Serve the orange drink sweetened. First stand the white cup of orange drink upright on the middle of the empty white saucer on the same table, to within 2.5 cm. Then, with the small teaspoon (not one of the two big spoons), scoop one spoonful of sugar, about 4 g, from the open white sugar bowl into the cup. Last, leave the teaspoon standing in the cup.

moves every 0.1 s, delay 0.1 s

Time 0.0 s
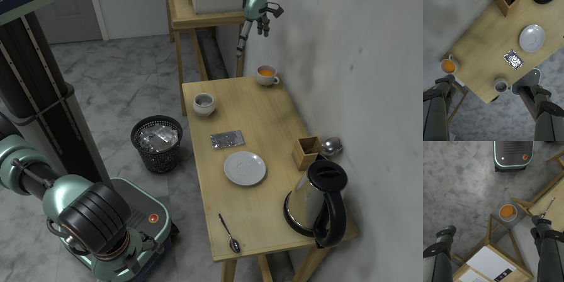C549 R462654299500600500558500581126t500425646i512574647m488574647e398609344 L535638472500600500442500419126t500575645i512426647m488426647e483552527

R498499500 L498498501
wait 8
L498499501t500499500i500501500m500501500
L500502504500499499500t500495500i500505500m500505500
L503506509499497498500i500505500m500505500
L507513518499494498500t500495500i500505500m500505500
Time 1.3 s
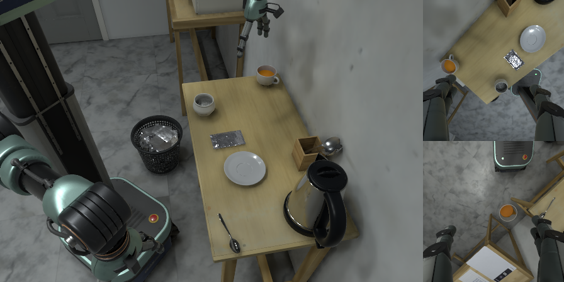C549 R462654299500600500558500581126t500425646i512574647m488574647e398609344 L536639474501600500443500418124t500571646i512430647m488430647e484550527

L511520526498492497500t500496500i500504500m500504500
L513525533497490496500t500496500i500505500m500505500e506483497
R499499500 L516527541498489495500e499496501
L516526544498488494500t500499500e490516505
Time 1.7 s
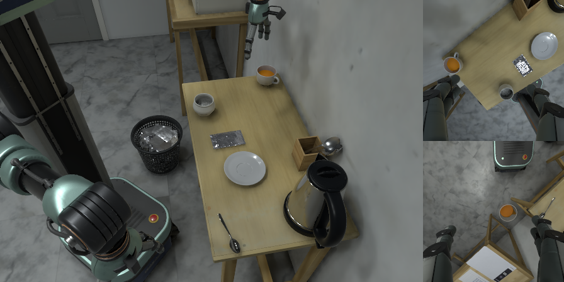C549 R462654299500600500558500581126t500425646i512574647m488574647e398609344 L542650487506600497455500411114t500566646i512436647m488436647e485546527

L516523545498488494500t500490502i500508501m500508501
L516519547498488494500t500499500i500502500m500502500
L518516549498488494500t500491501i500507501m500507501
L519511549499488494500t500504498i500496499m500496499
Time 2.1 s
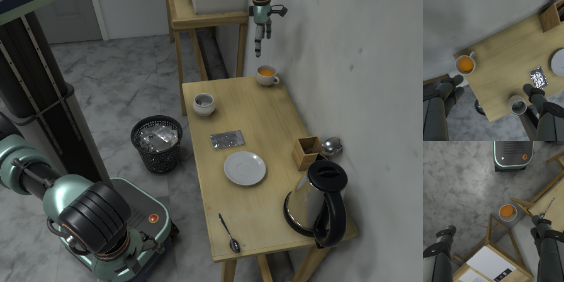C549 R462654299500600500558500581126t500425646i512574647m488574647e398608344 L550659507514599495472499404104t500562647i512440647m488440647e478557529

L519507547499488494500t500504499
L517504542500490494500
L515501538500491495500t500502500
L511500527500493497500
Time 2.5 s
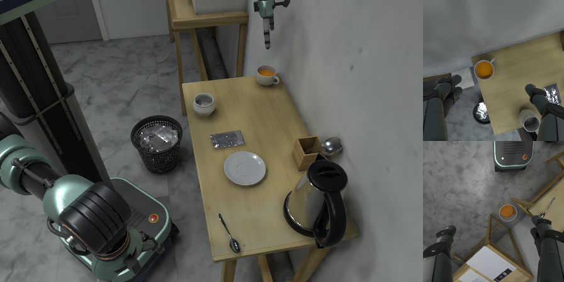C549 R462654299500600500558500581126t500425646i512574647m488574647e398608344 L559662525522597497487499401111t500565646i512437647m488437647e476565528

L506499516500496498500
L502498507
hold
L498498500
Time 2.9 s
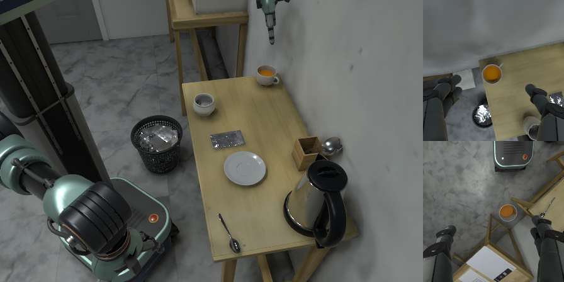C549 R462654299500600500558500581126t500425646i512574647m488574647e398608344 L561662530524597497490499400111t500565646i512437646m488437646e477567527

hold
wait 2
L498497500
L497496500
hold
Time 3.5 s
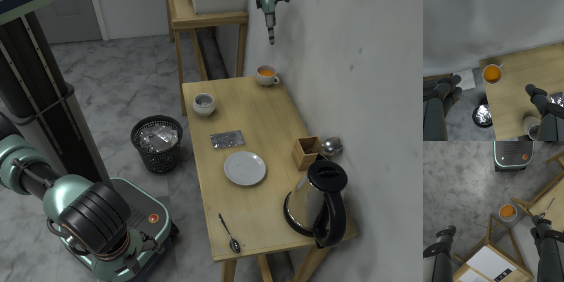C549 R462654299500600500558500581126t500425646i512574647m488574647e398608344 L561661530524597497490500400111t500565646i512437646m488437646e477566527

L497498499
hold
hold
R499500500 L498499500
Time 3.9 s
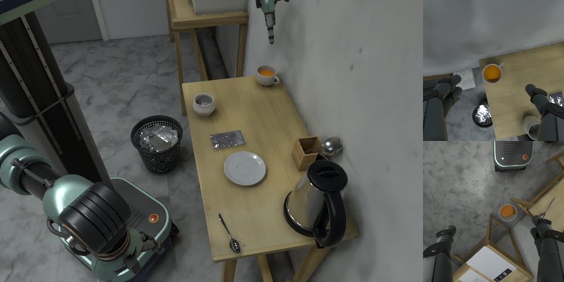C549 R462654299500600500558500581126t500425646i512574647m488574647e398608344 L561661530524597497490500400111t500565646i512437646m488437646e476566527

R499504500e501504500 L498503500e500505500
R498510500e501511500 L498509500e500511500
R498516500e501518500 L498515499e500518500
R499522499e500521500 L499521499e500524499
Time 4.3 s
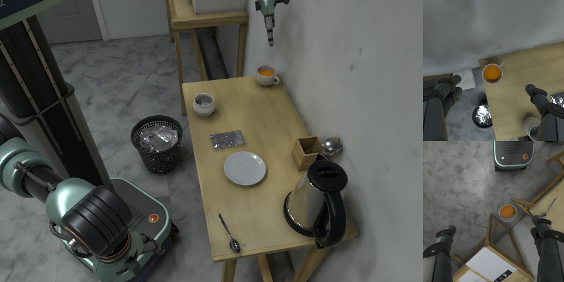C549 R462658299500600500558500581126t500425646i512574647m488574647e398613344 L560665530524597497490500400112t500565646i512437646m488437646e476570527

R499527499e500523500 L499526500e499531497
R499528499e500523500 L498527500e499532496
R498524500e500522500 L498523500e499526498
R498520500e500521500 L498520500e500522500
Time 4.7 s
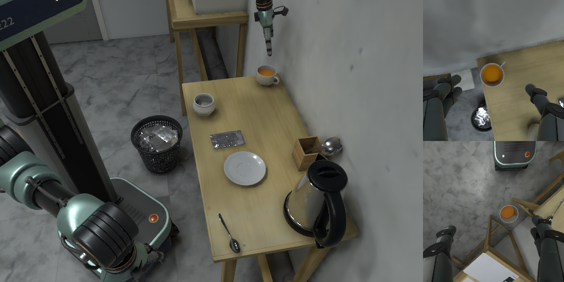C549 R463670299500600500558500581126t500425646i512574647m488574647e398622344 L561677530524597497490500400111t500565646i512437646m488437646e476582527

R498519500e501521500 L498519500e500522500
R498520500e501521500 L498519500e500522500
R499521500e501521500 L499520500e500523499
R499521500e501522500 L499520500e500523500
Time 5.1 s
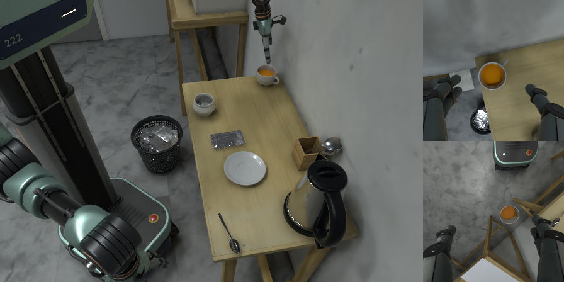C549 R462678299500600500558500581126t500425646i512574647m488574647e398631344 L560686530524597497490500400111t500565646i512437646m488437646e476591527

R499522500e501522500 L499521499e500524500
R499521500e501522500 L498521500e500523500
R499522500e501522500 L498521500e500523500
R499518500e501522499 L498517500e501518502
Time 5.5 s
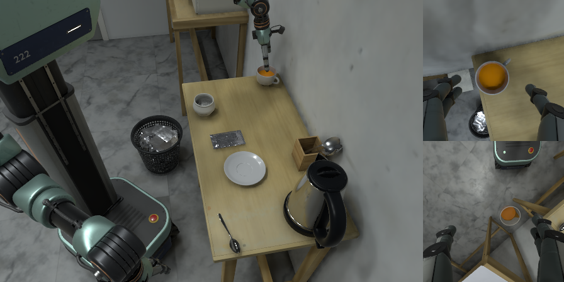C549 R462688299500600500558500581126t500425646i512574647m488574647e398641344 L560695530524597497490500400112t500565646i512437646m488437646e476601527

R498513500e501519499 L499512499e501512503
R499506499 L499504500
L498500500
hold
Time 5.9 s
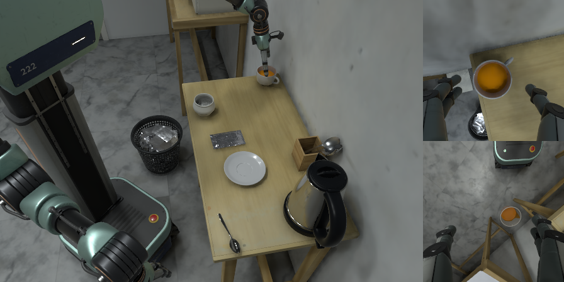C549 R463691298500600500558500581126t500425646i512574647m488574647e398646344 L561699530524597497490500400111t500565646i512437646m488437646e477603527

R498500500
hold
hold
L499500500500500498500
L499501500500500496500
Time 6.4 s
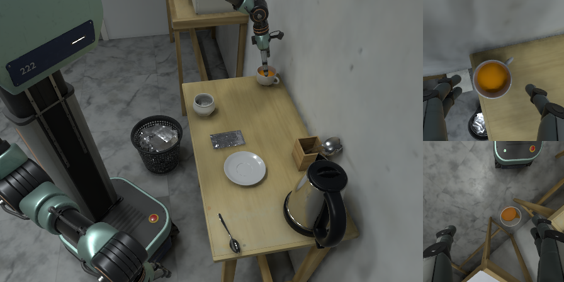C549 R462692298500600500558500581126t500425646i512574647m488574647e398646344 L561699530525597497490500400111t500565646i512437646m488437646e476603528

L499504501500500492500
L499507502499499488500
L499511502499499486500
L499515502499500487500t500498500i500502500m500502500
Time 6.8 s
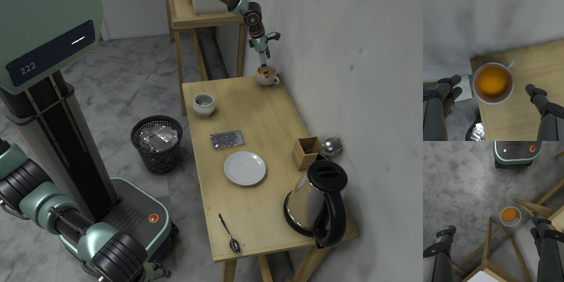C549 R462692299500600500558500581126t500425646i512574647m488574647e398646344 L561702530539592497491500400112t500565646i512437646m488437646e473602530

L499517501499500491500t500496501i500503501m500503501
L499519501499500495500t500499500i500501500m500501500
L499517500500500497500t500496500i500505500m500505500
L499512499
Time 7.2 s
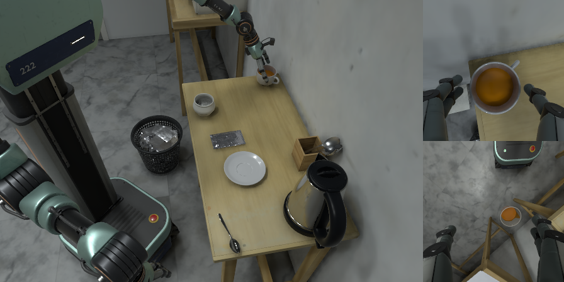C549 R462692299500600500558500581126t500425646i512574647m488574647e398646344 L562710531547588495491500400106t500562646i512439647m488439647e470612527

L499505500
Lt500498500
L498499500t500496501i500505501m500505501
Lt500502499i500501500m500501500
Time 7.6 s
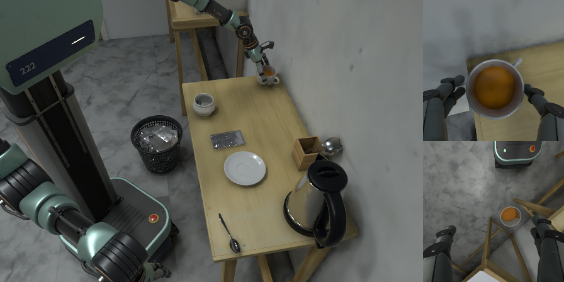C549 R462692298500600500558500581126t500425646i512574647m488574647e398646344 L562712531547588496491500400098t500558646i512443647m488443647e469614526

Lt500495499i500509500m500509500
Lt500490499i500511499m500511499
Lt500489500i500511499m500511499
Lt500491500i500505500m500505500
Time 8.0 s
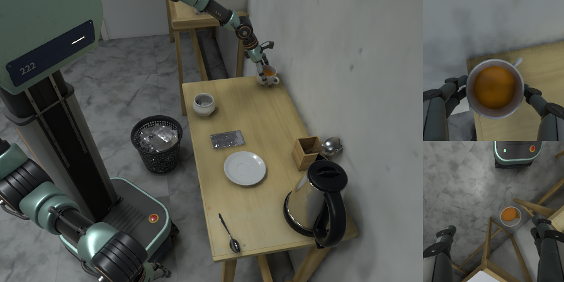C549 R462692299500600500558500581126t500425646i512574647m488574647e398646344 L562712531547588496491500400081t500551645i512453646m488454646e469614526

Lt500504500m500504498
Lt500495500i500508500m500507500
Lt500485500i500516499m500514500
Lt500477499i500518499m500516500
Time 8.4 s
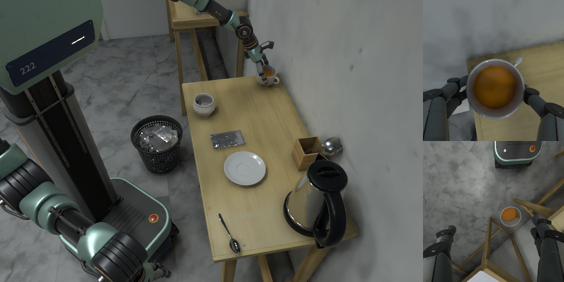C549 R462692299500600500558500581126t500425646i512574647m488574647e398646344 L562712531547588496491500400079t500552645i512455646m488457646e469614526

hold
Lt500474497i500520494m500518494
hold
hold
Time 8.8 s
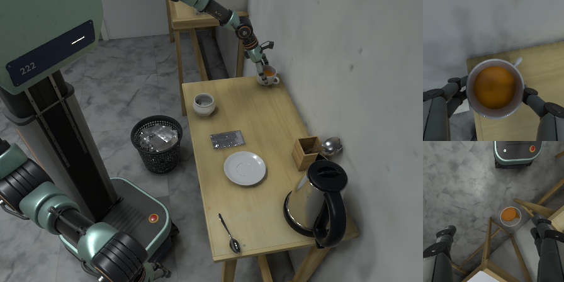C549 R462692299500600500558500581126t500425646i512574647m488574647e398646344 L562712531547588496491500400077t500550645i512455645m488457644e469614526

L498494499t500476498
R498499500 L498489497500501500500
L498485493
L498483487500502500500
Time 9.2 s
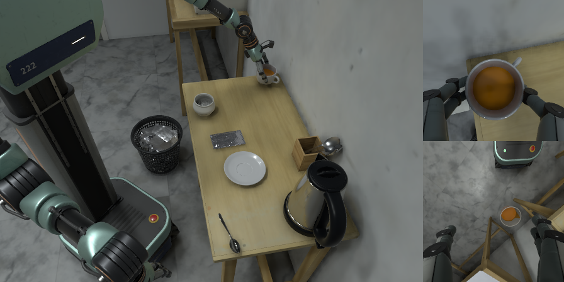C549 R462692299500600500558500581126t500425646i512574647m488574647e398646344 L561709530547588495490500401077t500550645i512455644m488457644e470610528

L497481479500504500500
L497480472500506500500
L496482466500507500500
L494484460500508500500
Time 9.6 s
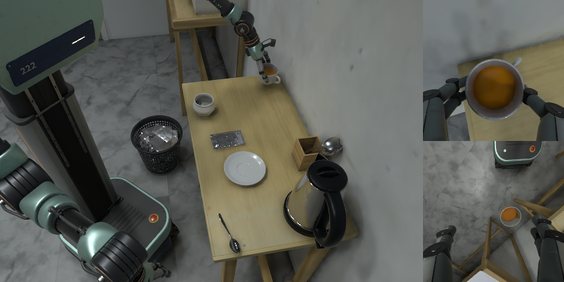C549 R462692299499600500558500581126t500425646i512574647m488574647e398646344 L561703519546588492483500402077t500550645i512455644m488457644e473599531

L491488455500510500500
L488492454500511500500
L485494453500511500500
L482496455500511500500
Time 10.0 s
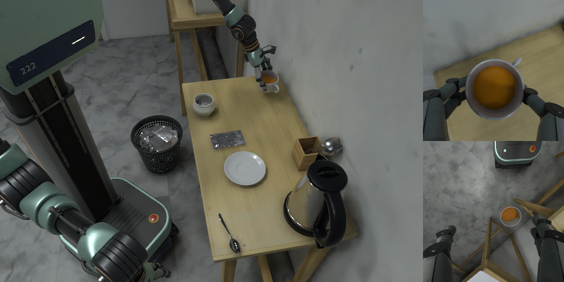C549 R462692299500600500558500581126t500425646i512574647m488574647e398646344 L557700500545588486468501405077t500550645i512455644m488457644e475595531

L481497455499512500500
L480497454499512500500
L480498454499512500500
L481498455500512500500
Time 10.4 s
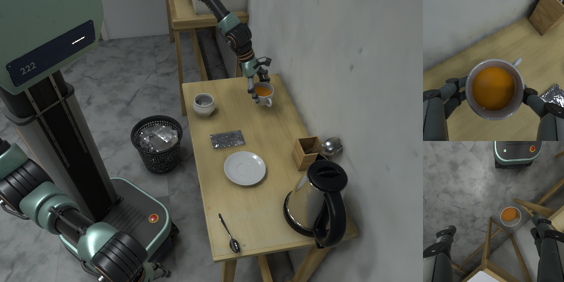C549 R462692299500600500558500581126t500425646i512574647m488574647e398646344 L549700481541588478453500412077t500550645i512455644m488457643e472601531

L483498453500513500500
L485498453499512500500
L486498452499512500500
L487498452500512500500
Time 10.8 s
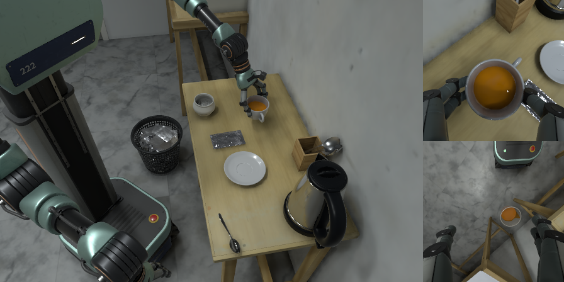C549 R462692299500600500558500581126t500425646i512574647m488574647e398646344 L543700461537588471438500422077t500550645i512455644m488457643e465618526

L487498452500512500500
L487498451499512500500
L488499453500512500500
L488500453500512500500
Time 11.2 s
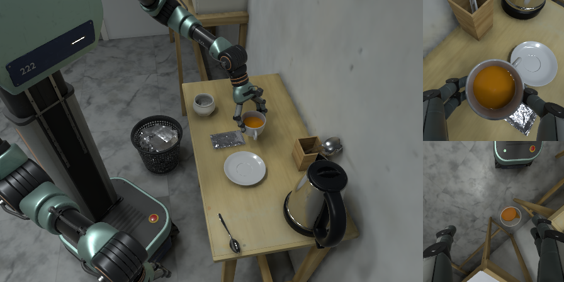C549 R462692299500600500558500581126t500425646i512574647m488574647e398646344 L538700441531588465425500434077t500550645i512455644m488457643e460636512

L488501453500511500500
L488503455499509499500
L489506459499508500500
L490508466500506500500
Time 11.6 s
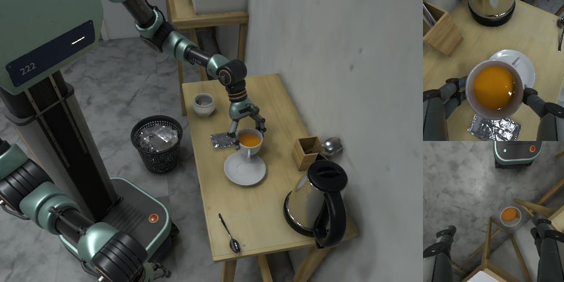C549 R462692298500600500558500581126t500425646i512574647m488574647e398646344 L533702422526588461416500445077t500550645i512455644m488457643e455648494

L492507473500504500500
L494507480500503500500
L496506487
L497505492
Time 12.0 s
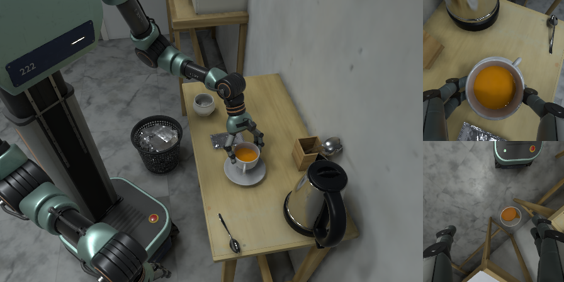C549 R462692298500600500558500581126t500425646i512574647m488574647e398646344 L531706412523588460414500450077t500550645i512455644m488457643e452653483

hold
hold
hold
hold
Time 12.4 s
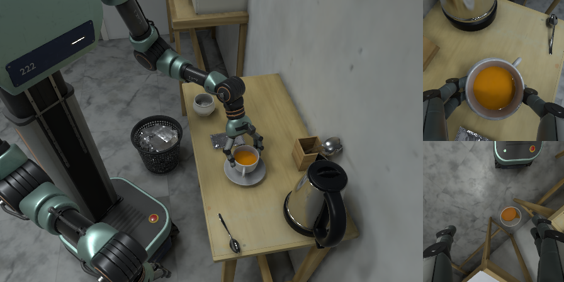C549 R462692299500600500558500581126t500425646i512574647m488574647e398646344 L530707411524588460414500449077t500550645i512455644m488457643e452653482

hold
L500499501
hold
hold
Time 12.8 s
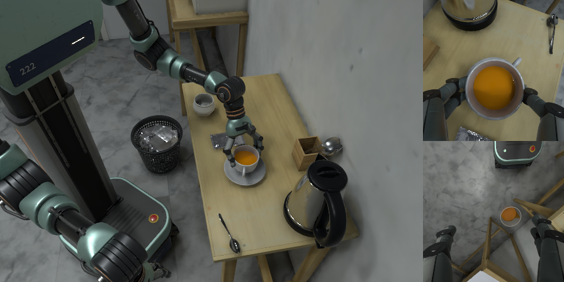C549 R462692298500600500558500581126t500425646i512574647m488574647e398646344 L531707411524588460414500449077t500550645i512455644m488457643e452653482

Lt500477497i500521497m500518498
hold
hold
L499500500
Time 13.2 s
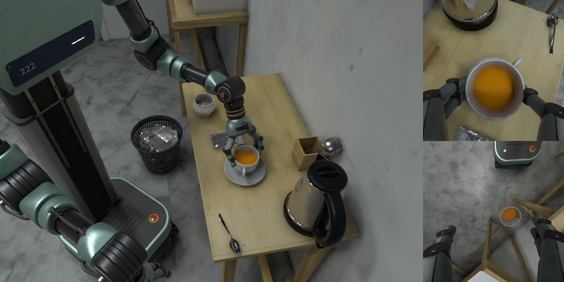C549 R462692298500600500558500581126t500425646i512574647m488574647e398646344 L531707411524588460414500449077t500550645i512455644m488457644e452653482

L499502499
L498505499
L499505499500500499500
L499504500
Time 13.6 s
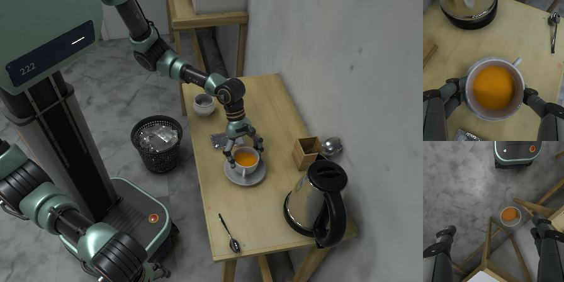C549 R462692298500600500558500581126t500425646i512574647m488574647e398646344 L531710411524588460414500449077t500550645i512455644m488457644e451653481

L499502500t500483499i500516498m500514499
Lt500494500i500505500m500505500
Lt500501500i500499501m500499501
Lt500502500i500498502m500498503
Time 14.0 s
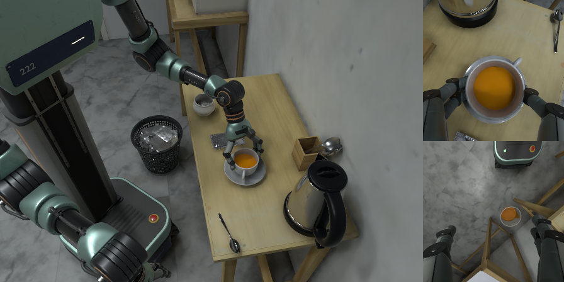C549 R462692298500600500558500581126t500425646i512574647m488574647e398646344 L531711411524588460414500449080t500551645i512454644m488456644e451653480

Lt500503500i500497502m500497502
Lt500504500i500496502m500496502
Lt500505501i500493501m500492501
Lt500501500i500495500m500494500
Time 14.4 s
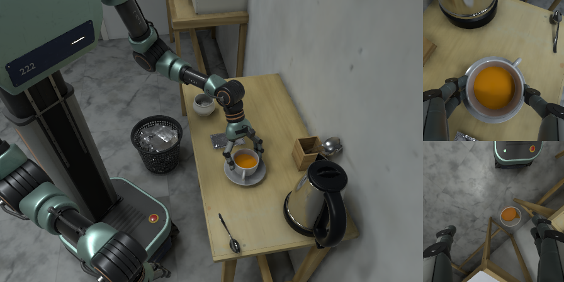C549 R462692298500600500558500581126t500425646i512574647m488574647e398646344 L531710411524588460414500449089t500556645i512449647m488451647e451653480

Lt500499501m500496500
hold
Li500501500
Lt500499500i500501500
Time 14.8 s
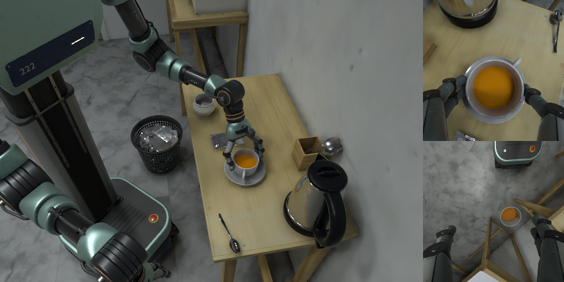C549 R462692298500600500558500581126t500425646i512574647m488574647e398646344 L531710411524588460414500449091t500555646i512446646m488447647e451653480

hold
hold
L499492500499499500500t500504500i500496500m500496500
L499484500497498500500
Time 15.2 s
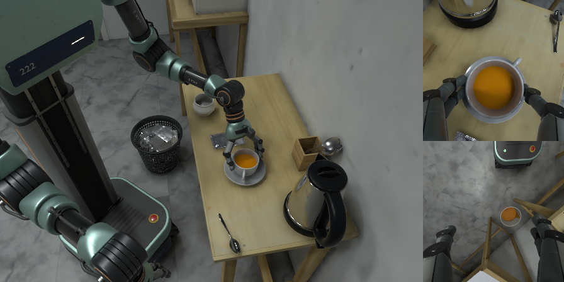C549 R462692298500600500558500581126t500425646i512574647m488574647e398646344 L531709411524588459414500449091t500555646i512447646m488446647e451653481

L499477501493494500500
L498474503488490499500
L499477505485487498500
L499484508485487498500
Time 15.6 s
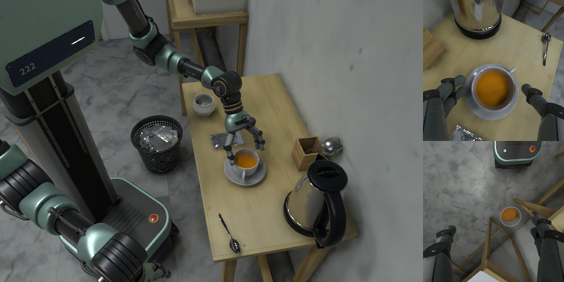C549 R462692298500600500558500581126t500425646i512574647m488574647e398646344 L531700412531581450421493439098t500558646i512443646m488443647e450651490

L500489510484487499500
L500493512484488499500
L500496513485488498500
L499498514485487498500
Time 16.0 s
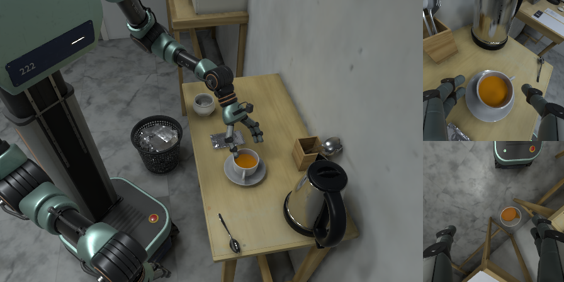C549 R462692299500600500558500581126t500425646i512574647m488574647e398646344 L531697416542569441433479429098t500558646i512443646m488443647e446646502

L498500514484487498500
L498502515484487498500
L497503515485487498500
L496503513485487498500
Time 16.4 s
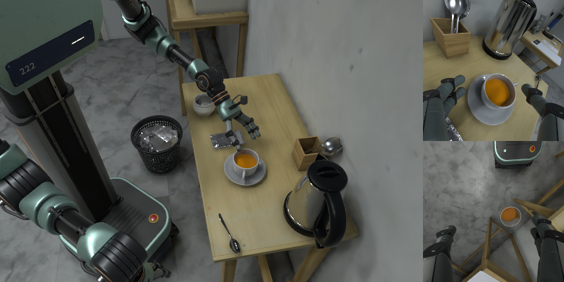C549 R462692299500600500558500581126t500425646i512574647m488574647e398646344 L531697422555553436446464424098t500558646i512443646m488443647e440643508

L494504511485487498500
L493503510486487497500
L490501509487487496500
L488501509487486495500
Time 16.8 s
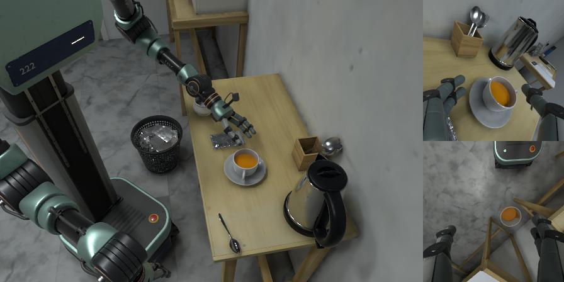C549 R462692299500600500558500581126t500425646i512574647m488574647e398646344 L529698426569538438459450424098t500558646i512443646m488443647e431644507

L486500509488484495500
L486498508489484495500
L487497505490484500500
L487495501489485504500
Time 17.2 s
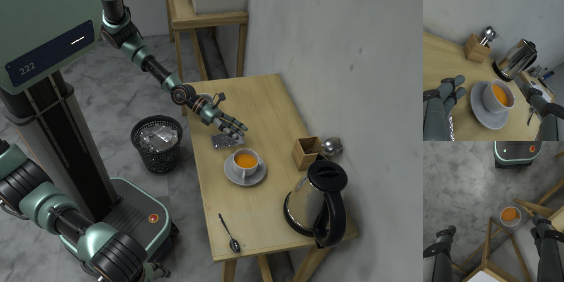C549 R462692299500600500558500581126t500425646i512574647m488574647e398646344 L524698430583525451475438425098t500558646i512443646m488443647e419646501

L488494497488487507500
L489494494487488509500
L490494492487489510500
L491494492488490510500
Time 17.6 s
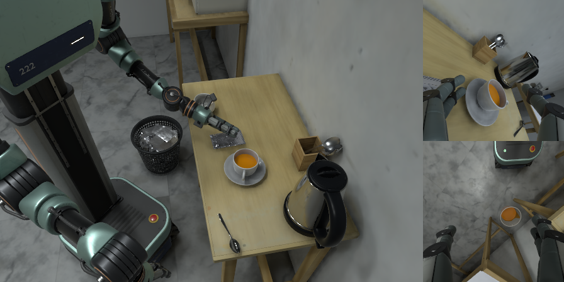C549 R462692298500600500558500581126t500425646i512574647m488574647e398646344 L520696428588528462496424435098t500558646i512443646m488443647e410647494

L494496495492494506500
hold
hold
L499500501500500500500
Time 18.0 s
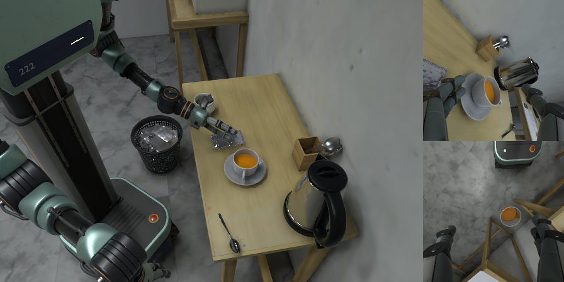C549 R462692298500600500558500581126t500425646i512574647m488574647e399646344 L518695427588531464504420440098t500558646i512443646m488443647e408647492

L498499500500499501500
L496497498496495505500
L494495494491492509500
L493496492489490512500
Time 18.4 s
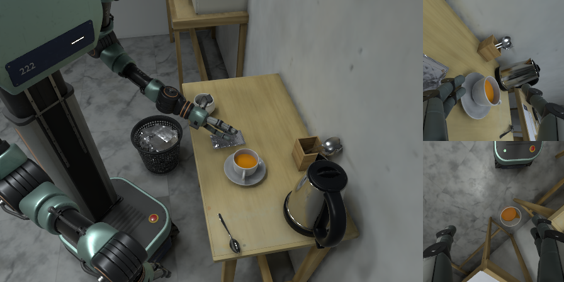C549 R462692298500600500558500581126t500425646i512574647m488574647e398646344 L517694426588535468513417446098t500558646i512443646m488443647e405647489

L494497491489490513500
L495497490489491513500
L496498490489492514500
L497500489489492515500
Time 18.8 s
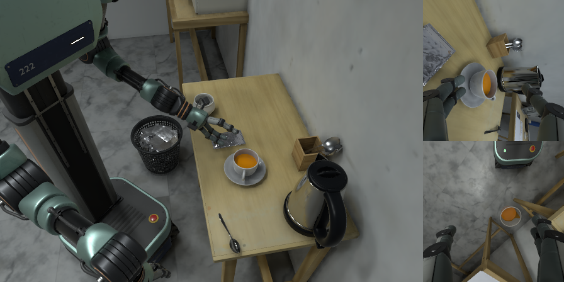C549 R462692298500600500558500581126t500425646i512574647m488574647e398646344 L515694422584547473536415463098t500558646i512443646m488443647e402648481

L498501488490492515500
L499502487490493515500
L500501485490493516500
L500502483491494517500
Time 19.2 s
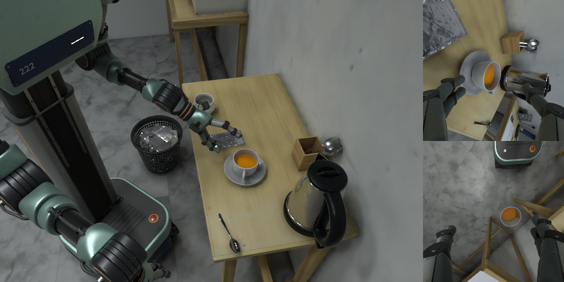C549 R462692298500600500558500581126t500425646i512574647m488574647e398646344 L514695416575561474558421480098t500558646i512443646m488443647e405650474

L500502480492495517500
L500501477493497518500
L499501475494498519500
L498500473496500520500
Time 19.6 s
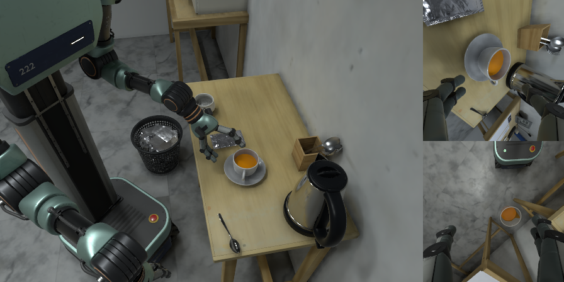C549 R462692298500600500558500581126t500425646i512574647m488574647e398646344 L514696406558576471577437491098t500558646i512443646m488443647e413654466

L497501472497502519500
L496501470497503519500
L494503469497504520500
L493504470498504520500
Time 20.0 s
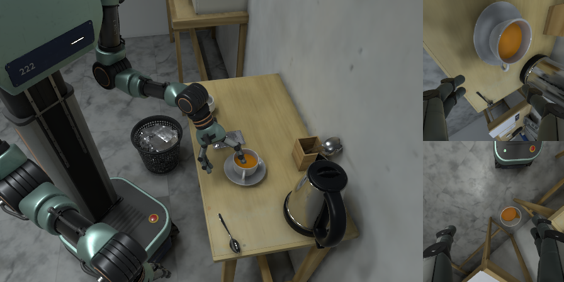C549 R462692298500600500558500581126t500425646i512574647m488574647e398646344 L512698393534588466592461490098t500558646i512443646m488443647e426656457

L493506471499504519500
L492508471499503519500
L491510471499503519500
L490511471499503520500
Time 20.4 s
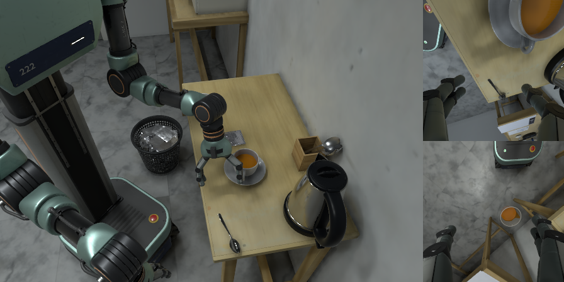C549 R462692298500600500558500581126t500425646i512574647m488574647e398646344 L508702381507593464598488486098t500558646i512443646m488443647e439655448

L490512472499503520500
L489513472500503520500
L488512473501503520500
L485510473503502519500
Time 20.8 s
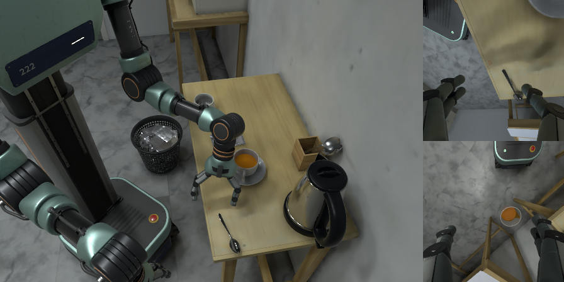C549 R462692298500600500558500581126t500425646i512574647m488574647e398646344 L503707369478591465597517482098t500558646i512443646m488443647e453650438

L484509474506501518500
L482507476510500516500
L483504481511500513500
L488501489508500508500
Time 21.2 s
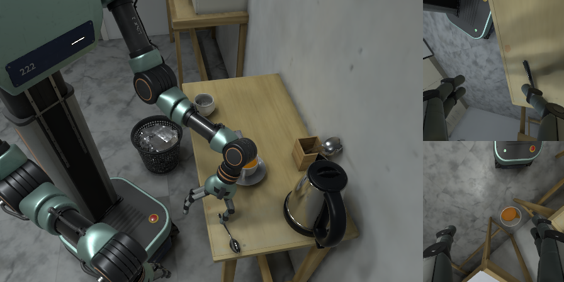C549 R462692298500600500558500581126t500425646i512574647m488574647e398646344 L495711359456587477590541485098t500558646i512443646m488443647e464640425

hold
hold
hold
hold
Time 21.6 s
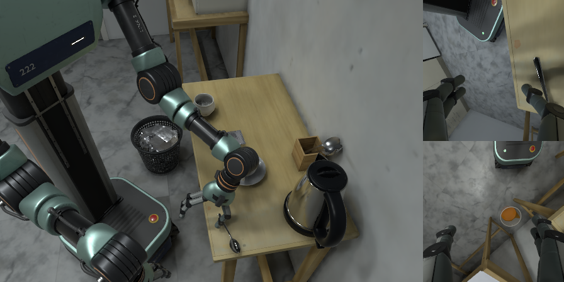C549 R462692298500600500558500581126t500425646i512574647m488574647e398646344 L494711358454587479589544486098t500558646i512443646m488443647e465639424

hold
hold
L500501499
L500502498
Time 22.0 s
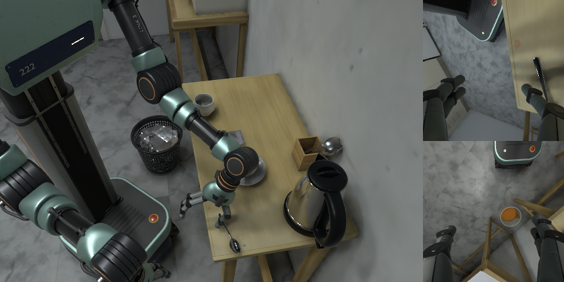C549 R462692298500600500558500581126t500425646i512574647m488574647e398646344 L494711358454587479589544486098t500558646i512443646m488443647e466638423

L499503498
L498503500
L499503501
L499503501
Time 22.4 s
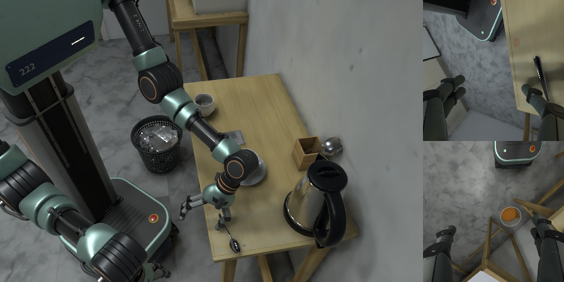C549 R462692298500600500558500581126t500425646i512574647m488574647e398646344 L494713357454587479589544486098t500558646i512443646m488443647e467637423

L500503501
L499503501
L499502501
L499499501
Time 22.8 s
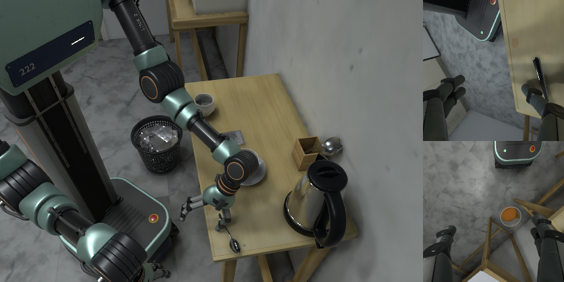C549 R462692298500600500558500581126t500425646i512574647m488574647e398646344 L494714357455587479589543486097t500557646i512443646m488443647e468637422

hold
hold
hold
hold
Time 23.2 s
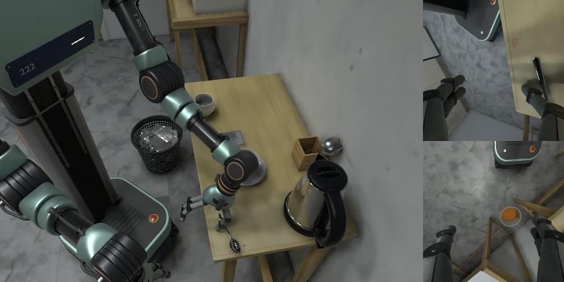C549 R462692298500600500558500581126t500425646i512574647m488574647e398646344 L494714357455587479589543486098t500558646i512443646m488443647e468637422

hold
L501498503
L504498505500500499500
L508499506501500497500
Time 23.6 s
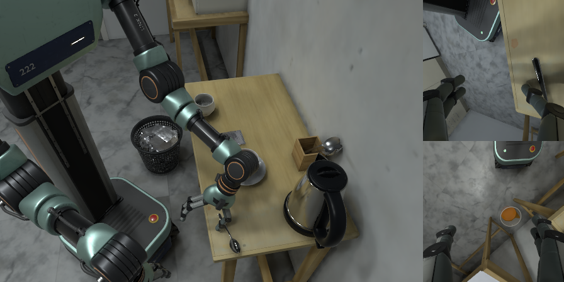C549 R462692298500600500558500581126t500425646i512574647m488574647e398646344 L495714358455587479589543486098t500558646i512443646m488443647e468637423

L510500506503500495500
L512501505504500491500
L511503504505500489500
L508503503505500490500
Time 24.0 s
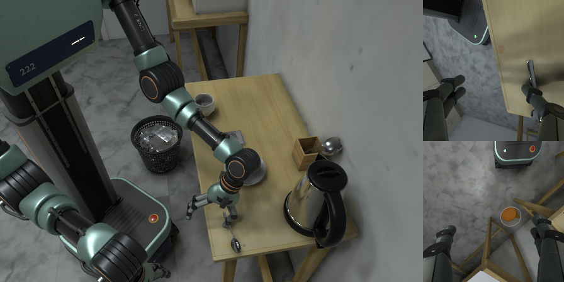C549 R462692298500600500558500581126t500425646i512574647m488574647e398646344 L500715360465592484593534488098t500558646i512443646m488443647e466638423

L507499502503500492500t500494500i500505500m500504500
L504491502t500486498i500513500m500512500
L501483501501500498500
L500485501t500492499i500513494m500512496
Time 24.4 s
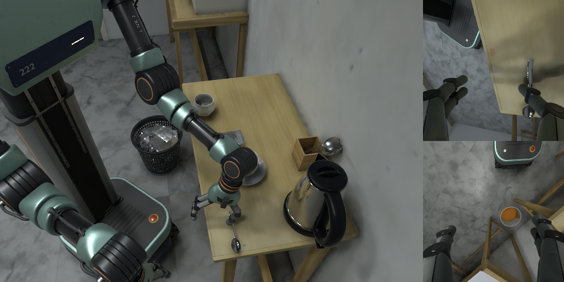C549 R462692298500600500558500581126t500425646i512574647m488574647e398646344 L503713360472595487596527489078t500547644i512453646m488452647e464639422

L502492501t500496499i500512488m500512490
L506497501500499499500t500497497i500513485m500513484
L510497501500499497500t500495494i500511489m500511487
L512498501501498495500t500492490i500511495m500510493
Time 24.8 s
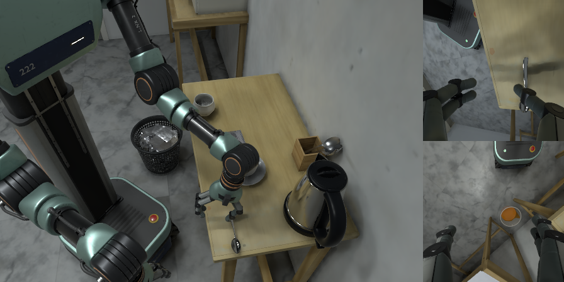C549 R462692298500600500558500581126t500425646i512574647m488574647e398646344 L505711360474596487596525490056t500542641i512469632m488468633e464638422

L513500502501498495500t500488488i500510498m500511498
L513502502501498494500t500490491i500511500m500512500
L514504502501498493500t500493495i500505500m500505500
L513505502501497492500t500495499i500504500m500505500
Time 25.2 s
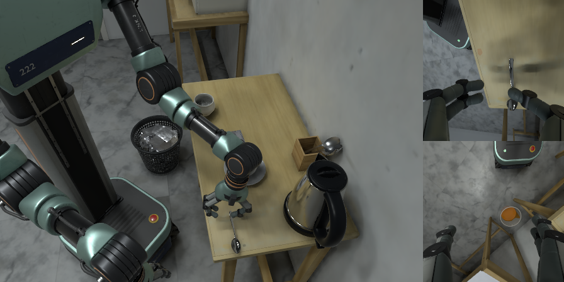C549 R462692298500600500558500581126t500425646i512574647m488574647e398646344 L511712360483598488598517493033t500529630i512480631m488479631e466637422

L513506502502497492500t500496500
L513507502502497492500t500495500
L512507501501497492500m500500499
L508508502501497493500t500494499i500503499m500502499
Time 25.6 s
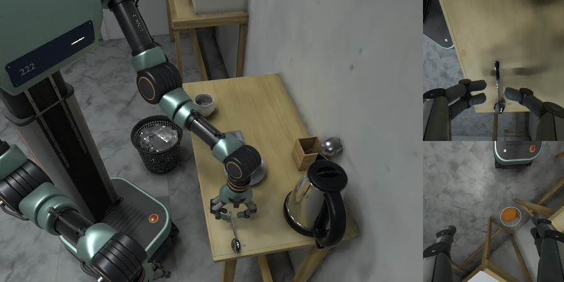C549 R462692298500600500558500581126t500425646i512574647m488574647e398646344 L518715361494599490600506498026t500524629i512481631m488482631e466637421

L503510502501498495500t500497500i500501500m500501500
L499509502501499497500t500497499i500503499m500502500
L496508501t500494497i500505498m500506498
L495505501500500499500t500499500i500501500m500501500
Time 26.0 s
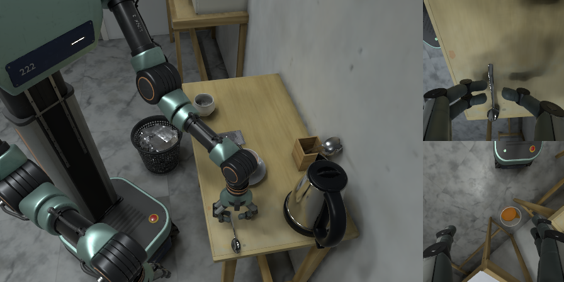C549 R462692298500600500558500581126t500425646i512574647m488574647e398646344 L518719361499600491600501500019t500520628i512484630m488484630e465637421

L496503501t500499501i500498501m500498501
hold
hold
hold
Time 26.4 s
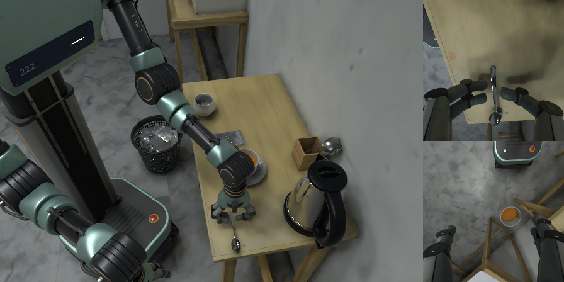C549 R462692298500600500558500581126t500425646i512574647m488574647e398646344 L517721361500600491600500500019t500519629i512483631m488482631e465637421

L499500502500498500500i500499500
L498502502500495499500
L498504503500493499500
L498505502500494500500
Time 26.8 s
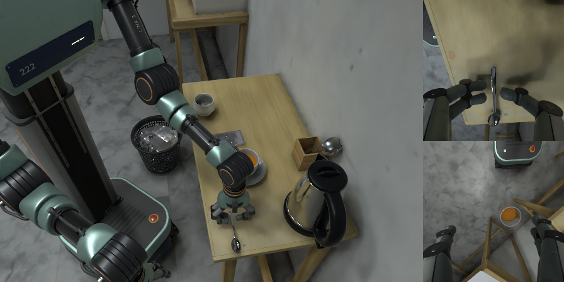C549 R462692298500600500558500581126t500425646i512574647m488574647e398646344 L517722361501600491600500506020t500519629i512482631m488482631e464638421

L499505502500496500500
L500503501
L500503501
L499503501
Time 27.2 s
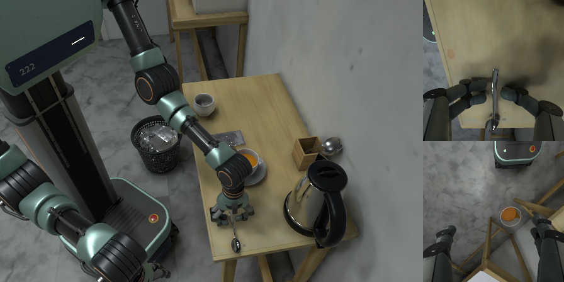C549 R462692298500600500558500581126t500425646i512574647m488574647e398646344 L517724362501600491600500509020t500519629i512482631m488482631e465637421

L499503501
L500502501
L499503502
L499498501
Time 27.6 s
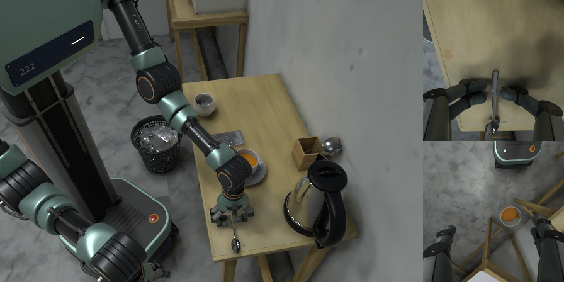C549 R462692298500600500558500581126t500425646i512574647m488574647e398646344 L517725362501600491600500509020t500519629i512482629m488482631e466636421

hold
hold
hold
hold
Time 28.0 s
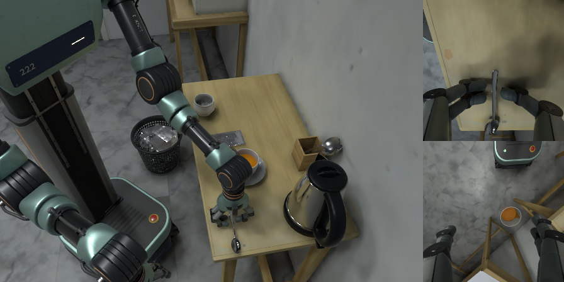C549 R462692298500600500558500581126t500425646i512574647m488574647e398646344 L517725362501600491600500509020t500519629i512482630m488482631e465637421

hold
L499499502t500495500i500505500m500505500
hold
Lm500505500
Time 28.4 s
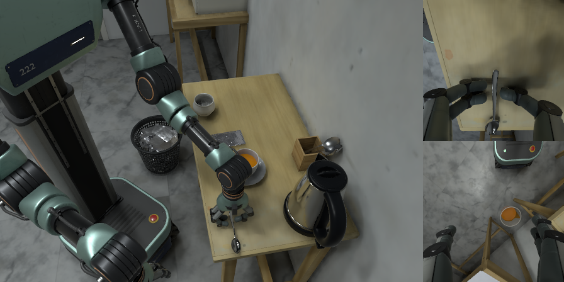C549 R462692298500600500558500581126t500425646i512574647m488574647e398646344 L517725362501600491600500509014t500516629i512485630m488485631e465637421

Lt500497500i500504500m500505499
Lt500497500i500504500m500505500
Lt500497500i500504500m500505500
Lt500497500i500504500m500505500
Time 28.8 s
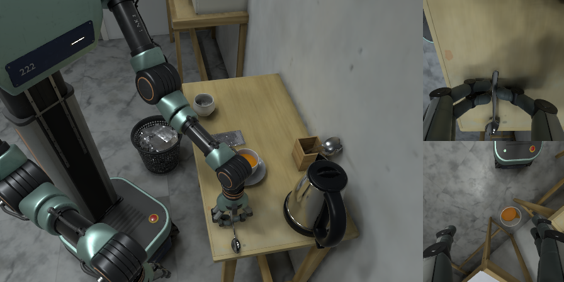C549 R462692298500600500558500581126t500425646i512574647m488574647e398646344 L517725362501600491600500509005t500512629i512489630m488490631e465637421

Lt500496500i500504500m500505500
Lt500501500i500500501m500501500
Lt500499498i500501499m500501498
Lt500498498m500502498
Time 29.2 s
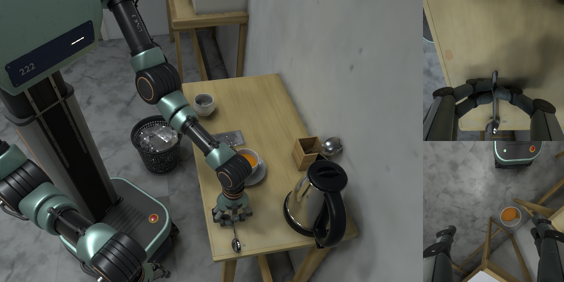C549 R462692298500600500558500581126t500425646i512574647m488574647e398646344 L517725362501600491600500509003t500512630i512491631m488492631e465637421

Li500502498
Lt500497499i500502499m500503499
L499498501
L500496502500500501500
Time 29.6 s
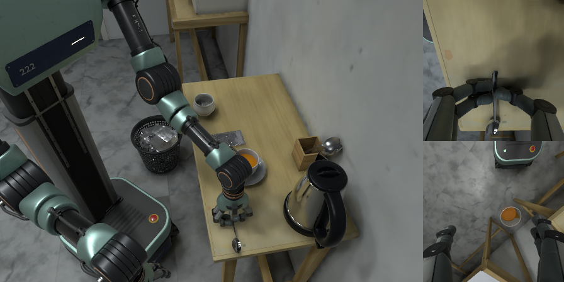C549 R462692298500600500558500581126t500425646i512574647m488574647e398646344 L517725362501600491600500509002t500511629i512491630m488493630e465637421

L500493502
L501490502
L500489503
L500488503
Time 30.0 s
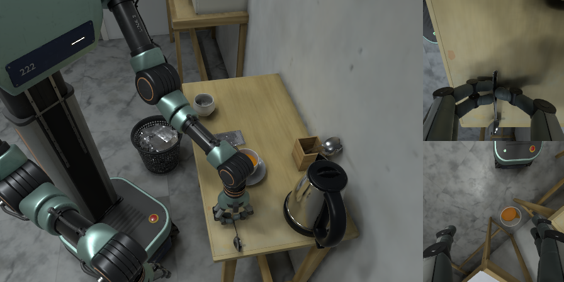C549 R462692298500600500558500581126t500425646i512574647m488574647e398646344 L518721362500600491600500509002t500511629i512492630m488494630e464638422

L500490503
Lt500497498i500502500m500501500
hold
hold
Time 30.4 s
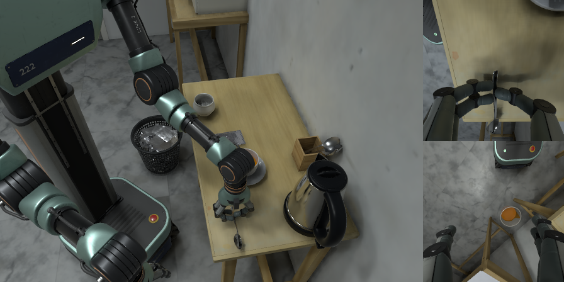C549 R462692298500600500558500581126t500425646i512574647m488574647e398646344 L518719363500600491600501509001t500511630i512492630m488493630e463639423

Lt500496497m500502499
L499499501
L499502501
L499505501
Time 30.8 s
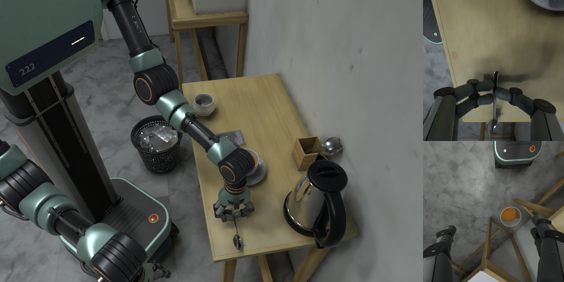C549 R462692298500600500558500581126t500425646i512574647m488574647e398646344 L518720363500600491600500509001t500511630i512492630m488493630e464639422

L500508501
L500509501
L499507501
L499504501t500497499m500501500
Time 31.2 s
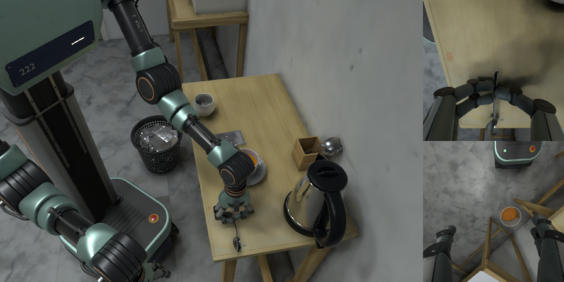C549 R462692298500600500558500581126t500425646i512574647m488574647e398646344 L518724363500600491600501509001t500511630i512492630m488494630e465637422

L499501501t500499500i500501500m500501500
Lt500501500i500499500m500498500
Lt500503499i500497500m500497500
Lt500505499i500495500m500495500
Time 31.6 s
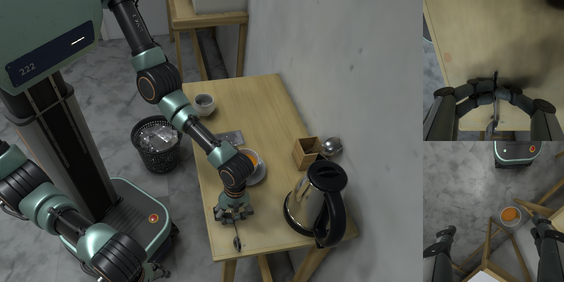C549 R462692298500600500558500581126t500425646i512574647m488574647e398646344 L518724363500600491600500509003t500512630i512491630m488492630e466637422

Lt500507500i500492500m500491500
Lt500506500i500493500m500491500
Li500494500
Li500497501
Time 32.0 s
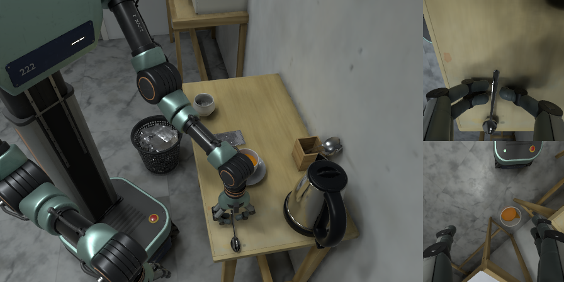C549 R462692298500600500558500581126t500425646i512574647m488574647e398646344 L518724363500600491600500509018t500519629i512484630m488484630e466637422

hold
L499498501
L499495501
L499493501
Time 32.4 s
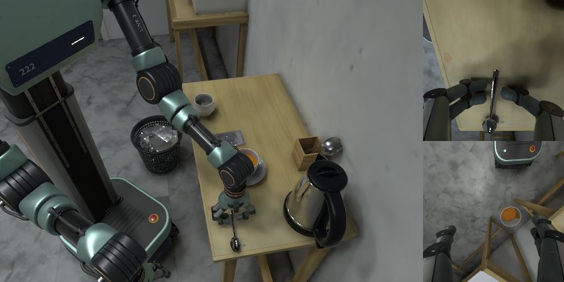C549 R462692298500600500558500581126t500425646i512574647m488574647e398646344 L518724363500600491600500509020t500519629i512482631m488482630e465637422

L499493501
L499494501
hold
hold
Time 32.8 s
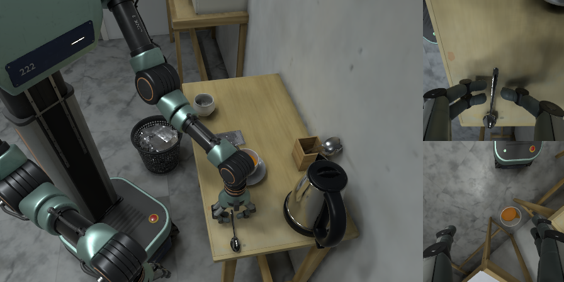C549 R462692298500600500558500581126t500425646i512574647m488574647e398646344 L518722363500600491600500509021t500519629i512482631m488482630e464638422

hold
L499499500499502500500
L499501499499505500500
L500503498500506500500
L500503499
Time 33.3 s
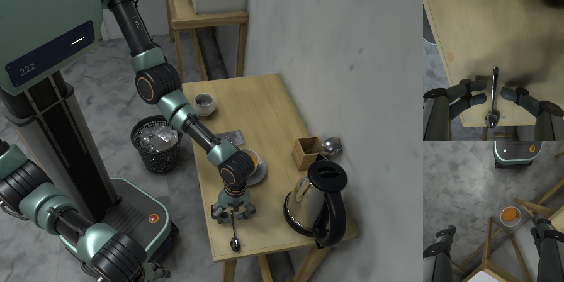C549 R462692298500600500558500581126t500425646i512574647m488574647e398646344 L518723362500600491600501504021t500519629i512482631m488482630e466637422

L500503500
L499504501
L499503501
L499502501
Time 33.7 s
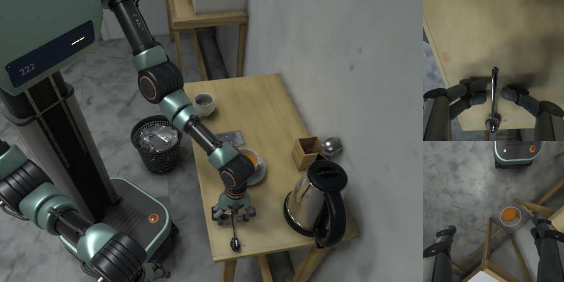C549 R462692298500600500558500581126t500425646i512574647m488574647e398646344 L518725362500600491600501503020t500519629i512482631m488482630e467636421

L499502501
L499498501
Li500499501
hold
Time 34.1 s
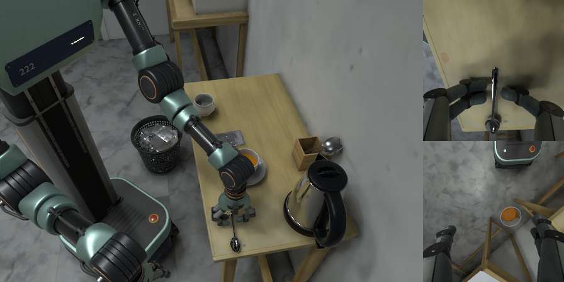C549 R462692298500600500558500581126t500425646i512574647m488574647e398646344 L518725362500600491600501503020t500520629i512482631m488482630e467636421

hold
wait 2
Lt500495500i500505500m500504500
L500499501500500499500
Lt500495500i500505500m500504501
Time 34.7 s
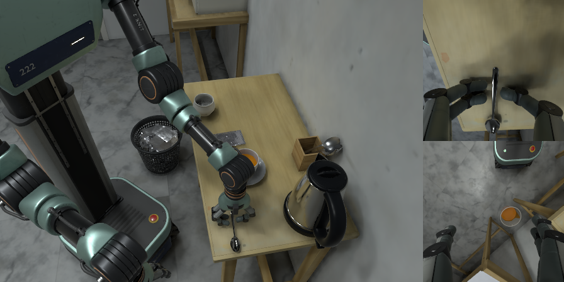C549 R462692298500600500558500581126t500425646i512574647m488574647e398646344 L518725362500600491600500503015t500516629i512485631m488485630e467636421

Lt500496500i500505500m500504500
Li500505500m500505500
Lt500497500i500505500m500505500
Lt500497500i500505500m500505500
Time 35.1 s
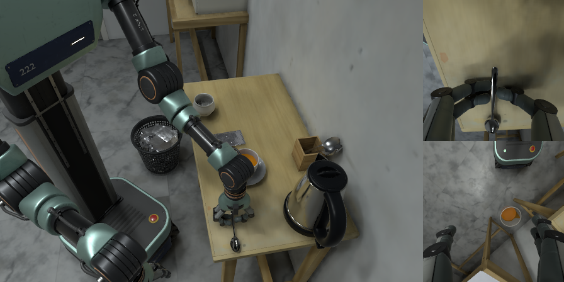C549 R462692298500600500558500581126t500425646i512574647m488574647e398646344 L518725362500600491600500503006t500513630i512490631m488489630e467636421

Lt500496500i500505500m500505500
Lt500501500i500500499m500505500
Lt500499499i500501499m500501499
Lt500497497i500503498m500501498
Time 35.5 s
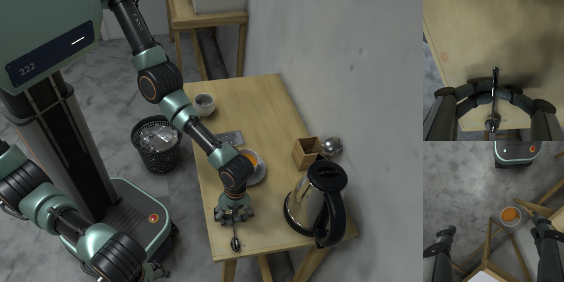C549 R462692298500600500558500581126t500425646i512574647m488574647e398646344 L518724362501600491600500503003t500513630i512492630m488493631e467636421

hold
Lt500496498m500502499
L499498501
L499497502
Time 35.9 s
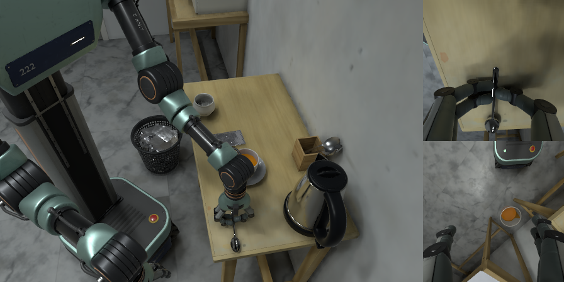C549 R462692298500600500558500581126t500425646i512574647m488574647e398646344 L518724362501600491600500503002t500511629i512492631m488492630e467636421

L499494503i500504498
L500491503
L500490503
L501488503
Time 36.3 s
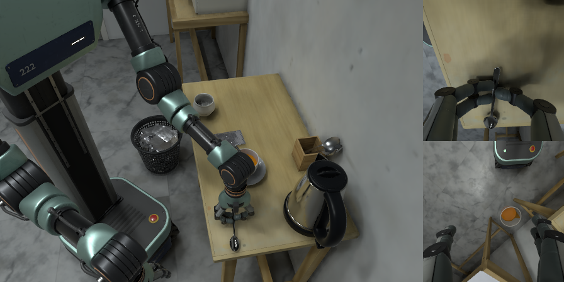C549 R462692298500600500558500581126t500425646i512574647m488574647e398646344 L518722363500600491600500503001t500511629i512493630m488492630e465638422

L500489503
L500493502
hold
hold
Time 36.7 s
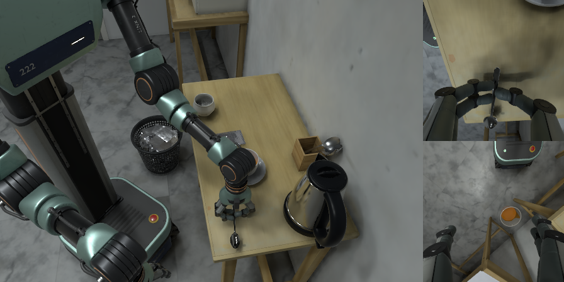C549 R462692298500600500558500581126t500425646i512574647m488574647e398646344 L519719363500600491600500503001t500511629i512493630m488492630e464639423

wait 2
R499496501 L499496501
R499489501e501490499 L499489501e502489499
R499481501e501481499 L499481501e503479499
R500475501e502475499 L499474500e502475499
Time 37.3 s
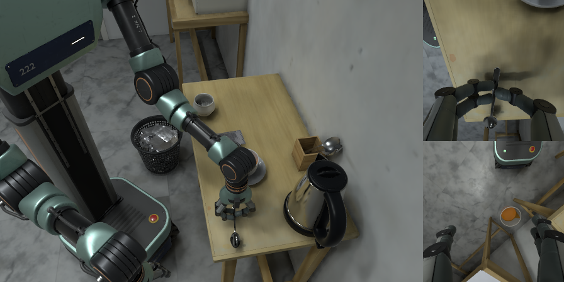C549 R462689298500600500558500581126t500425646i512574647m488574647e398642344 L519716363500600491600500503001t500511629i512493630m488492630e464635423

R499473501e502477498 L499472501e501477499
R500473501e502477498 L499473501e501477499
R499477501e501478499 L499477502e502477499
R499481501e501478499 L499481501e504476499
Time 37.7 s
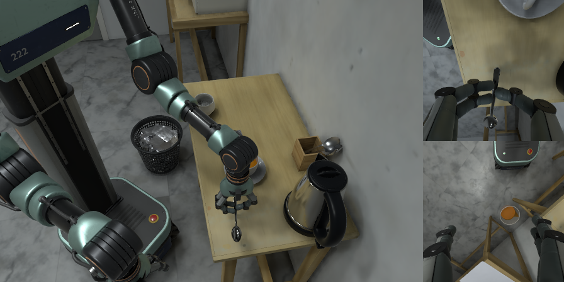C549 R462678298500600500558500581126t500425646i512574647m488574647e398633344 L519706363500600491600500503001t500511629i512493630m488492630e463626423

R499488501e501482499 L499488501e505479498
hold
hold
hold
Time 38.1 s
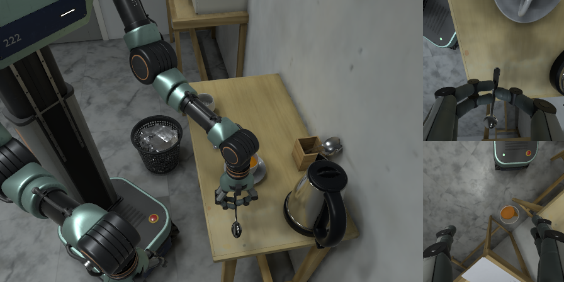C549 R462674298500600500558500581126t500425646i512574647m488574647e398629344 L519702363500600491600500503001t500511629i512493630m488492630e464621423

hold
hold
L500497507
L500496515t500498500i500504498
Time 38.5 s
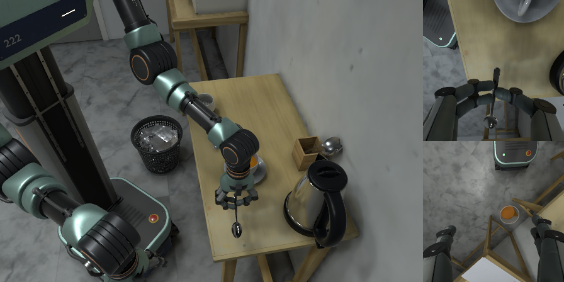C549 R462674298500600500558500581126t500425646i512574647m488574647e398629344 L519702364500600491600500503001t500511629i512493630m488492630e464622423

L499496527
L497496537500499500500t500498499m500502499
L494496546502497500500
L490495550503495500500
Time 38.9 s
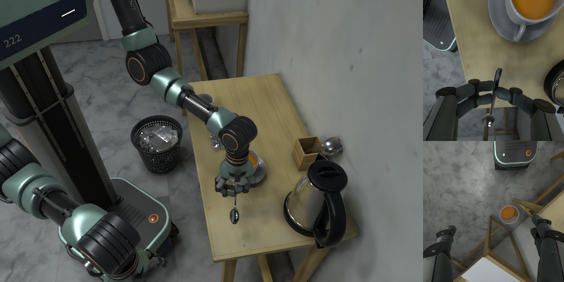C549 R462674298500600500558500581126t500425646i512574647m488574647e398629344 L518700378501600492600500505001t500511630i512494630m488493630e457630433

L487495548504491500500i500502499
L485494545506487501500
L485493541507484502500
L486493540508483502500
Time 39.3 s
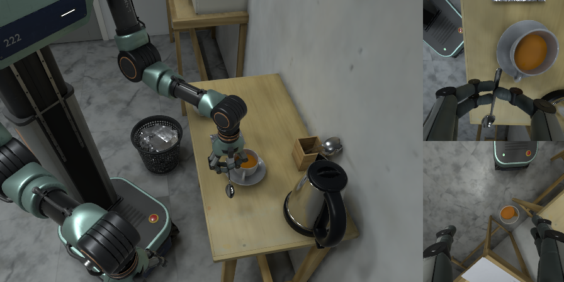C549 R462674299500600500558500581126t500425646i512574647m488574647e398629344 L513698397501600499598500522001t500511630i512494630m488493630e448636445

R500499500 L489493542508482502500
L493492545508483503500
L497492549508483503500
L499493551507484503500
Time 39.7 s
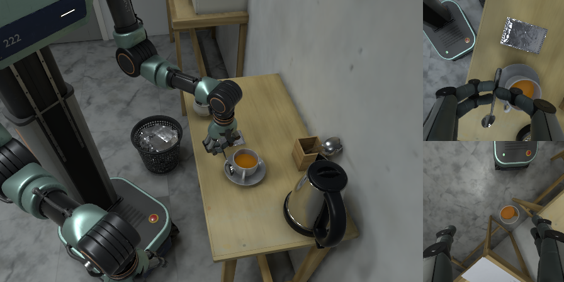C549 R462674298500600500558500581126t500425646i512574647m488574647e398629344 L510695416496599510589499546001t500511630i512494630m488493630e447638456

L499494553506485504500
L499494555506485504500
L498494557506485504500
L495494556505486504500
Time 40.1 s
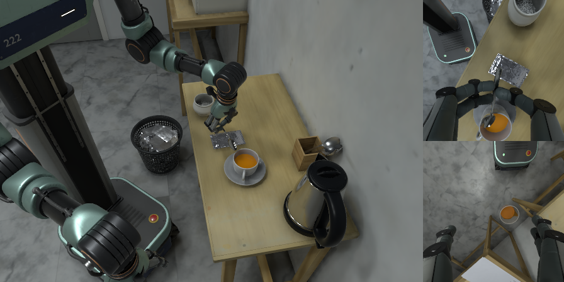C549 R462674298500600500558500581126t500425646i512574647m488574647e398629344 L509693439488598517577498564001t500511630i512494630m488493630e451637476

L488494553505486504500
L482494550505485505500
L475493544505484506500
L471493537505483506500
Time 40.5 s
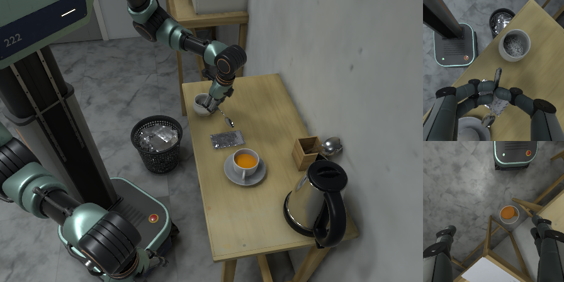C549 R462674299500600500558500581126t500425646i512574647m488574647e398629344 L503690460478595520562498579001t500511630i512494630m488493630e453630497

L468493528504483507500
L468493520504483507500
L471493512504482507500
L473493507504482508500
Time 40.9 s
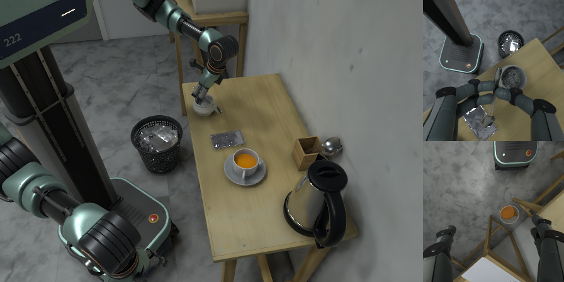C549 R462674299500600500558500581126t500425646i512574647m488574647e398629344 L490688469464591519540497592001t500511630i512494630m488493630e453622511

L478493503503482508500
L482494502502482508500
L486494502501482508500
L490494502501482508500
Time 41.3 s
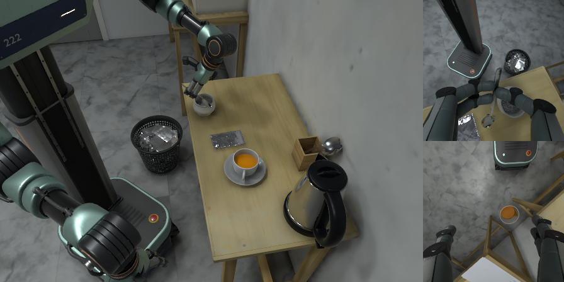C549 R462674298500600500558500581126t500425646i512574647m488574647e398629344 L482685470450586511515497599001t500511630i512494630m488493630e454617517

L493494504501482508500
L496494506500482508500
L499495508499483508500
L500497510499482508500t500497498i500501500
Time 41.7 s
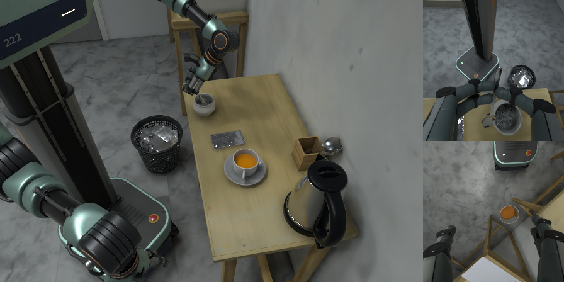C549 R462674299500600500558500581126t500425646i512574647m488574647e398629344 L480683472439579497490496599001t500511630i512494630m488493630e459609522

L501499512499482508500
L502502513498483508500
L503505511498484507500
L502507509498486505500
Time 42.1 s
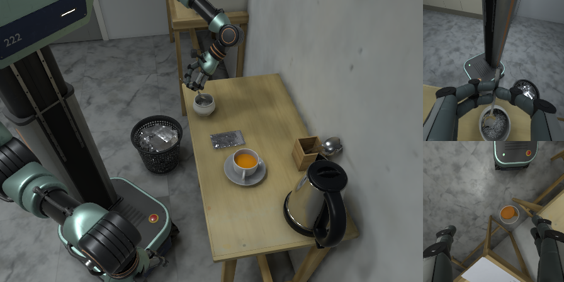C549 R462674299500600500558500581126t500425646i512574647m488574647e398629344 L481684476433571479466496594001t500511630i512494630m488493630e461603526

L501506505499491503500
L501504502499494502500
L500502500
hold
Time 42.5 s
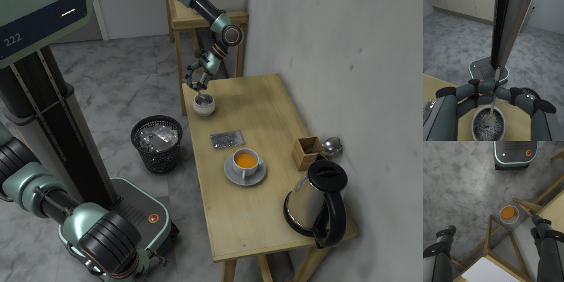C549 R462674299500600500558500581126t500425646i512574647m488574647e398629344 L482686478433568471456496590001t500511630i512494630m488493630e461604525

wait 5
L498499499
hold
hold
hold
L500504500502500502500
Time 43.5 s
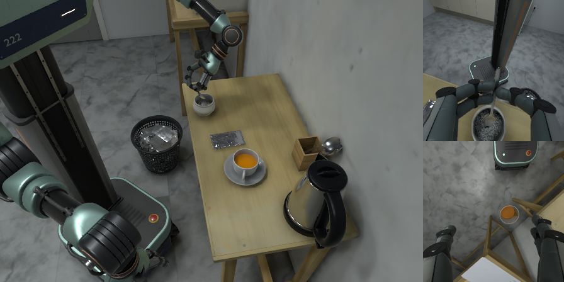C549 R462674299500600500558500581126t500425646i512574647m488574647e398629344 L482686477433569471457496590001t500511630i512494630m488493630e461604525

L501509499504501504500
L502516497506501506500
L502521496508501507500t500496497m500501500
L501521495507501506500
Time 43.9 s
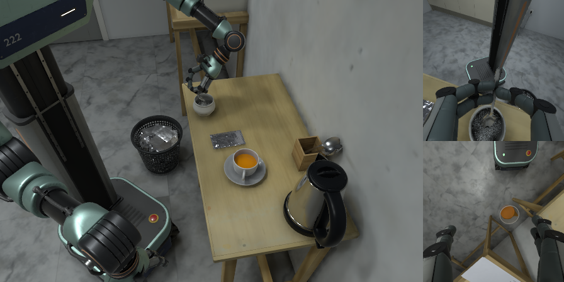C549 R462674299500600500558500581126t500425646i512574647m488574647e398629344 L483692477429566476458487590001t500511630i512494630m488493630e460616515

L500518496505501505500
L499514499503501502500
L499511500502501500500
L499510501503500496500
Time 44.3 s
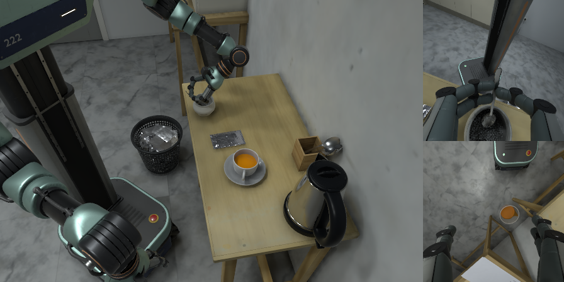C549 R463674298500600500558500581126t500425646i512574647m488574647e398629344 L483699476424562481460479589001t500511630i512494630m488492631e461622506

L499510500504500493500
L500509500506500489500
L501508501508500486500
L501506501510500484500
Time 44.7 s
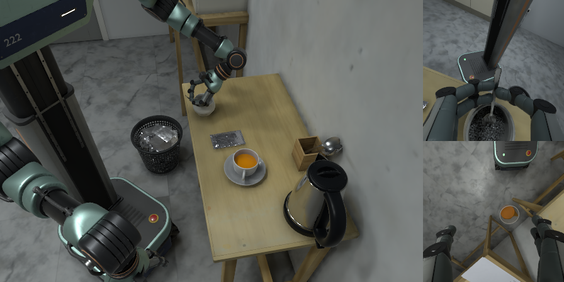C549 R462674299500600500558500581126t500425646i512574647m488574647e398629344 L484704476432572485457478588001t500511630i512494630m488492631e457621509

L500504501510500484500
L499502500509500484500
L497500499509500484500m500503499
L494500497509500484500
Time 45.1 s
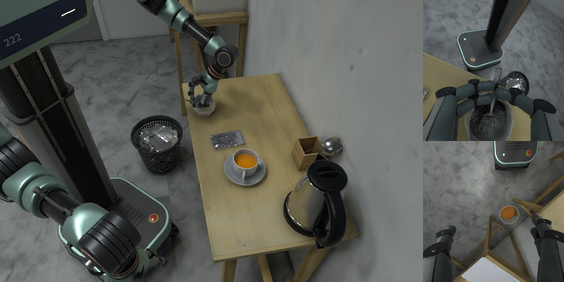C549 R462674299500600500558500581126t500425646i512574647m488574647e398629344 L484706477451587497452476585001t500511630i512494630m488492631e451619515

L493500496509500484500
L491501495510500483500
L491501495510500483500
L492502495509500484500
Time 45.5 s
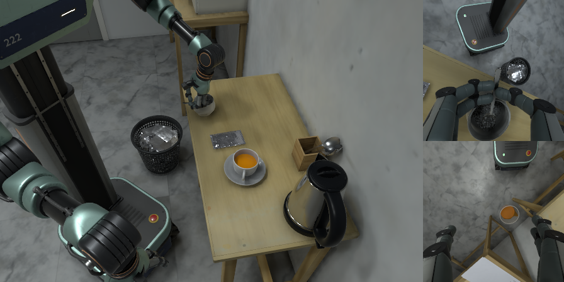C549 R462674299500600500558500581126t500425646i512574647m488574647e398629344 L482707476473596509447477581001t500511630i512494630m488493631e440620517

L493503496510500484500
L494503497510500484500
L495502498510500483500
L496501498510500483500
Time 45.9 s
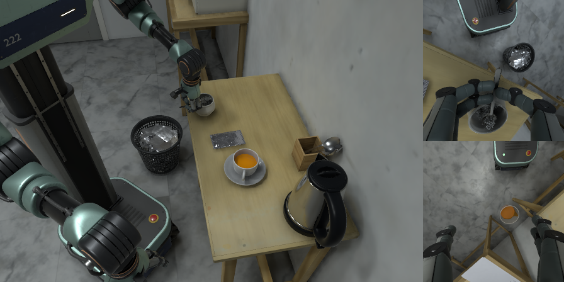C549 R462674299500600500558500581126t500425646i512574647m488574647e399628344 L481708474495597522441479578000t500511630i512494630m488493631e425624510

L496499499510500484500
L497497499508500487500
L498497500506500490500
L499498500
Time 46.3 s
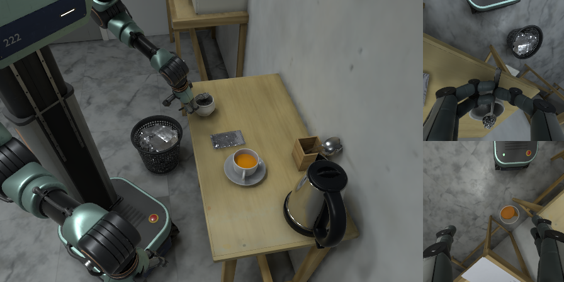C549 R462674298500600500558500581126t500425646i512574647m488574647e399628344 L480708474515593534437482576000t500511629i512494630m488493631e412627501

hold
hold
hold
hold
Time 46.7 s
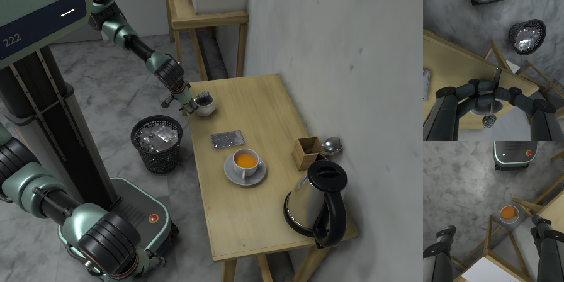C549 R462674298500600500558500581126t500425646i512574647m488574647e399628344 L480708474517592535437483575000t500511629i512494630m488493631e411627500

hold
L500498498
L502497495m500503498
L504495490500499500500
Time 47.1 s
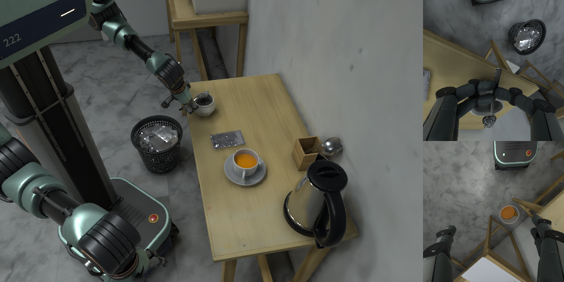C549 R462674298500600500558500581126t500425646i512574647m488574647e399628344 L480707473517592535437483575000t500511629i512494630m488493631e412627499

L506495485500497500500
L510494479500497500500
L512494474500496500500
L514494470500496500500
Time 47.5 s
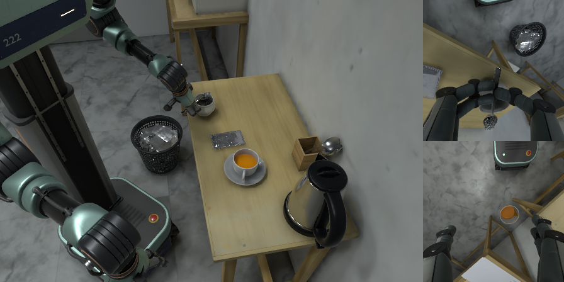C549 R462674298500600500558500581126t500425646i512574647m488574647e399628344 L484705466516592536434483573000t500510629i512494630m488494631e414632490

L516496467499495500500
L517497465499495500500
L517498465499495500500
L517498465499495500500
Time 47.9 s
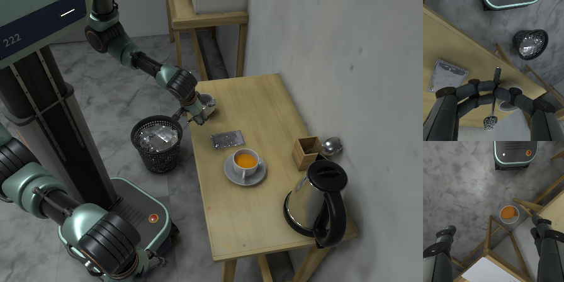C549 R462674298500600500558500581126t500425646i512574647m488574647e398629344 L490704452513592536429483568000t500510629i512494630m488494631e420637475

L517498465499495500500
L517498465499496500500
L517498466499496500500
L518499467499495500500
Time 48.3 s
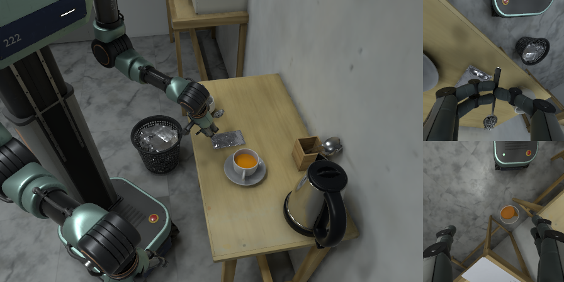C549 R462674298500600500558500581126t500425646i512574647m488574647e398629344 L498704437510593536425484564000t500510629i512494630m488494631e428639460

L519499467499495500500
L520499466499495500500t500498499i500502499
L520498467499495500500
L521498467499495499500
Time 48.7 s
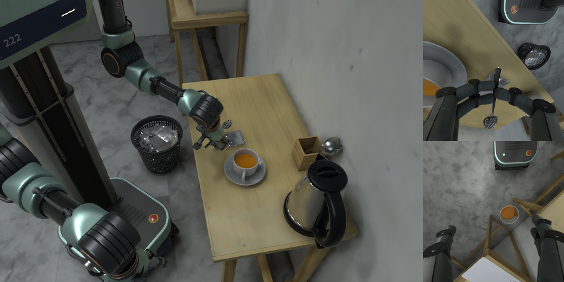C549 R462674298500600500558500581126t500425646i512574647m488574647e398629344 L506704423507593536420484558000t500510629i512494630m488494631e440637448

L521499468499495499500
L520500468499496500500
L517501468499496500500
L514501469499496500500
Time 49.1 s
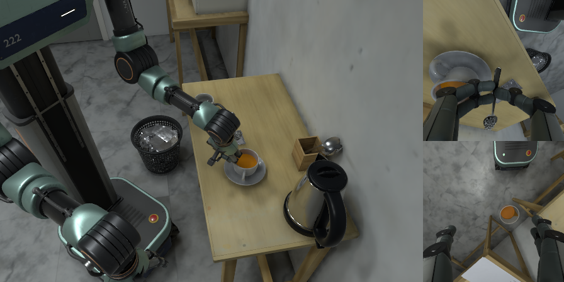C549 R462674298500600500558500581126t500425646i512574647m488574647e398629344 L515704409505593536416484553000t500510629i512494630m488494631e453632436

L512502472499496500500
L508502477499497500500
L505502482499497499500
L502502488
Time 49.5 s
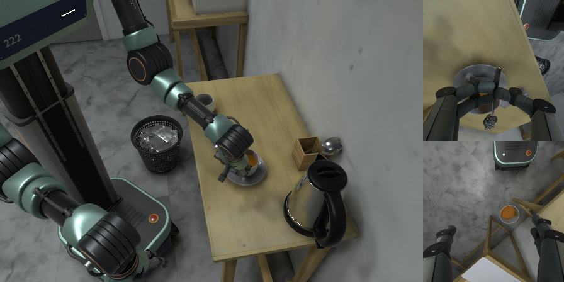C549 R462674298500600500558500581126t500425646i512574647m488574647e398629344 L519705397503593536414484548000t500510629i512494630m488494631e462625428

L501501492499499500500
hold
hold
L499499501
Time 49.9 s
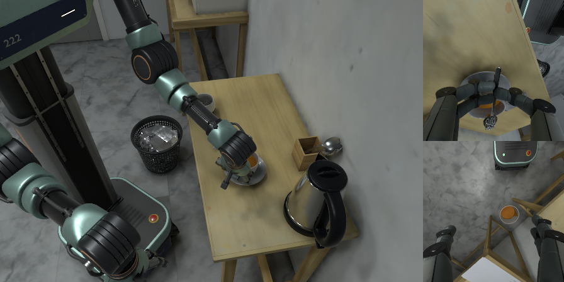C549 R462674298500600500558500581126t500425646i512574647m488574647e398629344 L520706394503594535413485547000t500510629i512494630m488494631e464623426

hold
hold
L499498501498500501500
L500497501495500502500
L500496502491500505500
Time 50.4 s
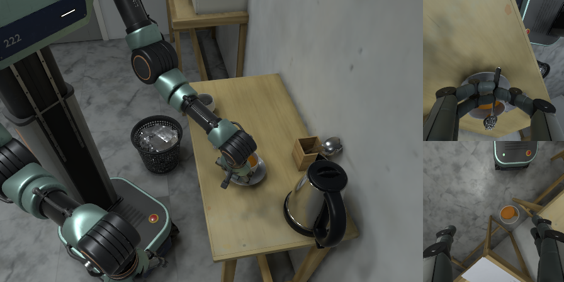C549 R462674298500600500558500581126t500425646i512574647m488574647e398629344 L520706394501595532413485547000t500510629i512494630m488494631e464624427

L500496502487501507500
L500495502485501509500
L500494503484501509500
L501493502483500508500
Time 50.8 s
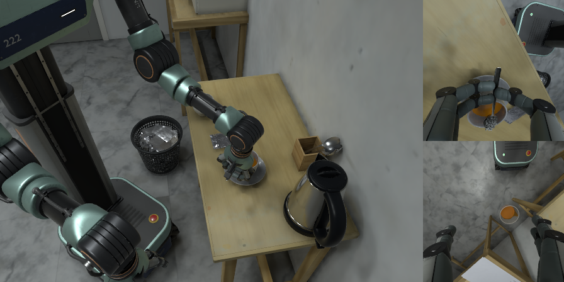C549 R462674298500600500558500581126t500425646i512574647m488574647e398629344 L520704394490599512415485551000t500510629i512494630m488494630e465628435

L501493503483500508500
L502493504482499507500
L502493505482498507500
L502494505482498507500
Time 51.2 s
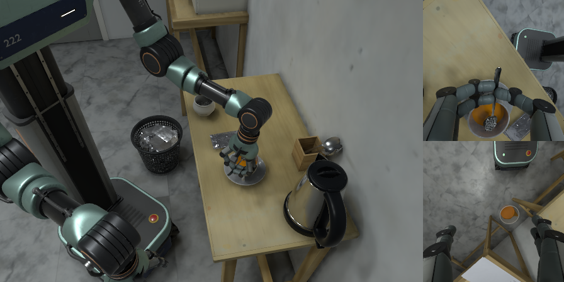C549 R462674298500600500558500581126t500425646i512574647m488574647e398629344 L520702395480597488416489553000t500510629i512494630m488494630e467630446

L502494505482498507500
L502496505482497506500
L503497506482497506500
L503500506483497506500
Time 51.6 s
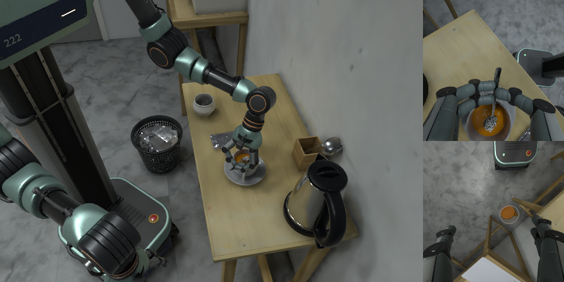C549 R462674298500600500558500581126t500425646i512574647m488574647e398629344 L522700396472588463415495552000t500510629i512495630m488494630e470630456

L504502506485497506500
L503504506488497505500
L502506505490497504500
L501506503493498503500
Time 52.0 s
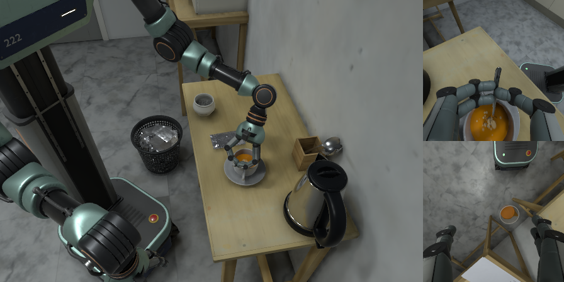C549 R462674298500600500558500581126t500425646i512574647m488574647e398629344 L523702398467578446413498549000t500510629i512495630m488495630e474629461

L500504502496499501500
L499501501498500500500
hold
hold
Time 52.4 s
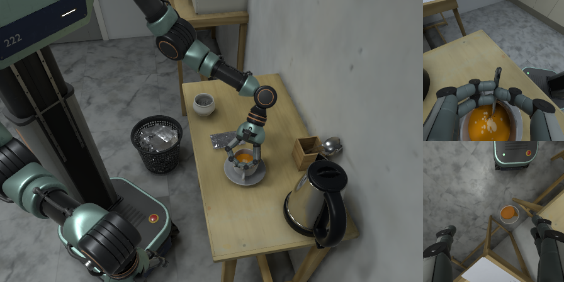C549 R462674298500600500558500581126t500425646i512574647m488574647e398629344 L523703398467575443413499549000t500510629i512495630m488495630e476628461

hold
L499498500t500497499
L500498500t500499499i500500499m500499500
L500496501t500507501i500491501m500491501
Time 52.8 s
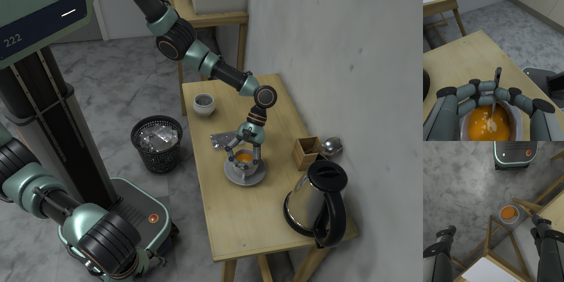C549 R462674298500600500558500581126t500425646i512574647m488574647e398629344 L524703398467575443413499549000t500509629i512495630m488495630e476628461

L501494503t500519501i500483501m500483501
L502488506t500523502i500477501m500478501
L504481507t500521501i500482500m500482500
L505472505t500512501
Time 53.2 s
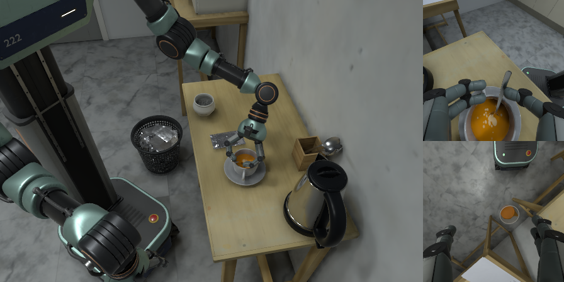C549 R462674298500600500558500581126t500425646i512574647m488574647e398629344 L525699400467575443413499549039t500530631i512475631m488475631e475628464

L505465503500500501500t500502501
L506457499t500498500
L505454496t500496499
L505454496500500500500
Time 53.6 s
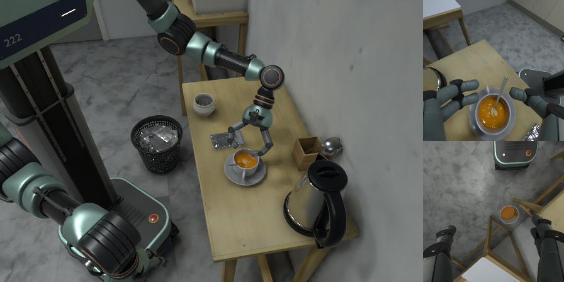C549 R462674298500600500558500581126t500425646i512574647m488574647e398629344 L528682400467575443413498549045t500533631i512470631m488470631e476628468

L504460496
L503469497t500499499
L502479498
L500490500
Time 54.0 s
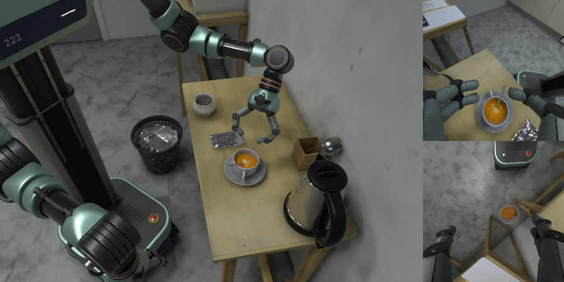C549 R462674298500600500558500581126t500425646i512574647m488574647e398629344 L530669399467575443413498549044t500531630i512470631m488470630e479626469

hold
hold
hold
hold
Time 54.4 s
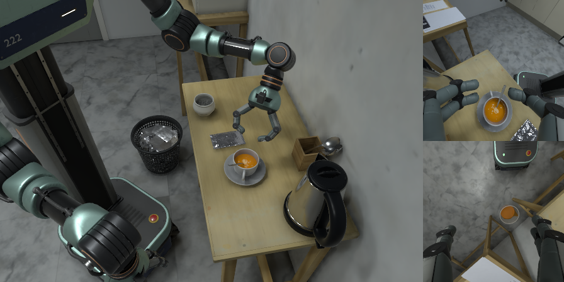C549 R462674298500600500558500581126t500425646i512574647m488574647e398629344 L530669399466575443413498549044t500531629i512470631m488470630e479626470

hold
hold
hold
hold
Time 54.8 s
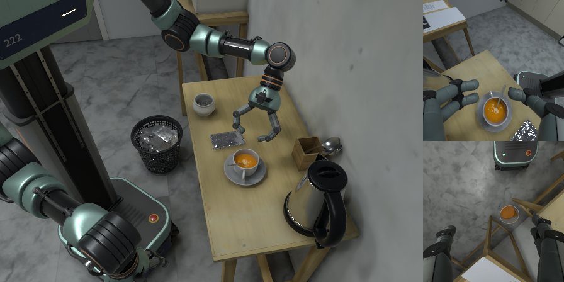C549 R462674298500600500558500581126t500425646i512574647m488574647e398629344 L530669399466575443413498549044t500531629i512470631m488470630e479626470

hold
hold
hold
hold
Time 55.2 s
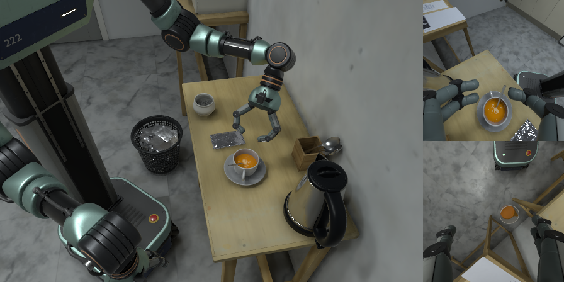C549 R462674298500600500558500581126t500425646i512574647m488574647e398629344 L530669399466575443413498549044t500531629i512470631m488470630e479626470

hold
hold
hold
hold
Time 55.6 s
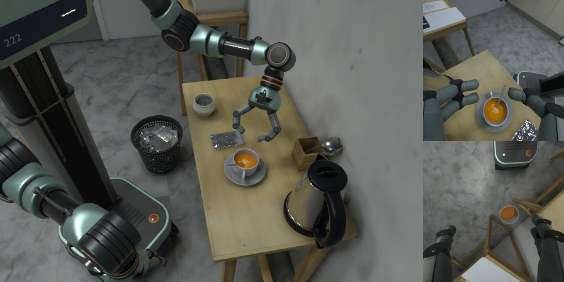C549 R462674298500600500558500581126t500425646i512574647m488574647e398629344 L530669399466575443413498549044t500531629i512470631m488470630e479626470

done
